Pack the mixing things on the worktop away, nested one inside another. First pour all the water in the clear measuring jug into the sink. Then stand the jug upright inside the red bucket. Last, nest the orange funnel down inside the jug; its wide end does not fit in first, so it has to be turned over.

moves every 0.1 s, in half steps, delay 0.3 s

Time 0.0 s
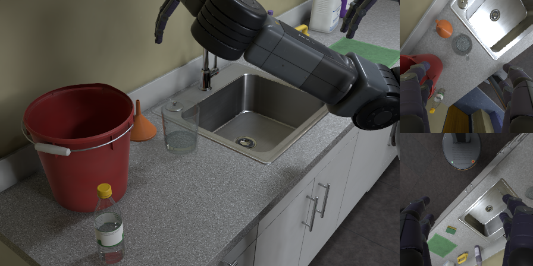C533 R624622567500600500401500489151t522413676i522587676m478587676r478413676e730575552 L496625559500600500599500511151t522588676i522412676m478412676r478588676e514577456

hold
R500498500 L500498500
Re498506499 Le502504501
Re497512497 Le503510503
Re496516494 Le507516505
Re496520494 Le507518505
Re493524495 Le509520505
Re491526495 Le510520508
Re491526495 Le510522508
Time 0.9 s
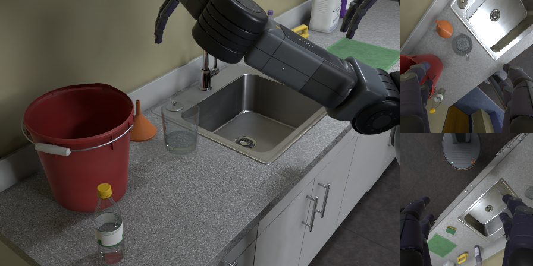C533 R624622567500600500401500489151t522413676i522587676m478587676r478413676e729577552 L496625560500600500599500511151t522588676i522412676m478412676r478588676e514579457

Re491524495 Le508522507
Re493520495 Le508518507
R500500500e495518496 Le507514505
Re495514496 Le505512504
L500502500
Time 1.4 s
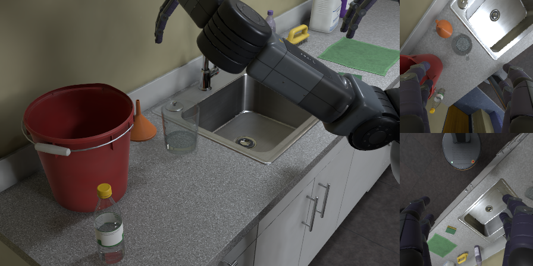C533 R624622567500600500401500489151t522413676i522587676m478587676r478413676e727584550 L496625560500600500599500511151t522588676i522412676m478412676r478588676e517585459

hold
hold
L503500499
hold
hold
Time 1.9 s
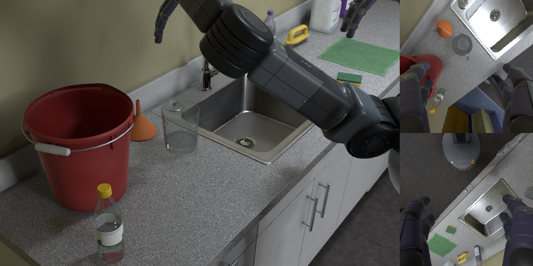C533 R624622567500600500401500489151t522413676i522587676m478587676r478413676e726587549 L495625560500600500599500511151t522588676i522412676m478412676r478588676e518587460

L499510504502498501500t500495500i500505500m500505500r500495500
L495520507502494501500t500492503i500511504m500511504r500488504
L492536510504490501500t500498500i500502500m500502500r500498500
L490554515506488502500t500495501i500509502m500509502r500491502
L488570521507484503500t500485503i500523504m500523504r500477504
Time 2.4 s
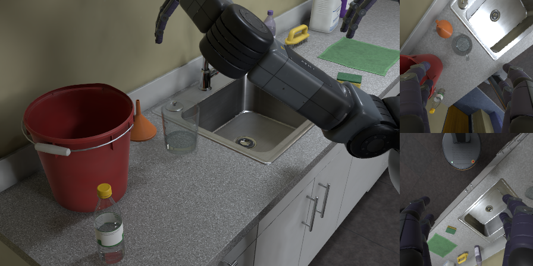C533 R624622567500600500401500489151t522413676i522587676m478587676r478413676e726587550 L496625560500600501599500512151t522586676i522414676m478414676r478586676e518588459

L484582524510478502500t500499500i500501500m500501500r500499500
L484590526512476502500t500507498i500490497m500490497r500511497
L486592527511478504500
L487592523509480504500t500504498
L488590519509482504500
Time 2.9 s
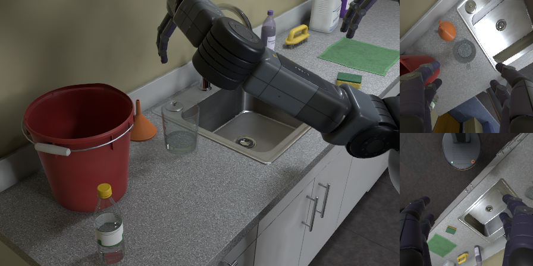C533 R624622567500600500401500489151t522413676i522587676m478587676r478413676e726587550 L492642565498600506596501526121t522573679i522432680m478432680r478567680e514594458

L492586514507486503500
L496580511506490502500e494516500
L498568506504492501500
L500552500
L500534500502498501500
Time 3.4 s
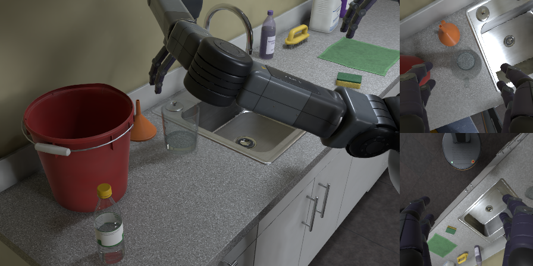C533 R624622567500600500401500489151t522413676i522587676m478587676r478413676e726587550 L489667571493599513590501544145t522583676i522418676m478418676r478583676e510602457

L500520500
L503508499
L503502499
hold
L500500500
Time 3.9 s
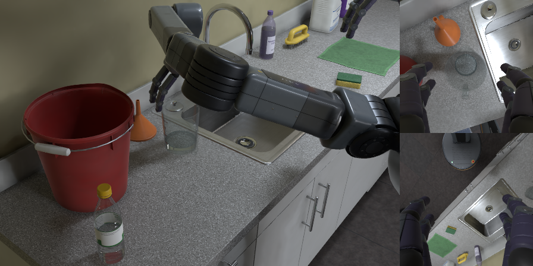C533 R624622567500600500401500489151t522413676i522587676m478587676r478413676e726587550 L488681572492599515588500548145t522583676i522418676m478418676r478583676e509605458

Lt500494500i500503499m500503499r500497499
L500506500t500493500
L500514500i500504500m500504500r500496500
L501526498i500505500m500505500r500495500
L501536498t500499500i500505500m500505500r500495500
L500544500t500499500i500505500m500505500r500495500
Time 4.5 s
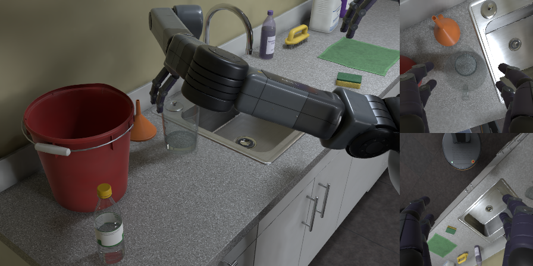C533 R624622567500600500401500489151t522413676i522587676m478587676r478413676e726587550 L488682572492599515588500547136t522576676i522421676m478421676r478579676e508605457

L500546500t500498500i500505500m500505500r500495500
L500544500t500497500i500505500m500505500r500495500
L500536500t500497500i500505500m500505500r500495500
L500526500t500497500i500505500m500505500r500495500
L501514498t500497500i500505500m500505500r500495500
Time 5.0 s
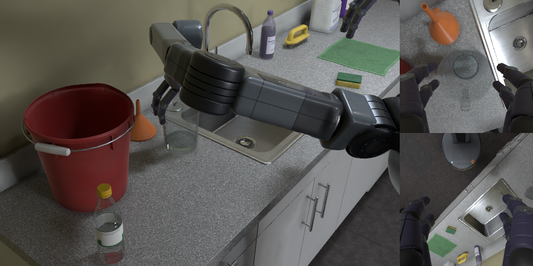C533 R624622567500600500401500489151t522413676i522587676m478587676r478413676e726587550 L488693572492599515588500548125t522574676i522429676m478429676r478572676e507608458

L501506498t500496500i500505500m500505500r500495500
Lt500496500i500505500m500505500r500495500
Lt500496500i500505500m500505500r500495500
Lt500496500i500501500m500505500r500495500
Lt500496500m500501500r500499500
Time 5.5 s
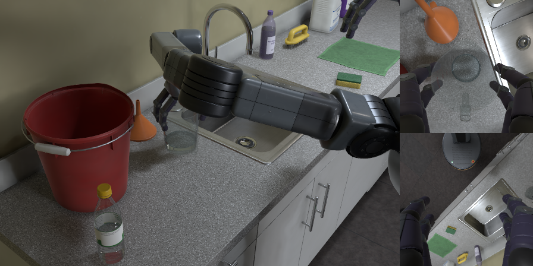C533 R624622567500600500401500489151t522413676i522587676m478587676r478413676e726587550 L488698572492599515588500547113t522569676i522436676m478436676r478565676e506610459

L502498501t500496500i500499500
Lt500496500
Lt500498500i500506500m500506500r500495500
Lt500490500i500518500m500518500r500483500
Lt500482500i500529499m500529499r500472499
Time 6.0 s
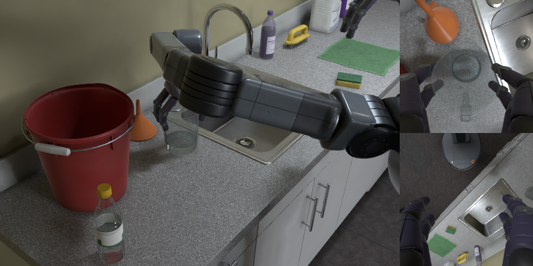C533 R624622567500600500401500489151t522413676i522587676m478587676r478413676e726587550 L488698572492599515588500547106t522562676i522437676m478438676r478562676e506610459

Lt500479500i500531498m500532498r500468498
hold
Lt500480499
Li500531498
hold
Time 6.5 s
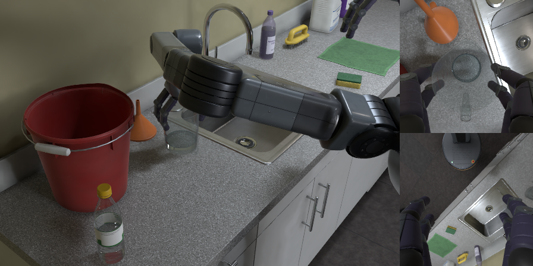C533 R624622567500600500401500489151t522413676i522587676m478587676r478413676e726587550 L488698572492599515588500547101t522560676i522440676m478440676r478560676e506610459

hold
L501492498
L501486498
L502474501
R503500499 L504466501
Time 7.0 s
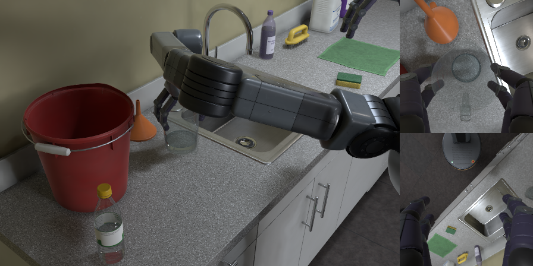C533 R624622567500600500401500489151t522413676i522587676m478587676r478413676e726587550 L488698572492599515588500547101t522560676i522439676m478440676r478559676e506610459

L511458504500494500500
L523458507498488499500
L538460512499482497500
L551466517499476497500
L565474525497468497500e508476535
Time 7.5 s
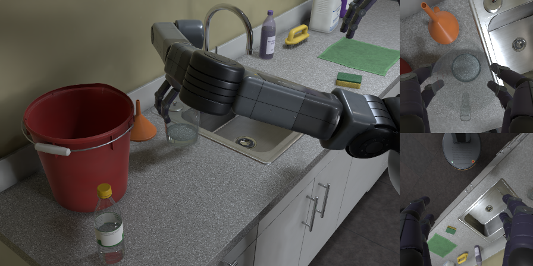C533 R624622567500600500401500489151t522413676i522587676m478587676r478413676e726587550 L490690572491599515586500550101t522560676i522439676m478440676r478559676e507608458

L577480529495462496500
L585484530494458493500
L584484532495458492500
L584486532493458489500
L585488530495458485500
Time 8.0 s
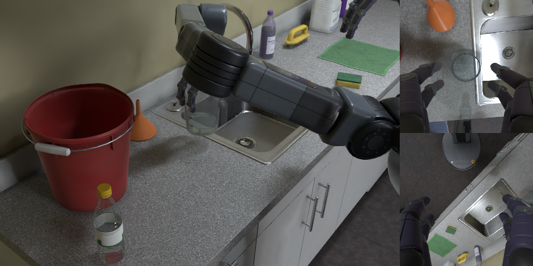C533 R624622567500600500401500489151t522413676i522587676m478587676r478413676e726587549 L504684578491599510571500571101t522560676i522439676m478440676r478559676e509602466

L583490529496456483500
L582490531494456481500
L582490533496456477500
L580490530497458473500
L579488530501458470500
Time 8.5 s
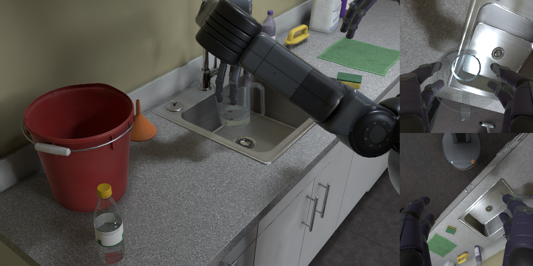C533 R624622567500600500401500489151t522413676i522587676m478587676r478413676e726587549 L531681587501600500532500595101t522560676i522439676m478440676r478559676e516592483

L579490528503456469500
L577490527504458467500
L574490526506460468500
L562490521506466472500
L547492516505472476500
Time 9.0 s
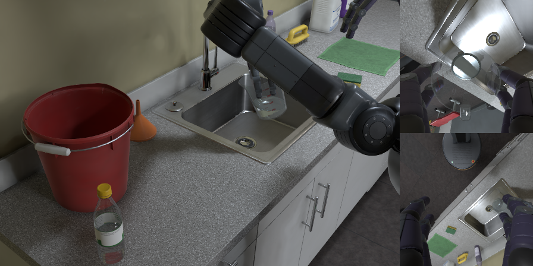C533 R624622567500600500401500489151t522413676i522587676m478587676r478413676e726587549 L555680596526597504490499599101t522560676i522439676m478440676r478559676e519592491

L532494512504480482500
L519496507504488489500
L507496503
hold
hold
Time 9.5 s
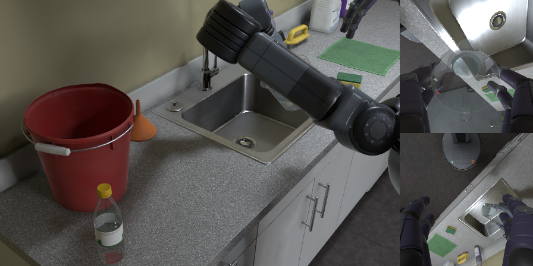C533 R624622567500600500401500489151t522413676i522587676m478587676r478413676e726587549 L570678602542589516464500593101t522560676i522439676m478440676r478559676e516595490

L498502499502500494500
L496508499504500489500
L493520495506500483500
L491528495510500478500
L489534494512500475500
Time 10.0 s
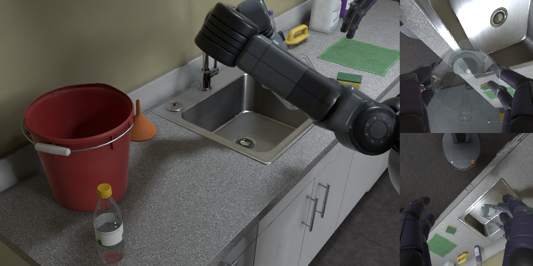C533 R624622567500600500401500489151t522413676i522587676m478587676r478413676e726587549 L570679602545587518463500593101t522560676i522439676m478440676r478559676e515597490

L489534496511500470500
L489532496511500472500
L489528496509500476500
L491524495508500479500
L491520495507500481500
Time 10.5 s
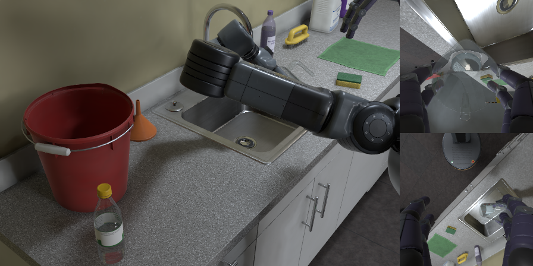C533 R624622567500600500401500489151t522413676i522587676m478587676r478413676e726587549 L568687601564573525463500593101t522559676i522439676m478440676r478559676e507613483

L491518495507498481500
L491518495507498481500
L493518495509500482500
L493516497509500482500
L493514497506500483500
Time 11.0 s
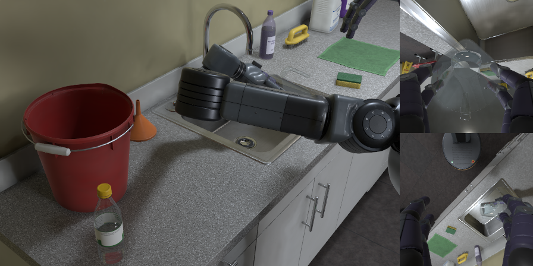C533 R624622567500600500401500489151t522413676i522587676m478587676r478413676e726587549 L566693600576558530463500593101t522559676i522439676m478440676r478559676e503626478

L491510495506500483500
L491506495506500483500
L493504495506500485500
L493502495506500485500
L493500495506498485500
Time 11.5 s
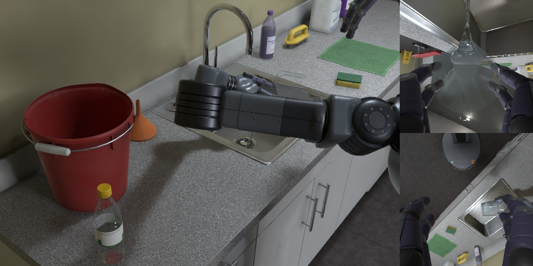C533 R624622567500600500401500489151t522413676i522587676m478587676r478413676e726587549 L564697600583545533463500593101t522559676i522439676m478440676r478559676e502631477

L493500497506498485500
L491500496506500485500e502494511
L491502495506500485500
L493500495506500485500
L491498495506500485500e502496511
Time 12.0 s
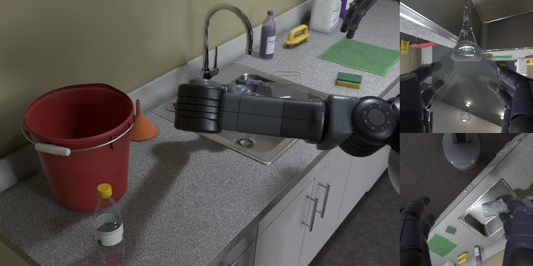C533 R624622567500600500401500489151t522413676i522587676m478587676r478413676e726587549 L562697599589530536463500593101t522559676i522439676m478440676r478559676e502634477

L489490496506500483500e504488519
L489486496507500481500e503488514
L489482494510500480500e503490514
L488480493508500479500e504492519
L487480495508500479500e505490521
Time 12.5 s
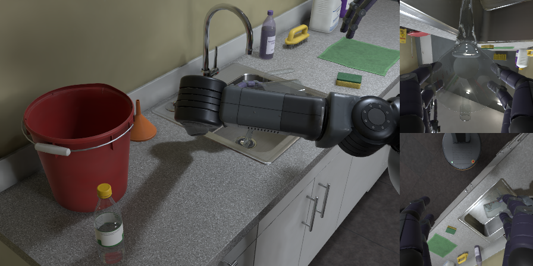C533 R624622567500600500401500489151t522413676i522587676m478587676r478413676e726587550 L559696597592514537463500593101t522559676i522439676m478440676r478559676e503632480

L489482494507500481500e505492521
L493484495506500483500e503498514
L494490498504500489500e502502507
L496494499503500493500i501532498m501532497r501470498e502502507
hold
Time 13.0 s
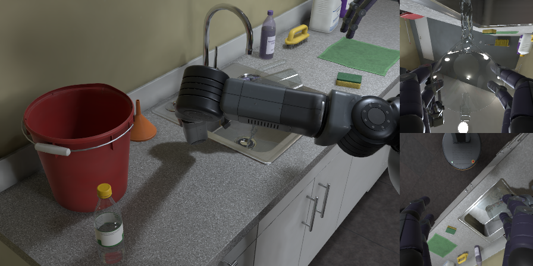C533 R624622567500600500401500489151t522413676i522587676m478587676r478413676e726587550 L556691596593496537463500593101t522559676i522439676m478440676r478559676e504629485

L501498498
hold
hold
hold
hold
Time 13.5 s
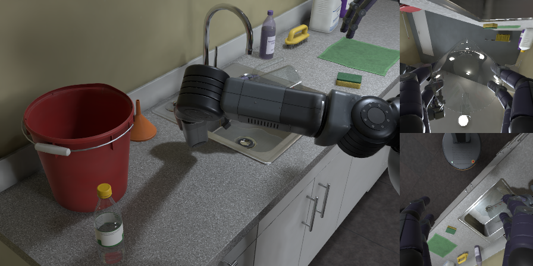C533 R624622567500600500401500489151t522413676i522587676m478587676r478413676e726587549 L555689596592489537463500593101t522559676i522439676m478440676r478559676e504630486

hold
hold
hold
L504496501498500506500
L507492503496500511500
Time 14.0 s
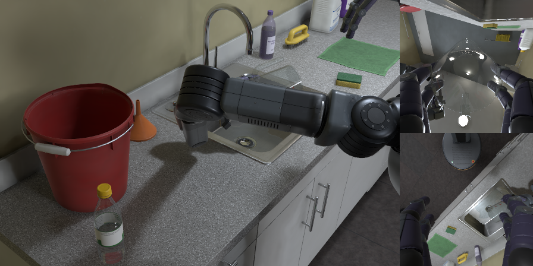C533 R624622567500600500401500489151t522413676i522587676m478587676r478413676e726587549 L555689596592489537463500593101t522559676i522439676m478440676r478559676e504630486

L514484503492500521500e493502463
L519480505489500528500
L519474507488500532500i501532497m501532497r501470497
L518474504488502532500
L514476503488502532500
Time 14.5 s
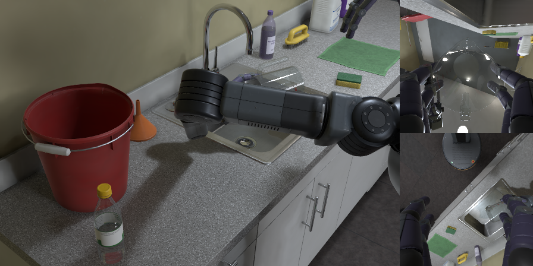C533 R624622567500600500401500489151t522413676i522587676m478587676r478413676e726587549 L557687597593502537463500593101t522559676i522439676m478440676r478559676e503629482

L506472500491502531500i501532498m501532497r501470498
L493466495491502531500i501532498m501532497r501470498
L483462487493504529500i501532498m501532497r501470498
L465452478496506528500i501532498m501532497r501470498e521420491
L447444469496508528500i501532498m501532497r501470498
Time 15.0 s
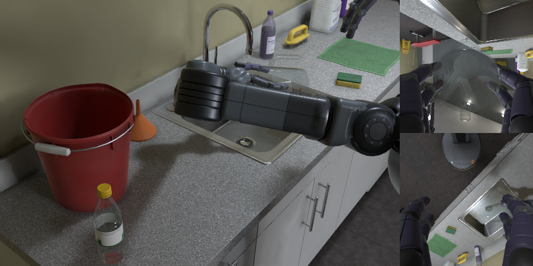C533 R624622567500600500401500489151t522413676i522587676m478587676r478413676e726587550 L560681597587534535463499593101t522559676i522439676m478440676r478559676e503624474

L435440463496510526500i501532498m501532497r501470498
L428440458499510525500i501532498m501532497r501470498
L426440459500510523500i501532497m501532497r501470497
L426438459498512523500i501532498m501532497r501470498e527446485
L426438459498512523500i501532498m501532497r501470498e530448490
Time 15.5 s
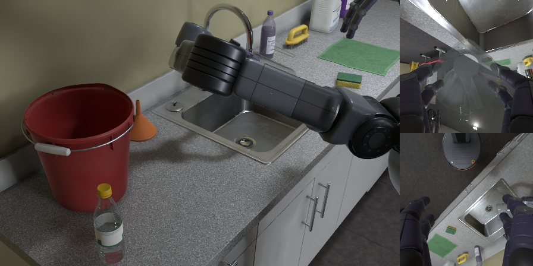C533 R624622567500600500401500489151t522413676i522587676m478587676r478413676e726587550 L548670591578556529469495595101t522559676i522439676m478440676r478559676e508604469

L428440460500512523500i501532498m501532497r501470498
L428442458500512523500i501532498m501532497r501470498
L426444457497510525500i501532498m501532497r501470498
L424446458497510525500i501532498m501532497r501470498
L424448458499512525500i501532498m501532497r501470498e524468498
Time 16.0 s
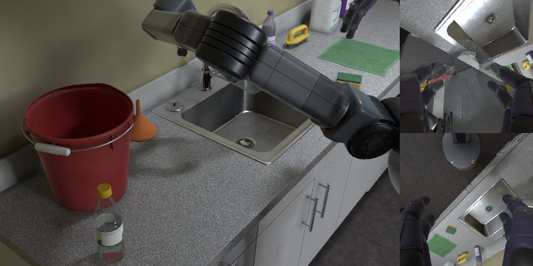C533 R624622567500600500401500489151t522413676i522587676m478587676r478413676e726587550 L524653577563575521480489597101t522559676i522439676m478440676r478559676e515591463

L424450458499512525500i501532498m501532497r501470498
L424452457499512525500i501532498m501532497r501470498
L423454456498512527500i501532498m501532497r501470498
L423454456498512527500i501532498m501532497r501470498
L422452458499512525500i501532498m501532497r501470498
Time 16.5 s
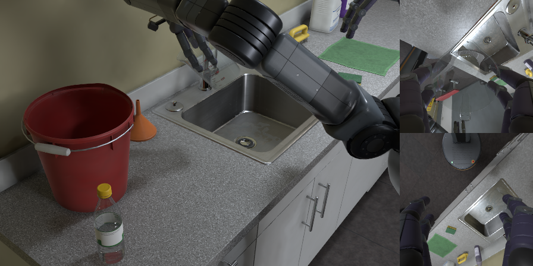C533 R624622567500600500401500489151t522413676i522587676m478587676r478413676e726587550 L502639565545588516492487599101t522559676i522439676m478440676r478559676e522583460

L424454458499512525500i501532498m501532497r501470498e503498497
L423460456498510527500i501532498m501532497r501470498e500500494
L421466455498510527500i502532498m501532497r502470498
L419474454497512525500i502532498m502532497r502470498
L417480454497512525500i502532498m502532497r502470498
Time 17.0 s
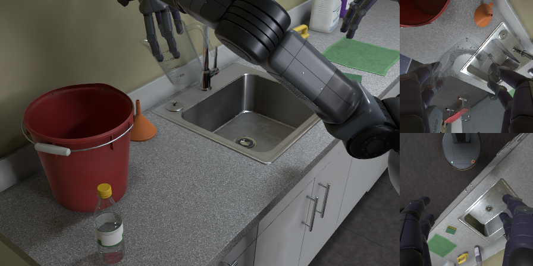C533 R624622567500600500401500489151t522413676i522587676m478587676r478413676e726587549 L479627552523597512505487599101t522559676i522439676m478440676r478559676e524580458

L415490453499510525500i502532498m502532497r502470498
L415496453499510525500i502532498m502532497r502470498
L413498452499510525500t499481500i502532498m502532497r502470498
L415498453499510525500i502532498m502532497r502470498
L415502453499510525500i502532497m502532497r502470497e501502485
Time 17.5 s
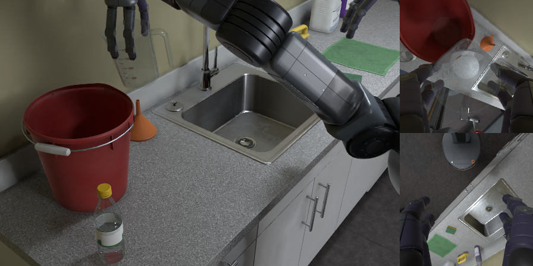C533 R624622567500600500401500489151t522413676i522587676m478587676r478413676e726587549 L455622538500600509517491598101t522559676i522439676m478440676r478559676e525580455

L418504456499510525500i502532497m502532497r502470497
L431512463499508521500i502532497m502532497r502470497
L445520471498506516500i502532497m502532497r502470497
L460524481498506512500i502532497m502532497r502470497
L476524489i502532497m502532497r502470497
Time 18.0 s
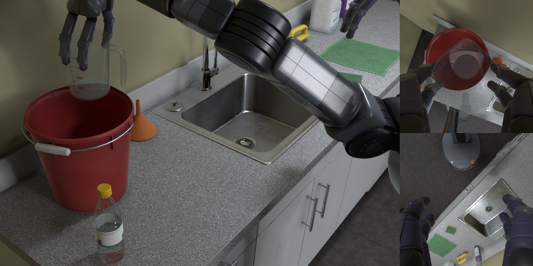C533 R624622567500600500401500489151t522413676i522587676m478587676r478413676e726587550 L431622524478597509527497596101t522560676i522439676m478440676r478559676e524582451

L489520496i502532497m502532497r502470497
L498514499i502532497m502532497r502470497
L502506501499500502500i502532497m502532497r502470497
Li501532497m501532497r501470497
Li501532497m501532497r501470497
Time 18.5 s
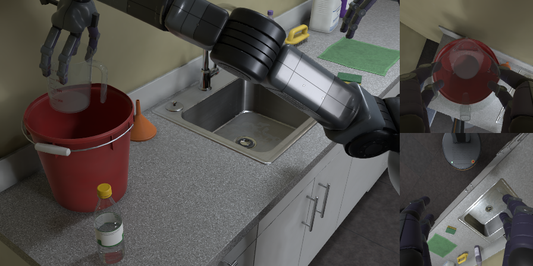C533 R624622567500600500401500489151t522413676i522587676m478587676r478413676e726587550 L422629520473596509530500595101t522560676i522439676m478440676r478559676e522585449

Li501532497m501532497r501470497
L502500501i501532497m501532497r501470497
L502508501i501532497m501532497r501470497
L501518498i501532497m501532497r501470497
L500532500499500497500i501532497m501532497r501470497
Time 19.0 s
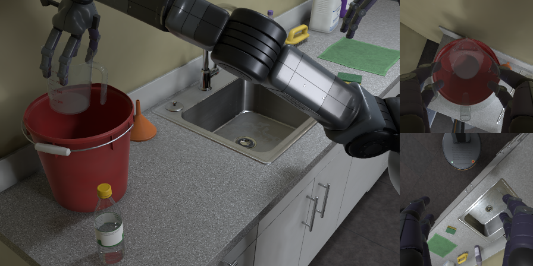C533 R624622567500600500401500489151t522413676i522587676m478587676r478413676e726587550 L422630520472596509530500595101t522560676i522439676m478440676r478559676e522585448

L500548500500500496500i501532497m501532497r501470497
L497566501498500495500i501532497m501532497r501470497
L496576500498500495500i501532497m501532497r501470497
L497584501498500493500i501532497m501532497r501470497
L498586499498500493500i501532497m501532497r501470497
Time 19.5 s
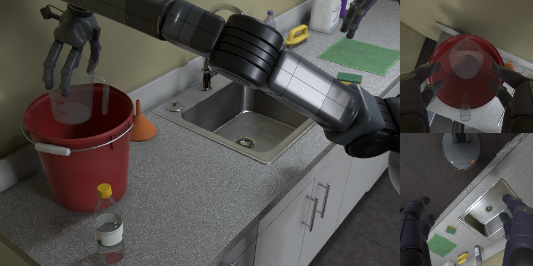C533 R624622567500600500401500489151t522413676i522587676m478587676r478413676e726587550 L422639520474596508530500596101t522560676i522439676m478440676r478559676e521587447

L500586500498500495500i501532497m501532497r501470497
L499584502498500495500i501532497m501532497r501470497
L499584502500500496500i501532498m501532497r501470498
L498584499500500496500i501532498m501532497r501470498
L498580499i501532497m501532497r501470497
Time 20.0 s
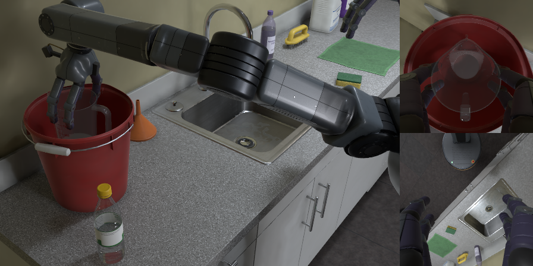C533 R624622567500600500401500489151t522413676i522587676m478587676r478413676e726587550 L421663520480598506530500596101t522560676i522439676m478440676r478559676e516594447

L500572500499500497500i501532497m501532497r501470497
L502562501i501532497m501532497r501470497
L502554501i501532497m501532497r501470497
L503544499i501532498m501532497r501470498
L501532498i501532498m501532497r501470498
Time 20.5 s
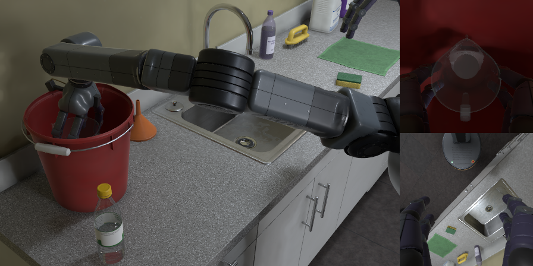C533 R624622567500600500401500489151t522413676i522587676m478587676r478413676e726587550 L421686521484599505530500596101t522560676i522439676m478440676r478559676e511602448

L501520498i501532497m501532497r501470497
L502512501
L502506501
L503504499
hold
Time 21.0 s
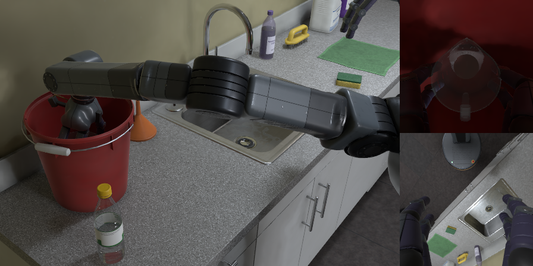C533 R624622567500600500401500489151t522413676i522587676m478587676r478413676e726587550 L421696520484599505530500596101t522560676i522439676m478440676r478559676e510606449

L500498500
hold
hold
Lt500487500i501523499m501523499r501479499
Lt500496500i500507500m500507500r500494500
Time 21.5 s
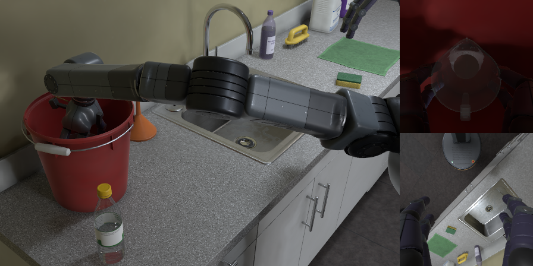C533 R624622567500600500401500489151t522413676i522587676m478587676r478413676e726587550 L421697521484598505530500596101t522560676i522439676m478440676r478559676e510606449

Lt500501500i500499500m500499500r500501500
Lt500502500i500498500m500498500r500502500
Lt500503500i500497500m500497500r500503500
Lt500504500i500496500m500496500r500505500
Lt500513500i500488500m500488500r500513500
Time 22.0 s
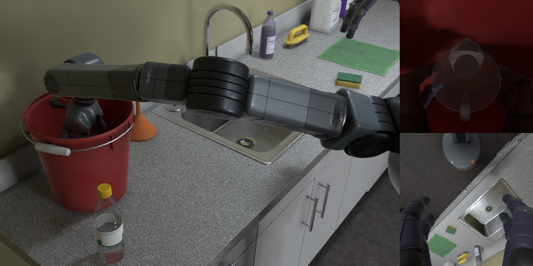C533 R624622567500600500401500489151t522413676i522587676m478587676r478413676e726587550 L421697521484598505530500596105t522561676i522437676m478438676r478561676e510606449

Lt500513500m500489500r500512500
hold
Lt500502500
hold
Lt500499500
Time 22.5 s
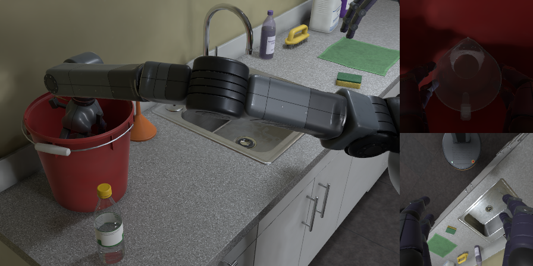C533 R624622567500600500401500489151t522413676i522587676m478587676r478413676e726587550 L421697521483598505530500596131t522576676i522426676m478426676r478574676e510606449

L500496500
L500486500
L501470498
L503444499
L502422501
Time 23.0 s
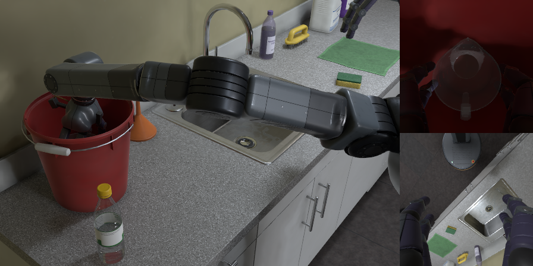C533 R624622567500600500401500489151t522413676i522587676m478587676r478413676e726587550 L421697521484598505530500596132t522576676i522425676m478425676r478575676e510606449

L501404498
L503396499499500502500
L502394501501500503500
L502396501501500503500
L503404499501500503500
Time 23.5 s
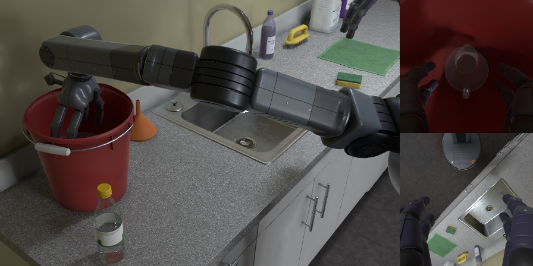C533 R624622567500600500401500489151t522413676i522587676m478587676r478413676e726587550 L421677520483598505530500596132t522576676i522425676m478425676r478575676e512601448

L503420499501500503500
L502444501501500503500
L500466500
L500486500
hold
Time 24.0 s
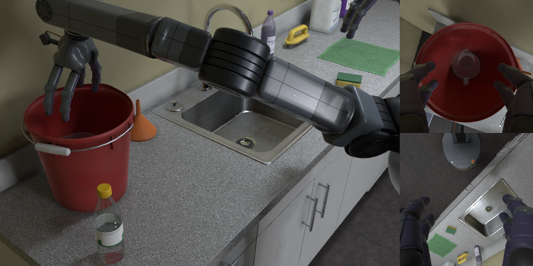C533 R624622567500600500401500489151t522413676i522587676m478587676r478413676e726587550 L422651520480598507530500595132t522576676i522425676m478425676r478575676e516593448

hold
L500500500
L502498501t500495500i500505500m500505500r500495500
L509498505501500503500t500488500i500512500m500512500r500488500
L518498515502500507500t500489500i500512500m500512500r500488500
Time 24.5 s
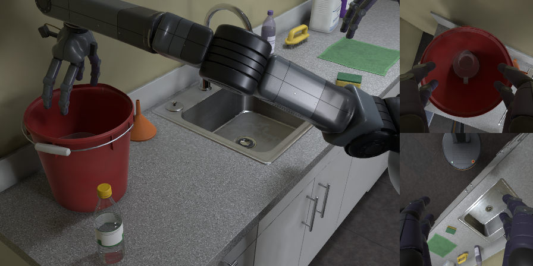C533 R624622567500600500401500489151t522413676i522587676m478587676r478413676e726587550 L421648520480598507530500596132t522576676i522425676m478425676r478575676e517592449

L531494527503500510500t500492500i500512500m500512500r500488500e520476486
L543488538505500515500t500496500i500512500m500512500r500488500
L560488550506502519500t500496500i500512500m500512500r500488500
L569488560507502522500t500494500i500512500m500512500r500488500
L573486566509500522500t500492500i500512500m500512500r500488500e520486475
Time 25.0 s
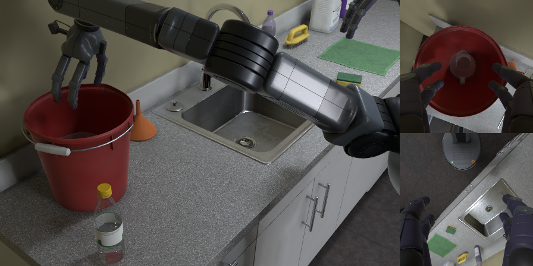C533 R623622567500600500401500489151t522413676i522587676m478587676r478413676e726587550 L426647525474596508530500596104t522563676i522439676m478440676r478560676e520589447

L575486567509500522500t500491500i500505500m500505500r500495500e502512471
L575488569509502522500t500491500i500505500m500505500r500495500e495518479
L573488568508500524500t500489500e492514493
L575486569510500525500t500498499i500507499m500507499r500493499e496502505
L576488569510502525500t500492499i500516498m500516498r500484498e503488516
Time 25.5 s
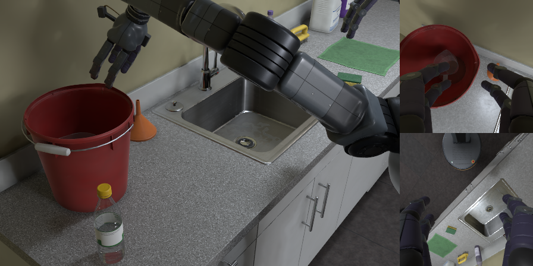C533 R624622567500600500401500489151t522413676i522587676m478587676r478413676e726587550 L445644543453587515530500595078t522552676i522455676m478455676r478545676e526584440

L576494565508500524500t500498500i500502500m500502500r500498500e495494524
L571504561509500527500t500490499i500507499m500507499r500494499e494492532
L562522556510500530500t500500501i500492501m500492501r500509501e500484539
L559540548510500531500m500493501e499484547
L555560542511502534500r500507501e499486559
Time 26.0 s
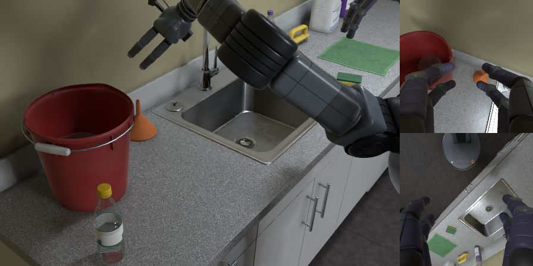C533 R624622567500600500401500489151t522413676i522587676m478587676r478413676e726587550 L465640562433572521530500595058t522542675i522465675m478465675r478535675e525584443

L549572535512502537500e498486574
L539572527511500532500e495494581
L530566522510500530500
L525562518509502527500
L520562516509502522500
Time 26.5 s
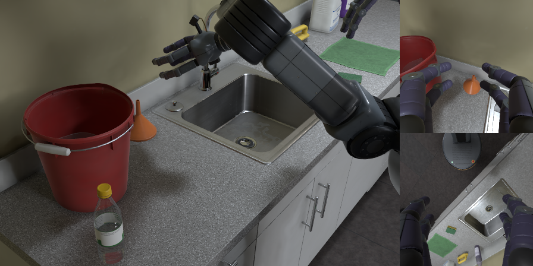C533 R624622567500600500401500489151t522413676i522587676m478587676r478413676e726587549 L479654574415544527531501595064t522542676i522459676m478459676r478542676e524580459

L513560518509500521500
L504564519507500520500
L491570518504502517500
L478574518504502512500
L466572515503500510500
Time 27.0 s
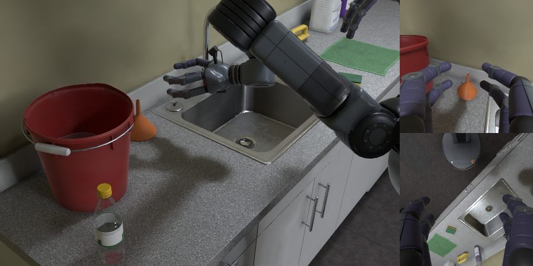C533 R624622567500600500401500489151t522413676i522587676m478587676r478413676e726587549 L484671580407521530531499595064t522542676i522458676m478459676r478542676e522584483

L459568512
L458566514501502503500
L463560512501502503500
L469550510501502503500
L476536508
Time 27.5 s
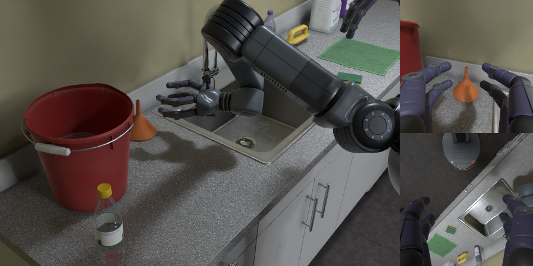C533 R624622567500600500401500489151t522413676i522587676m478587676r478413676e726587549 L476690585405511530530500595064t522542676i522458676m478458676r478542676e519597501

L485524505
L493512502500500500500
L498504499
hold
hold
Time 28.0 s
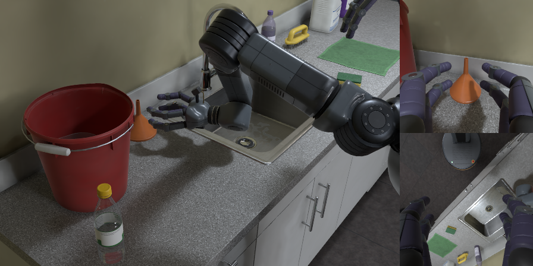C533 R624622567500600500401500489151t522413676i522587676m478587676r478413676e726587549 L469701587405509531531500595064t522542676i522458676m478458676r478542676e518607508

hold
L493500502t500494500i500505500m500505500r500495500
L486502503
L478502507t500494500i500505500m500505500r500495500
L470502512t500494500i500505500m500505500r500495500
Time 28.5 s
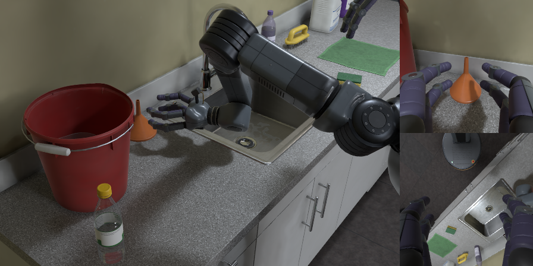C533 R624622567500600500401500489151t522413676i522587676m478587676r478413676e726587549 L469701587405509531531500595064t522542676i522458676m478458676r478542676e518607508

L463504514t500494500i500505500m500505500r500495500
L461504513t500494500i500505500m500505500r500495500
L465504513t500494500i500505500m500505500r500495500
L473502509t500494500i500505500m500505500r500495500
L483500506t500494500i500505500m500505500r500495500
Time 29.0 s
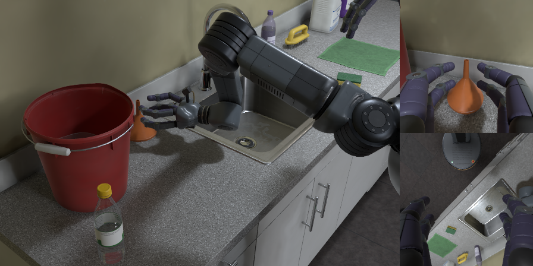C533 R624622567500600500401500489151t522413676i522587676m478587676r478413676e726587549 L460702590405509531531500595045t522531676i522466676m478467676r478534676e517609508

L490500503t500494500i500505500m500505500r500495500
L496500500t500494500i500505500m500505500r500495500
Lt500494500i500505500m500505500r500495500
Lt500494500i500505500m500505500r500495500
Lt500494500i500505500m500505500r500495500
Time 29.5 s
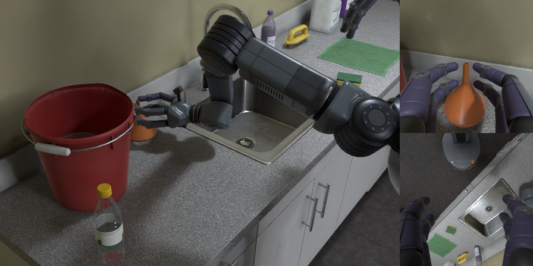C533 R624622567500600500401500489151t522413676i522587676m478587676r478413676e726587549 L454703592405509531531500595028t522521676i522474676m478474676r478526676e517611509

Lt500494500i500505500m500505500r500495500
Lt500499500i500505500m500501500r500495500
Lt500500499i500505500r500495500
Li500499500r500495500
Lt500496499i500502499m500504499r500498499
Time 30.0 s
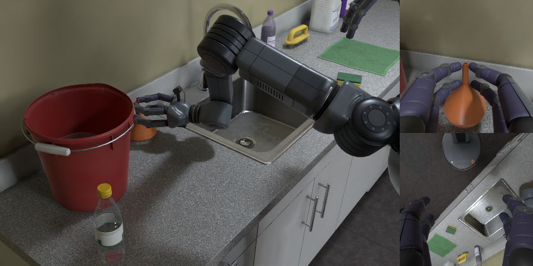C533 R624622567500600500401500489151t522413676i522587676m478587676r478413676e726587549 L454703592405509531531500595013t522513677i522481676m478479677r478519676e517610509

Lt500492498i500507497m500509497r500494497
Lt500491497i500513496m500514496r500491496
Lt500493497i500511496m500512496r500492497
Lt500492497i500511496m500512496r500492497
Lt500491496i500512495m500512495r500490496
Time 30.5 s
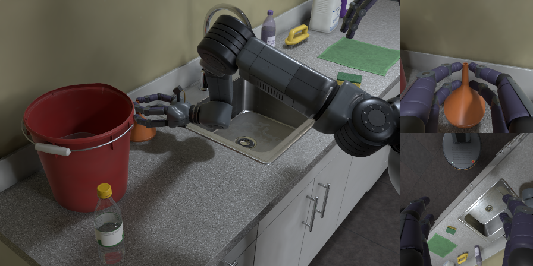C533 R624622567500600500401500489151t522413676i522587676m478587676r478413676e726587550 L454703592405509531531500595011t522512676i522482676m478480676r478515675e517610509

Lm500513495
hold
hold
L500502500
hold
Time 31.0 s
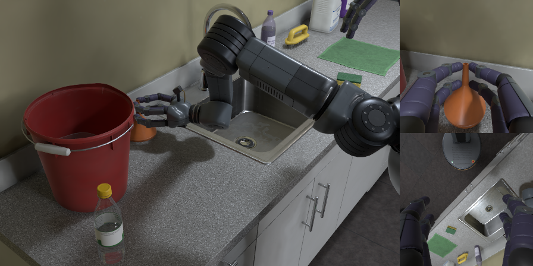C533 R624622567500600500401500489151t522413676i522587676m478587676r478413676e726587550 L454703592405509531531500595010t522513676i522483676m478481676r478515675e517610509

hold
L500496500
L500488500
L502478494501500496500
L504470489504498491500e496470471
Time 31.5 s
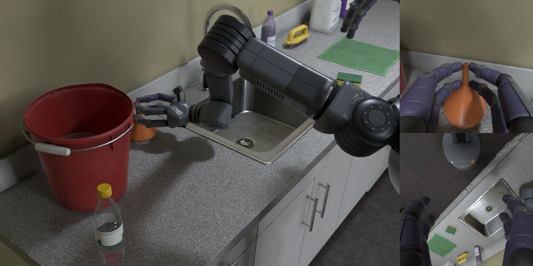C533 R624622567500600500401500489151t522413676i522587676m478587676r478413676e726587549 L454703592405509531531500595010t522513676i522483675m478481676r478515675e517611509

L507464477507496481500e498456459
L508462467511494472500e502442445
L509468460513492466500e509438443
L509476459513492464500e518436447
L510482457513492464500e515444437
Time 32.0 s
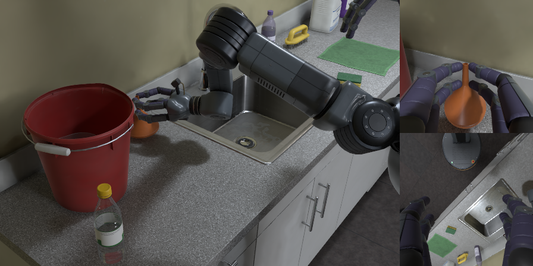C533 R624622567500600500401500489151t522413676i522587676m478587676r478413676e726587550 L455696588406518530529493595010t522512676i522483676m478482676r478515675e516604502

L510484457513492464500e506460423
L511488455512492462500e501470417
L512492451513490460500
L517496449514490456500
L520500446515490454500
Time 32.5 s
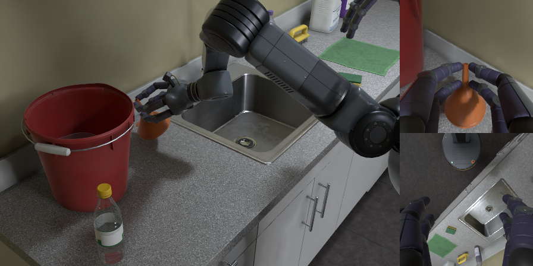C533 R624622567500600500401500489151t522413676i522587676m478587676r478413676e726587550 L459692576415545528517472595010t522512676i522483676m478482676r478515675e519588484

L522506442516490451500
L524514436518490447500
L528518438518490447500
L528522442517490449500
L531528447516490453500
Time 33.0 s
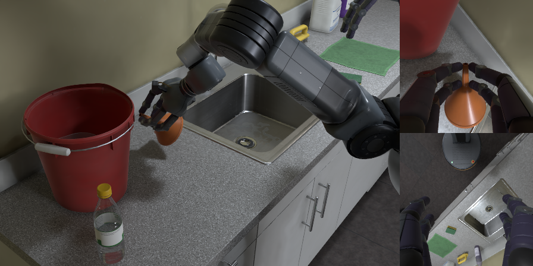C533 R624622567500600500401500489151t522413676i522587676m478587676r478413676e726587550 L465693561439573531492455589010t522512676i522483676m478482676r478515675e522583459

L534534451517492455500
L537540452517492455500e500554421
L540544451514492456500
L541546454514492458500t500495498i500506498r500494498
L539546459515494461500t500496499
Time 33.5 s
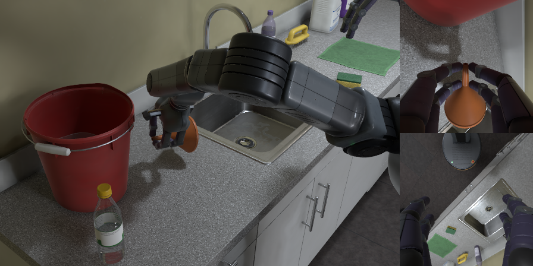C533 R624622567500600500401500489151t522413676i522587676m478587676r478413676e726587550 L476701546473587541462451578007t522511675i522485675m478484675r478513675e524589434

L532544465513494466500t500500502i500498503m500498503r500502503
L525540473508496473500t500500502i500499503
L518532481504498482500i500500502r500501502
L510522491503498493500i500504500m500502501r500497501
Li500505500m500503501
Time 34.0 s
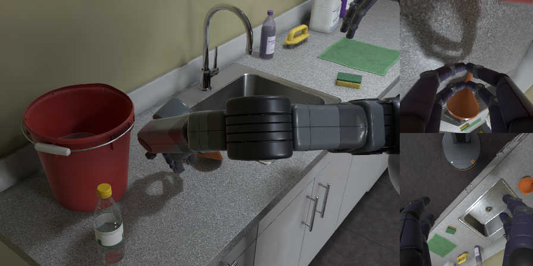C533 R624622567500600500401500489151t522413676i522587676m478587676r478413676e726587550 L487713536501585552440459569000t522507675i522489675m478490674r478508674e525606416

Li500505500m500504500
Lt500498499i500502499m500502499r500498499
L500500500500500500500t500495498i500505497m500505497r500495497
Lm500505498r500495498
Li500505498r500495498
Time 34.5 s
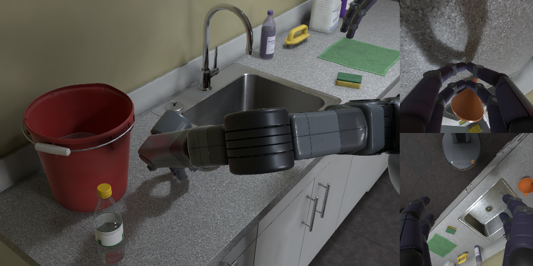C533 R624622567500600500401500489151t522413676i522587676m478587676r478413676e726587550 L489717534505584554438461567000t522508676i522491677m478491676r478508676e525611414

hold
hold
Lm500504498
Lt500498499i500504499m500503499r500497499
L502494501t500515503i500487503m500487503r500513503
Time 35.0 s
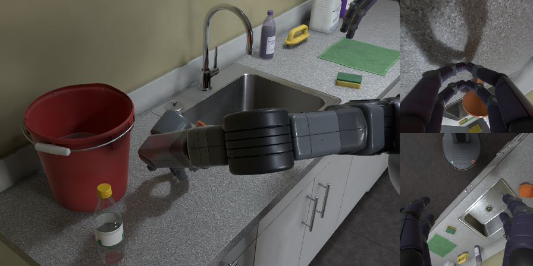C533 R624622567500600500401500489151t522413676i522587676m478587676r478413676e726587550 L489717534505584554437461567000t522506676i522491676m478491676r478507676e525611414

L504486501499500502500t500544505i500456504m500455504r500545505
L506476502497500503500t500564500i500438501m500439501r500559502
L507464505494498504500i500447497m500448497r500554497
L509452505494498504500t500528495i500471495
L511446506494498504500m500488497r500514496
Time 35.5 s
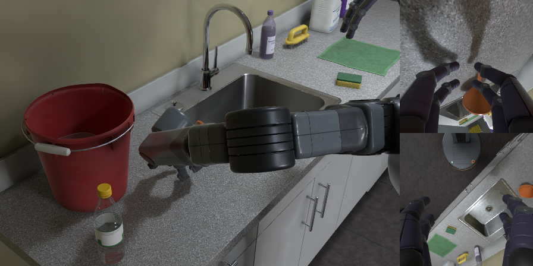C533 R624622567500600500401500489151t522413676i522587676m478587676r478413676e726587550 L489716534505584554438461567030t522525680i522476679m478476679r478523679e526610414

L512442507493498506500
L514442509493498508500
L514446514491498507500t500499500
L516454521491498507500e509462522
L517464528488498510500e499470530
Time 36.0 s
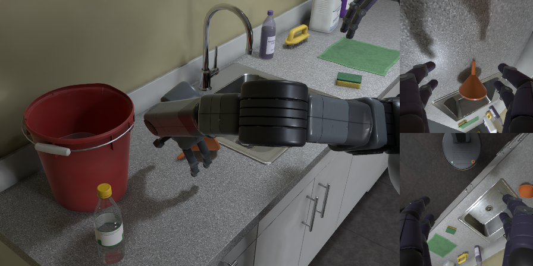C533 R624622567500600500401500489151t522413676i522587676m478587676r478413676e726587550 L492701536499588548438461569134t522577676i522424676m478424676r478576676e530599416

L521474534485498511500e491474540
L525484541484496513500e483478551
L527488549484496515500e474482558
L528488549484496515500e470490563
L527488549484496515500e467496565
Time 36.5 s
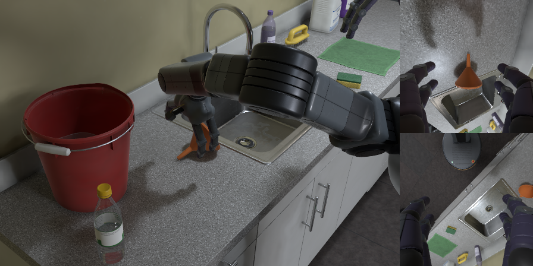C533 R624622567500600500401500489151t522413676i522587676m478587676r478413676e726587550 L496691543489592537440464572133t522576676i522424676m478423676r478576676e532589423

L525490548484496515500e472494573
L525490548484496515500
L527490547484496515500
L529490547483496517500
L529496543483496517500e489496592
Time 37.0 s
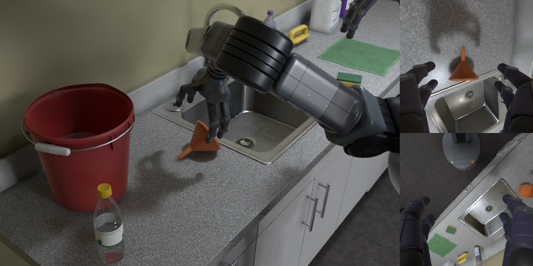C533 R624622567500600500401500489151t522413676i522587676m478587676r478413676e726587550 L503688556474594521442467575133t522576676i522424676m478423676r478576676e524586442

L526502538481496516500e484510588
L523508530481494516500e492510589
L523514524480494518500e502506591
L524516522480496520500e516500594
L526522521480496520500
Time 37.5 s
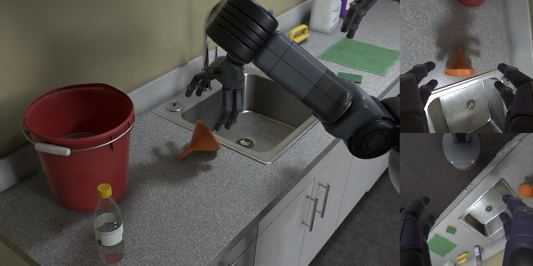C533 R624622567500600500401500489151t522413676i522587676m478587676r478413676e726587550 L510687567459591502443472578133t522576676i522424676m478423676r478576676e520584467

L527526519477494521500
L526528516476494523500e546504611
L526532516476494523500e536526603
L522536515478494519500e530540595
L517536513478496518500e527546583
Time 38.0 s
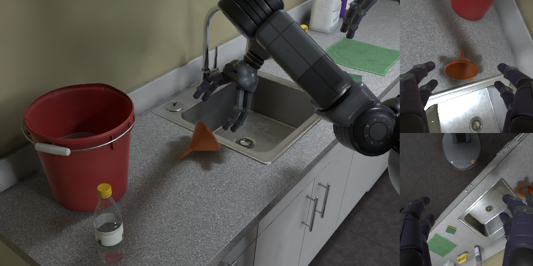C533 R624622567500600500401500489151t522413676i522587676m478587676r478413676e726587549 L516692572442579481443478580133t522576676i522424676m478423676r478576676e527583496

L514534509481496516500e519550569
L512532507484496515500e515550557
L509528505487496512500e512544543
L507524505490498509500e510536531
L506516502493500506500e505526521
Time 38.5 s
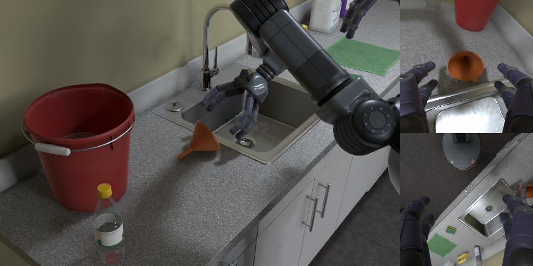C533 R624622567500600500401500489151t522413676i522587676m478587676r478413676e726587550 L521701575431562462442485580133t522576676i522424676m478423676r478576676e535594521

L503508499496500505500e502516511
L500504500e500508504
Le499504502
hold
hold
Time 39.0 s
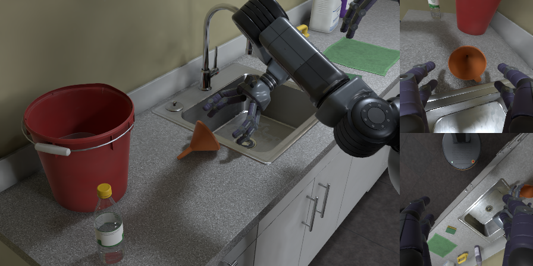C533 R624622567500600500401500489151t522413676i522587676m478587676r478413676e726587550 L522706576428553456442487580133t522576676i522424676m478423676r478576676e537603529

L497502497497500501500t500497500i500503500m500503500r500496500
L491506495497500503500t500495500i500505500m500504500r500494500
L484512492494500504500i500505500m500504500
L476516489492500503500t500497500i500505500m500504500r500494500
L471518487492500505500i500505500m500505500r500494500e493516502
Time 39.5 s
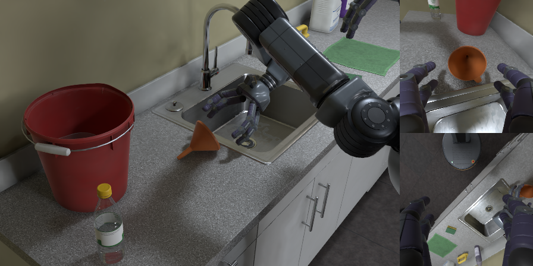C533 R624622567500600500401500489151t522413676i522587676m478587676r478413676e726587550 L521706575427552456442487581130t522575676i522425676m478425676r478574676e537603530

L468518484493502506500t500498500i500505500m500505500r500494500
L472518483t500497500i500505500m500505500r500494500
L479512488t500497500i500505500m500505500r500494500
L486506491500500500500t500496500i500505500m500505500r500494500
L491504495t500496500i500505500m500505500r500494500
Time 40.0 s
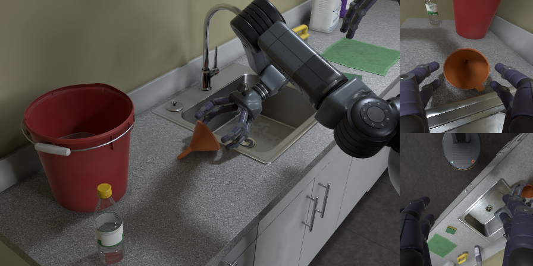C533 R624622567500600500401500489151t522413676i522587676m478587676r478413676e726587550 L514711571425546453443490582117t522570676i522433676m478432676r478565676e537607531

Lt500496500i500501500m500505500r500499500
Lt500496500m500505500
Lt500496500m500505500
Lt500496500m500505500
Lt500501500m500501500
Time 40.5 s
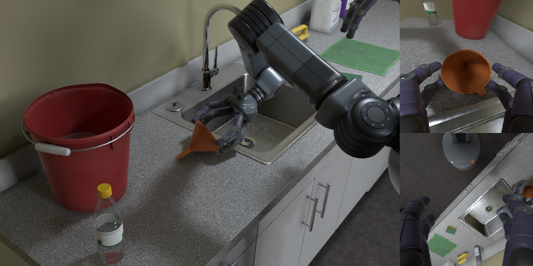C533 R624622567500600500401500489151t522413676i522587676m478587676r478413676e726587550 L511713570425546453443490582107t522564676i522437676m478439676r478560675e535608530

Lt500498500i500506500m500505500r500494500
Lt500494500i500511500m500510500r500489500
Lt500490500i500514500m500513500r500486500
Lt500489500i500514500m500513499r500487500
Lt500491500i500511500m500511499r500489500
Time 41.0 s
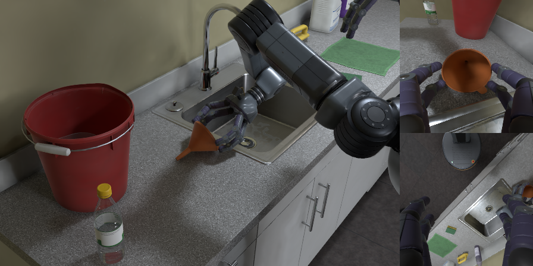C533 R624622567500600500401500489151t522413676i522587676m478587676r478413676e726587550 L511713570425546453443490582103t522562676i522440676m478443676r478557675e535608530

Lt500503500i500503500m500503500r500497500
Lt500497500i500505500m500504501r500495500
Lt500495500i500505500m500504501r500495500
Lt500495500
Lt500495500i500505500m500505500r500495500
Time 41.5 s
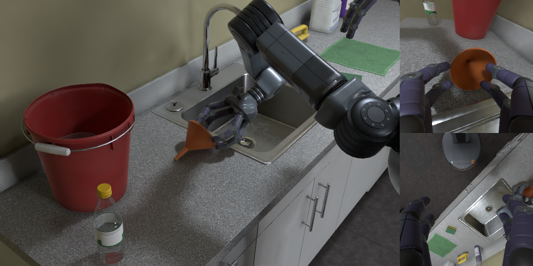C533 R624622567500600500401500489151t522413676i522587676m478587676r478413676e726587550 L511713570425546453443490582077t522552676i522455676m478459675r478542676e535608530

Lt500495500i500505500m500505500r500496500
Lt500495500i500505500m500505500r500496500
Lt500495500i500505500m500505500r500496500
Lt500495500i500505500m500505500r500496500
Lt500495500i500505500m500505500r500496500
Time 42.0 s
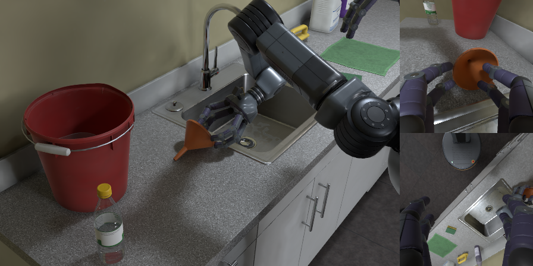C533 R624622567500600500401500489151t522413676i522587676m478587676r478413676e726587550 L511713570425546453443490582060t522542676i522463676m478466676r478535676e535608530

Lt500495500i500505500m500505500r500496500
Lt500495500i500505500m500505500r500496500
Lt500495500i500505500m500505500r500496500
Lt500495500i500505500m500505500r500496500
Lt500495500i500505500m500505500r500496500
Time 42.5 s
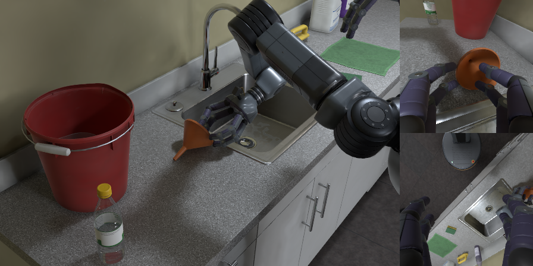C533 R624622567500600500401500489151t522413676i522587676m478587676r478413676e726587550 L511713570425546453443490582045t522535676i522470676m478473676r478529676e535608530

Lt500495500i500505500m500505500r500496500
Lt500495500i500505500m500505500r500496500
Lt500495500i500505500m500505500r500496500
Lt500495500i500505500m500505500r500496500
Lt500495500i500505500m500505500r500496500
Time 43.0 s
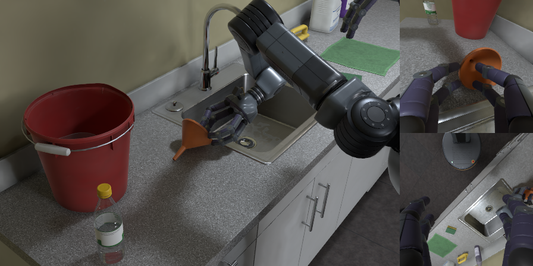C533 R624622567500600500401500489151t522413676i522587676m478587676r478413676e726587550 L511713570425546453443490582029t522526676i522478676m478480676r478523676e535608530

Lt500495500i500505500m500505500r500496500
Lt500495500i500505500m500505500r500496500
Lt500495500i500505500m500505500r500496500
Lt500495500i500505500m500505500r500496500
Lt500495500i500505500m500504500r500496500
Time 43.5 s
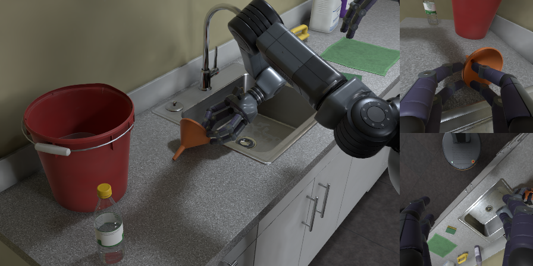C533 R624622567500600500401500489151t522413676i522587676m478587676r478413676e726587550 L511713570425546453443490582015t522519676i522484676m478487676r478518676e535608530

Lt500495500i500505500r500496500
L501500498t500499499i500502499m500502499r500499500
L501500496500502500500t500496498i500507497m500507497r500495498e493502495
L503498493500506500500t500493497i500511495m500511495r500491496e486504491
L505498487500510500500t500491496i500513494m500512494r500489495e482500485
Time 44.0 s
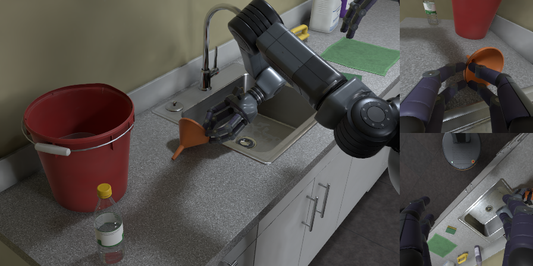C533 R624622567500600500401500489151t522413676i522587676m478587676r478413676e726587550 L511713570425546453443490582003t522512677i522490677m478493677r478513676e535608530

L507496481500516500500i500512494m500510495e482494480
L512496475500522500500e485486477
L514498469500526500500i500511495
L512498464499528502500
L510498463499530502500
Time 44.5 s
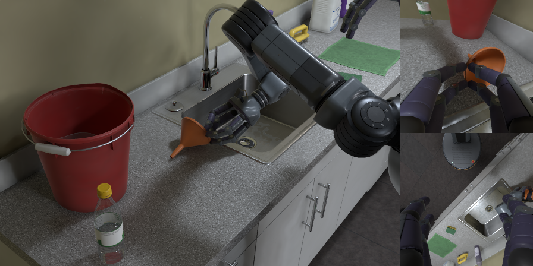C533 R624622567500600500401500489151t522413676i522587676m478587676r478413676e726587550 L512712567420546461452490587000t522511676i522492675m478495675r478512675e531607526

L508498462498530499500e476486461
L506498462498530499500e463498452
L503500463500528500500e469496456
L502502467500528500500e483488466
L501502468499526502500
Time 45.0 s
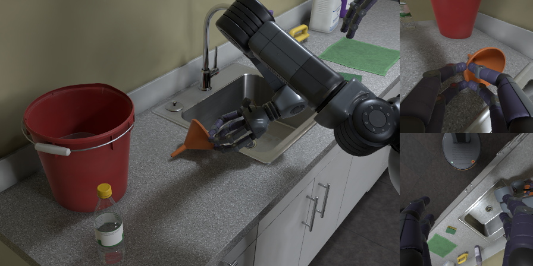C533 R624622567500600500401500489151t522413676i522587676m478587676r478413676e726587550 L515712558413546485479491597000t522511676i522492675m478495675r478512675e527601517

L501500468499524502500
L499500474500520500500
L500502478500516500500
L499502485500510500500m500509496
L499500491500506500500
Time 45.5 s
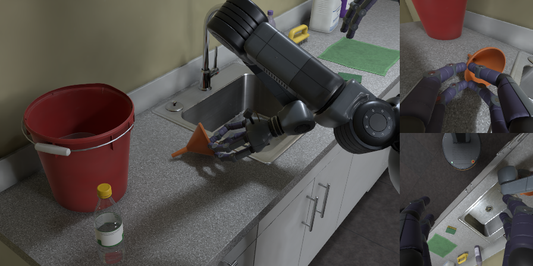C533 R624622567500600500401500489151t522413676i522587676m478587676r478413676e726587550 L515712549412546508505491599000t522511676i522492675m478495675r478512675e522598507

hold
L501500498
hold
hold
Lt500494497i500509496m500507497r500491496
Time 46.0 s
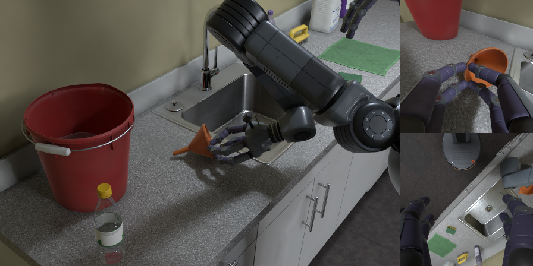C533 R624622567500600500401500489151t522413676i522587676m478587676r478413676e726587550 L515713547413546515512490599000t522511676i522492675m478495675r478511675e521595503

Lt500498499i500503499m500503499r500497499
Lt500501500i500499500m500499500r500501500
Lt500502500i500498500m500498500r500502500
Lt500503500i500497500m500496500r500504500
Lt500504500i500496500m500495500r500504500
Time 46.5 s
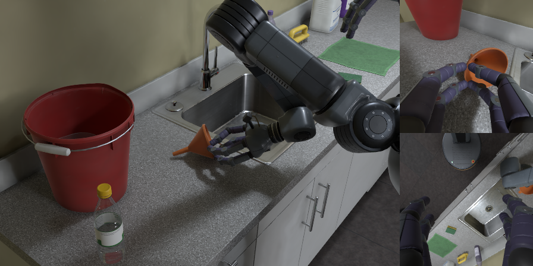C533 R624622567500600500401500489151t522413676i522587676m478587676r478413676e726587550 L515713547413546515512491599001t522512676i522492676m478495675r478511675e521595503

Lt500510500i500487500m500484500r500511500
Lt500518500i500480500m500477500r500519500
Lt500523500i500475500m500472501r500525501
Lt500525500i500473500m500471501r500527501
Lt500525500i500473500m500472500r500527500
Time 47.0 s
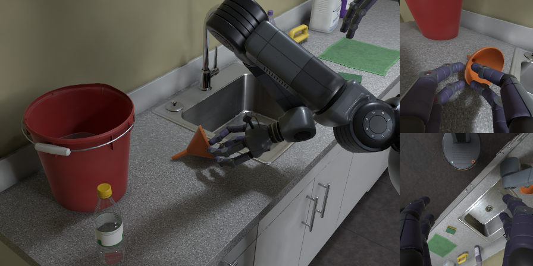C533 R624622567500600500401500489151t522413676i522587676m478587676r478413676e726587550 L515713547413546515512491599020t522521676i522482676m478484675r478520675e521595503

Lt500526500i500473500m500472500r500527500
Lt500527500i500473500m500473500r500527500
Lt501521500i500474499m500475499r500525499
Lt501513500i500483499m500484499r500514499
Lt500507499r500506499
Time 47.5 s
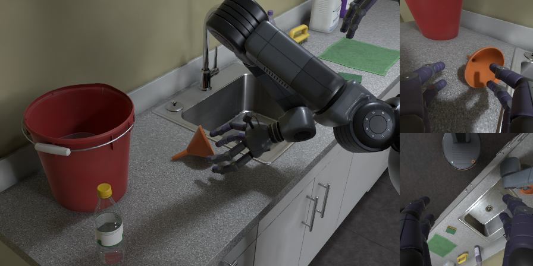C533 R624622567500600500401500489151t522413676i522587676m478587676r478413676e726587550 L515713547413546515512491599103t522563676i522440676m478440677r478562677e521595504

Lm500497500
Lt500502500i500499500
Lt500499500
Lt500499500
hold
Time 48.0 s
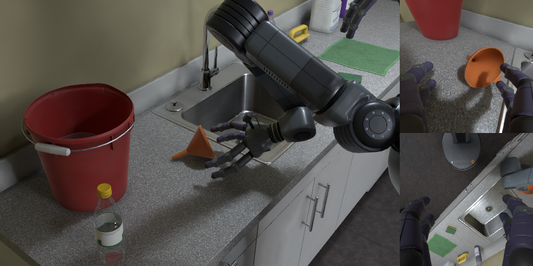C533 R624622567500600500401500489151t522413676i522587676m478587676r478413676e726587550 L515713547413546515512491599143t522582676i522419676m478419676r478581676e521595504

hold
hold
hold
hold
hold
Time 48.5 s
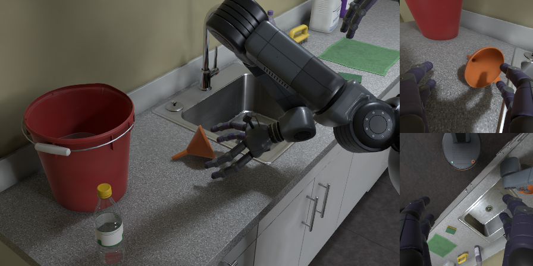C533 R624622567500600500401500489151t522413676i522587676m478587676r478413676e726587550 L515713547413546515512491599143t522581676i522419676m478419676r478581676e521595504

hold
L502498501
L504498501
L506496500
L509494499
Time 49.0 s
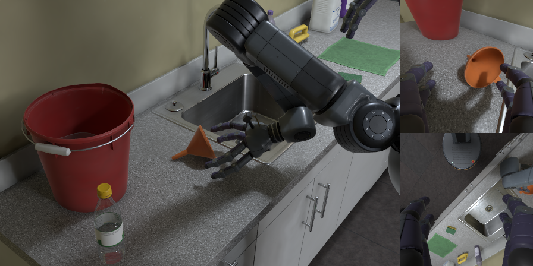C533 R624622567500600500401500489151t522413676i522587676m478587676r478413676e726587550 L515713547413546515512491599143t522581676i522419676m478419676r478581676e521595504

L513494500
L514494503
L512494502
L513492500
L513492500
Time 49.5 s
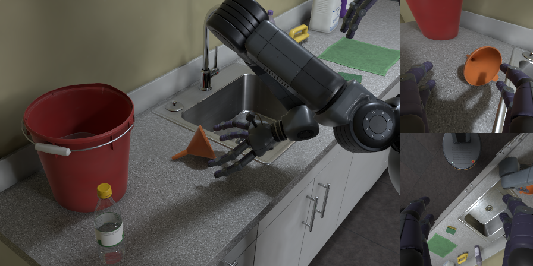C533 R624622567500600500401500489151t522413676i522587676m478587676r478413676e726587550 L518711547413546515512491599143t522581676i522419676m478419676r478581676e522595504

L513492500
L513494500
L512494502
L511494504
L509496505499498502500
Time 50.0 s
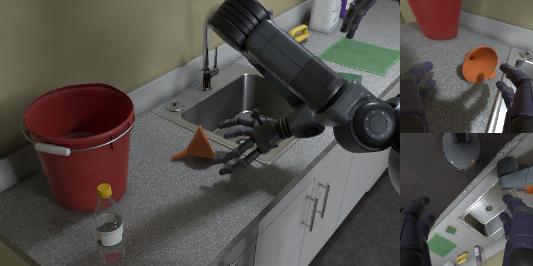C533 R624622567500600500401500489151t522413676i522587676m478587676r478413676e726587550 L521709547413546515512491599143t522581676i522419676m478419676r478581676e523595505

L505498508501496503500
L502500511502494501500
L500500511502494501500
L500500511501494503500
L500500511501494503500
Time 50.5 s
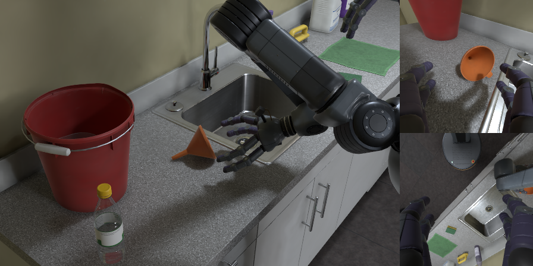C533 R624622567500600500401500489151t522413676i522587676m478587676r478413676e726587550 L523708549412545513510490599143t522581676i522419676m478419676r478581676e524595508

L502500511502492501500
L502500511502492501500
L500500513499494502500
L500500513499494502500
L500500511502494501500
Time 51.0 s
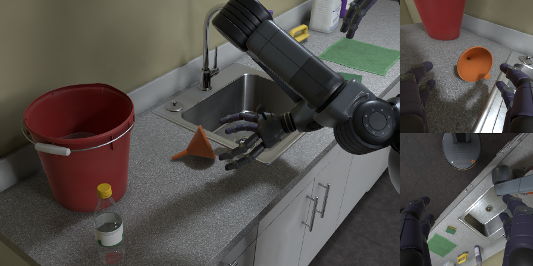C533 R624622567500600500401500489151t522413676i522587676m478587676r478413676e726587550 L523708552410544508503489599143t522581676i522419676m478419676r478581676e525597511

L500500511502494501500
L500500511501494503500
L500500511501494503500
L502500511502494501500
L501500513502494501500
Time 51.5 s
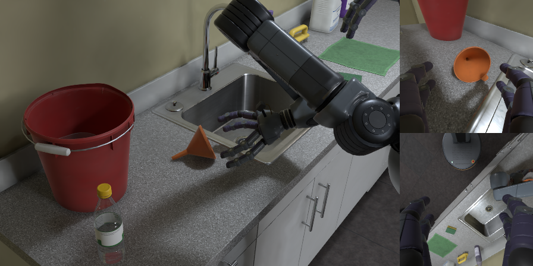C533 R624622567500600500401500489151t522413676i522587676m478587676r478413676e726587550 L523708555409542502497488599143t522581676i522419676m478419676r478581676e526599515

L500500511501494503500
L500500511501494503500
L500500511502494501500
L500500511502492501500
L500500511499494502500
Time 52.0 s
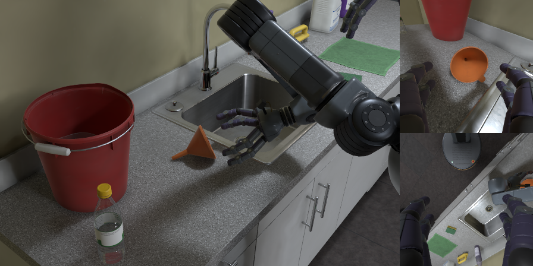C533 R624622567500600500401500489151t522413676i522587676m478587676r478413676e726587550 L523709558409541497491487599143t522581676i522419676m478419676r478581676e528601519

L500500511499496502500
L501500509502496501500
L500500504502496501500
hold
L500500500
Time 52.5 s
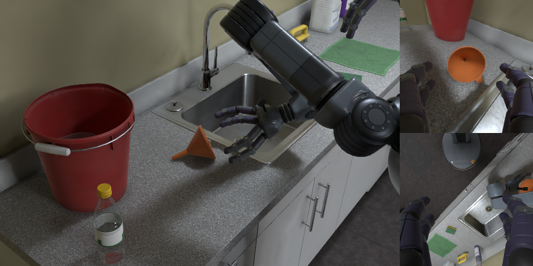C533 R624622567500600500401500489151t522413676i522587676m478587676r478413676e726587550 L523709561408539492486486598143t522581676i522419676m478419676r478581676e530602522

hold
hold
L495500502500498500500t500495500i500506500m500505500r500495500
L489504502499494502500
L480508503497488503500t500496500i500505500m500505500r500495500
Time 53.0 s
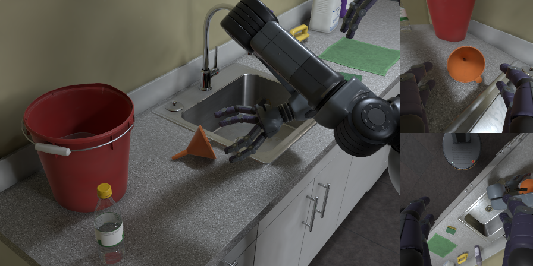C533 R624622567500600500401500489151t522413676i522587676m478587676r478413676e726587550 L523709561408539491484486598143t522581676i522419676m478419676r478581676e530603523

L471510504497486503500t500498500i500505500m500505500r500495500
L465512502497486501500t500498500i500505500m500505500r500495500
L462514499497488501500t500498500i500505500m500505500r500495500
L465512495497494501500t500497500i500506500m500505500r500495500
L474510495t500496500i500506500m500505500r500495500
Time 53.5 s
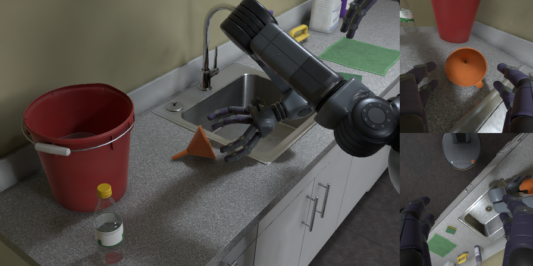C533 R624622567500600500401500489151t522413676i522587676m478587676r478413676e726587550 L518710562409537482476487596129t522575676i522427676m478426676r478573676e530605524

L482506496500500500500t500496500i500506500m500505500r500495500
L490504498t500496500i500506500m500505500r500495500
L496502499t500496500i500506500m500505500r500495500
Lt500496500i500506500m500505500r500495500
Lt500496500i500506500m500505500r500495500
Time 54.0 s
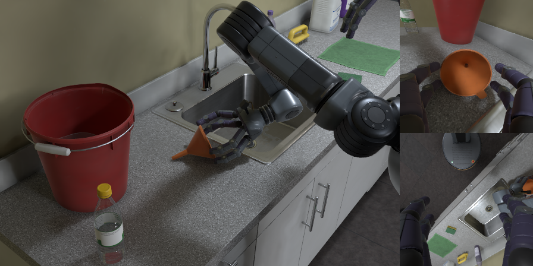C533 R624622567500600500401500489151t522413676i522587676m478587676r478413676e726587550 L510713561410537477471489595114t522569676i522436676m478434676r478566676e528607523

Lt500496500i500501500m500505500r500499500
Lt500496500m500505500
Lt500495500m500505500
Lt500499500m500501500
Lt500498501i500507501m500505501r500493501
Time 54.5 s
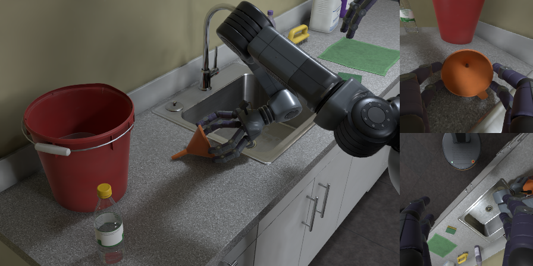C533 R624622567500600500401500489151t522413676i522587676m478587676r478413676e726587550 L510713561410537477471489595104t522563676i522439675m478441676r478563676e528607523

Lt500494500i500512500m500511500r500488500
Lt500491500i500515500m500515499r500485500
Lt500491500m500513499
hold
L500498500m500512500
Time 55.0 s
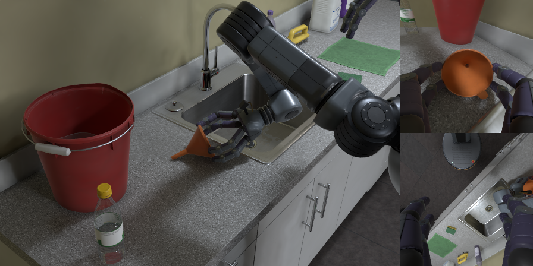C533 R624622567500600500401500489151t522413676i522587676m478587676r478413676e726587550 L510713561410537477471489595101t522561676i522441676m478443676r478562676e528607523

L500492500e494502493
L500484500r500485501
L500472500
L500458500
L499438497500504496500
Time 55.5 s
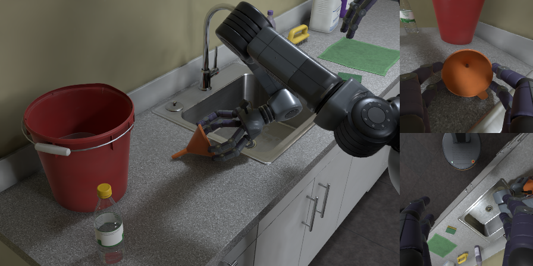C533 R624622567500600500401500489151t522413676i522587676m478587676r478413676e726587550 L510712561410537477471489595099t522561676i522442676m478444676r478561676e528607522

L496424494498506493500e472458432
L488420491497508490500e462470415
L485422490496512488500e459476403
L485426490497512486500e468478404
L485434490498512489500
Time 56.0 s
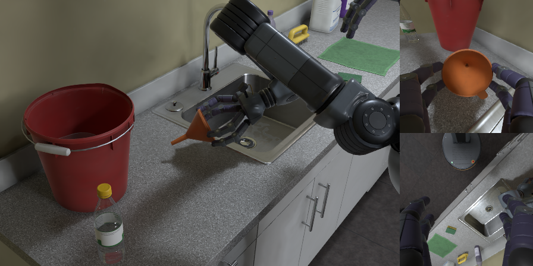C533 R624622567500600500401500489151t522413676i522587676m478587676r478413676e726587550 L509697560411541480475490596099t522560676i522442676m478444676r478561676e524599511

L486440491498510489500
L486440492496510488500
L484440492498510489500
L483444489498510489500
L483444489497510490500e506484434
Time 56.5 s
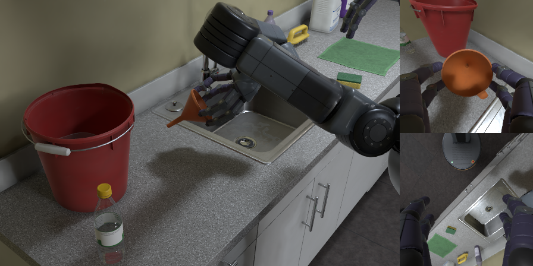C533 R624622567500600500401500489151t522413676i522587676m478587676r478413676e726587550 L505678558415552490486495599099t522560676i522442676m478444676r478561676e515595485

L481442488497510490500e523458434
L475440486498510489500e533452429
L470438482498510489500e526470426
L462436477498510489500e518494423
L450436473498510489500
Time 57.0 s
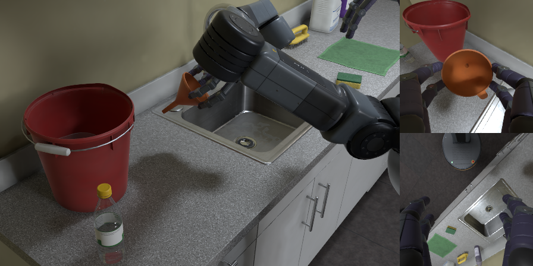C533 R624622567500600500401500489151t522413676i522587676m478587676r478413676e726587550 L500663555421562498496499600099t522560676i522442676m478444676r478561676e515592464

L443434470497508490500
L437430468497508490500
L434428465498510489500
L433428462498510489500
L429434461497508490500
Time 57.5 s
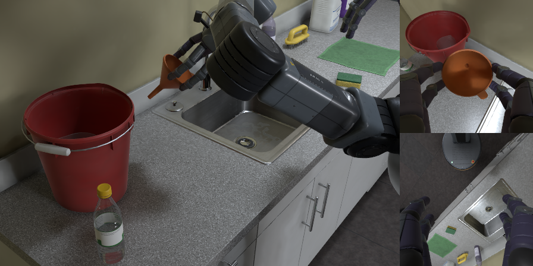C533 R623622567500600500401500489151t522413676i522587676m478587676r478413676e726587550 L487645548429570504506501600099t522560676i522442676m478444676r478561676e521589443

L425446461497508490500
L421456460497510490500
L416470457498512489500
L413484454498510489500
L413496452498510489500
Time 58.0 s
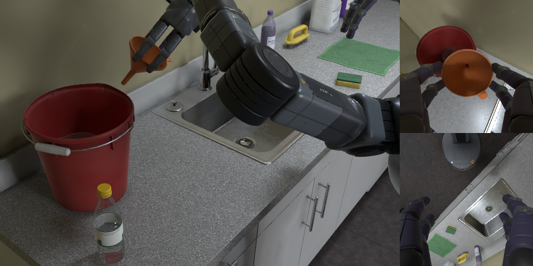C533 R624622567500600500401500489151t522413676i522587676m478587676r478413676e726587550 L468628537438578509516501599099t522560676i522442676m478444676r478561676e525593429

L414508457497510486500
L416524462496508481500
L422540468495506479500
L432556476492504476500
L442568483490502475500
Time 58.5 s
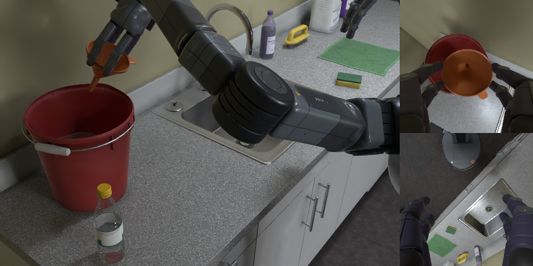C533 R624622567500600500401500489151t522413676i522587676m478587676r478413676e726587550 L444627525451586513526500596099t522560676i522442676m478444676r478561676e523599425

L452574491492502476500
L463572497492500476500
L474562501493500480500
L484550503494500487500
L491532501497500492500
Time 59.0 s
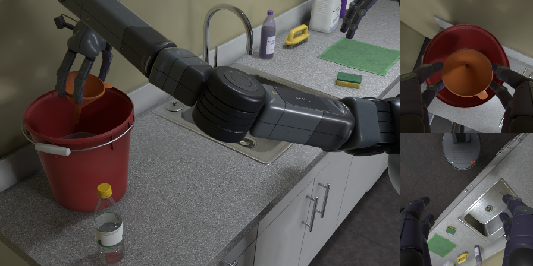C533 R624622567500600500401500489151t522413676i522587676m478587676r478413676e726587550 L429643519472595509530500595099t522560676i522442676m478444676r478561676e514606435

L497518501498500495500
hold
hold
hold
hold
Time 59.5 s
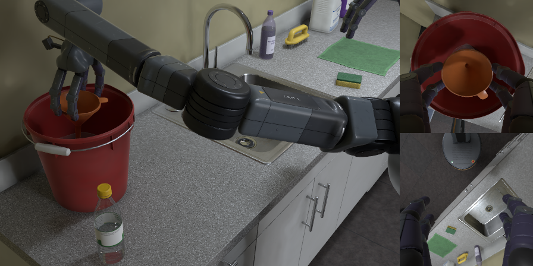C533 R624622567500600500401500489151t522413676i522587676m478587676r478413676e726587550 L425655520485599504530500595099t522560676i522442676m478444676r478561676e509611444

hold
L498508499501500498500
L496518500500500496500
L493534502497500490500
L489550500496500488500
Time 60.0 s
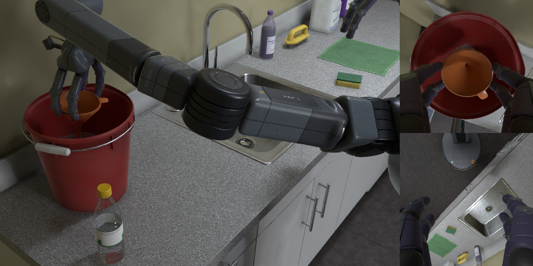C533 R624622567500600500401500489151t522413676i522587676m478587676r478413676e726587550 L425655520485599504530500595099t522560676i522442676m478444676r478561676e509611444

L487562501494500487500
L487566501494500487500
L490564503497500490500
L496558500498500493500
L498548499
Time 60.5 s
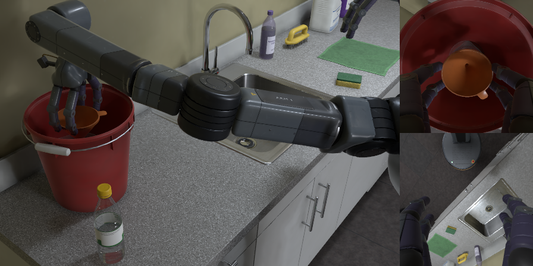C533 R624622567500600500401500489151t522413676i522587676m478587676r478413676e726587550 L422668520495600501530500595099t522560676i522442676m478444676r478561676e506616450

L500540500
L500528500
L500518500
L502512501
L502506501
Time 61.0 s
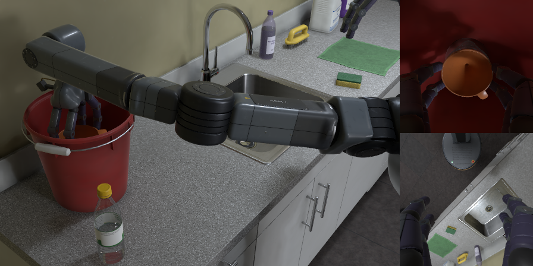C533 R624622567500600500401500489151t522413676i522587676m478587676r478413676e726587550 L421683520500600500530500595099t522560676i522442676m478444676r478561676e504622454

L501502498
hold
hold
hold
Lt500496500i500507500m500506500r500493500
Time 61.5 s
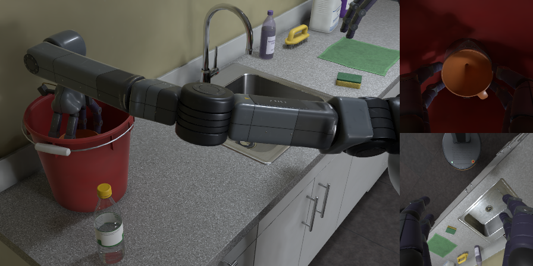C533 R624622567500600500401500489151t522413676i522587676m478587676r478413676e726587550 L421685520500600500530500595099t522560676i522442676m478444676r478561676e504622453

Lt500501500i500500501m500500501r500500501
Lt500502500i500498500m500499500r500501500
Lt500503500i500498500m500498500r500502500
Lt500503500i500497500m500497500r500503500
Lt500507500i500492500m500489500r500508500
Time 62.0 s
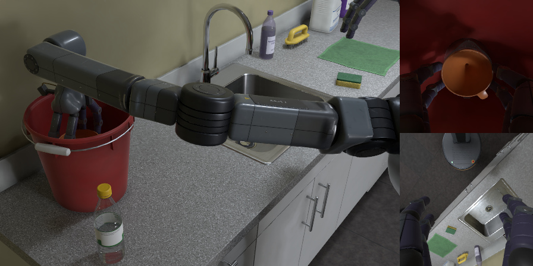C533 R624622567500600500401500489151t522413676i522587676m478587676r478413676e726587550 L421685520500600500530500595102t522562676i522440676m478443676r478563676e504622453

Lt500510500i500487500m500485500r500512500
Li500490500r500507500
hold
hold
hold
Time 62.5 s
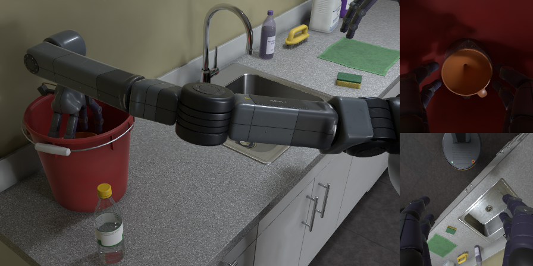C533 R624622567500600500401500489151t522413676i522587676m478587676r478413676e726587550 L421685520500600500530500595119t522570676i522432676m478432677r478571676e504622453

hold
L500494500
L500484500
L502468501
L503450499500500504500
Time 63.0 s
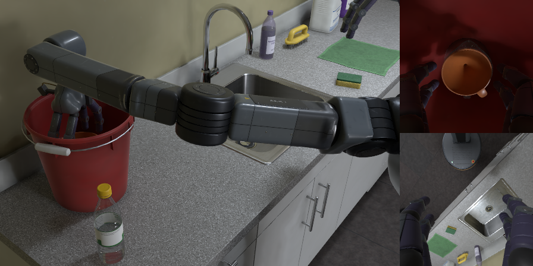C533 R624622567500600500401500489151t522413676i522587676m478587676r478413676e726587550 L421685520500600500530500595128t522574676i522427676m478427676r478574676e504622453

L505430498503500510500
L507410498504500512500
L512402496505500515500
L519404496506500517500
L532414495506500517500
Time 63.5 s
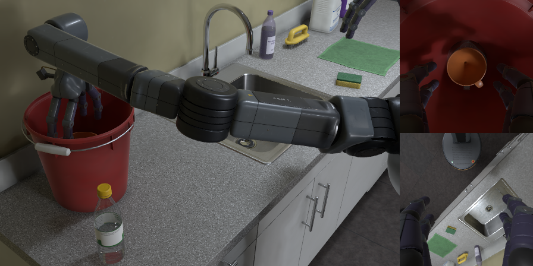C533 R623622567500600500401500489151t522413676i522587676m478587676r478413676e726587550 L421672520495600501530500595128t522574676i522427676m478427676r478574676e505619452

L548428492504500512500
L566444491503500508500e526476448
L579458489
L581470490500500500500
L572478491
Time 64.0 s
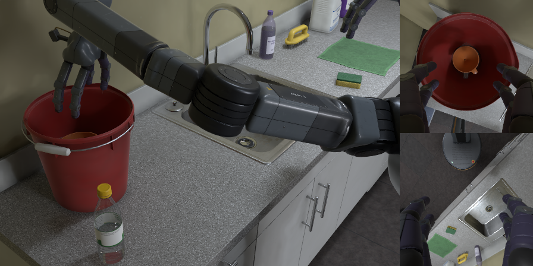C533 R624622567500600500401500489151t522413676i522587676m478587676r478413676e726587550 L430648519480598506530501595128t522574676i522427676m478427676r478574676e512607440

L554486493
L536492496
L520496499501500498500
hold
hold
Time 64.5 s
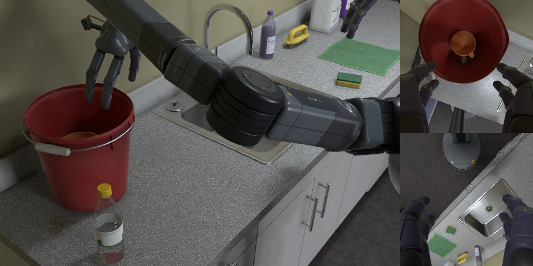C533 R624622567500600500401500489151t522413676i522587676m478587676r478413676e726587550 L449641516478597506530501595128t522574676i522427676m478427676r478574676e520602427

hold
hold
hold
hold
hold
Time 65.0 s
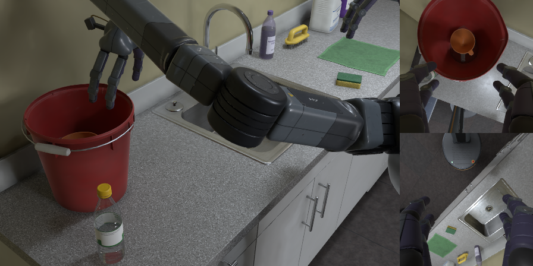C533 R624622567500600500401500489151t522413676i522587676m478587676r478413676e726587550 L450641516479598506530500595128t522574676i522427676m478427676r478574676e521602426

hold
hold
hold
hold
hold
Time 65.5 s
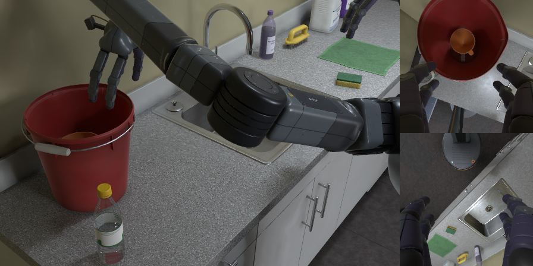C533 R624622567500600500401500489151t522413676i522587676m478587676r478413676e726587550 L450641516479598506530500595128t522574676i522427676m478427676r478574676e521602426

hold
hold
hold
hold
hold
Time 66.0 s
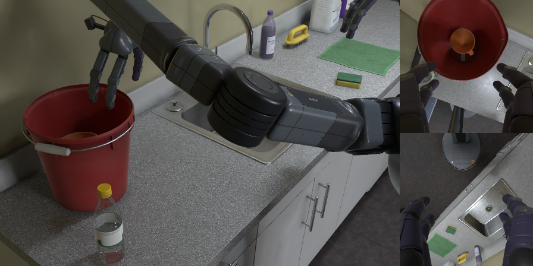C533 R624622567500600500401500489151t522413676i522587676m478587676r478413676e726587550 L450641516479598506530500595128t522574676i522427676m478427676r478574676e521602426

hold
hold
hold
hold
hold
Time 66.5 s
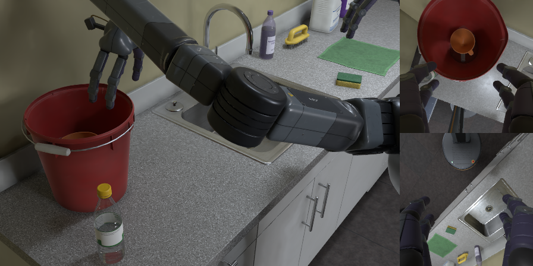C533 R624622567500600500401500489151t522413676i522587676m478587676r478413676e726587550 L450641516479598506530500595128t522574676i522427676m478427676r478574676e521602426

done
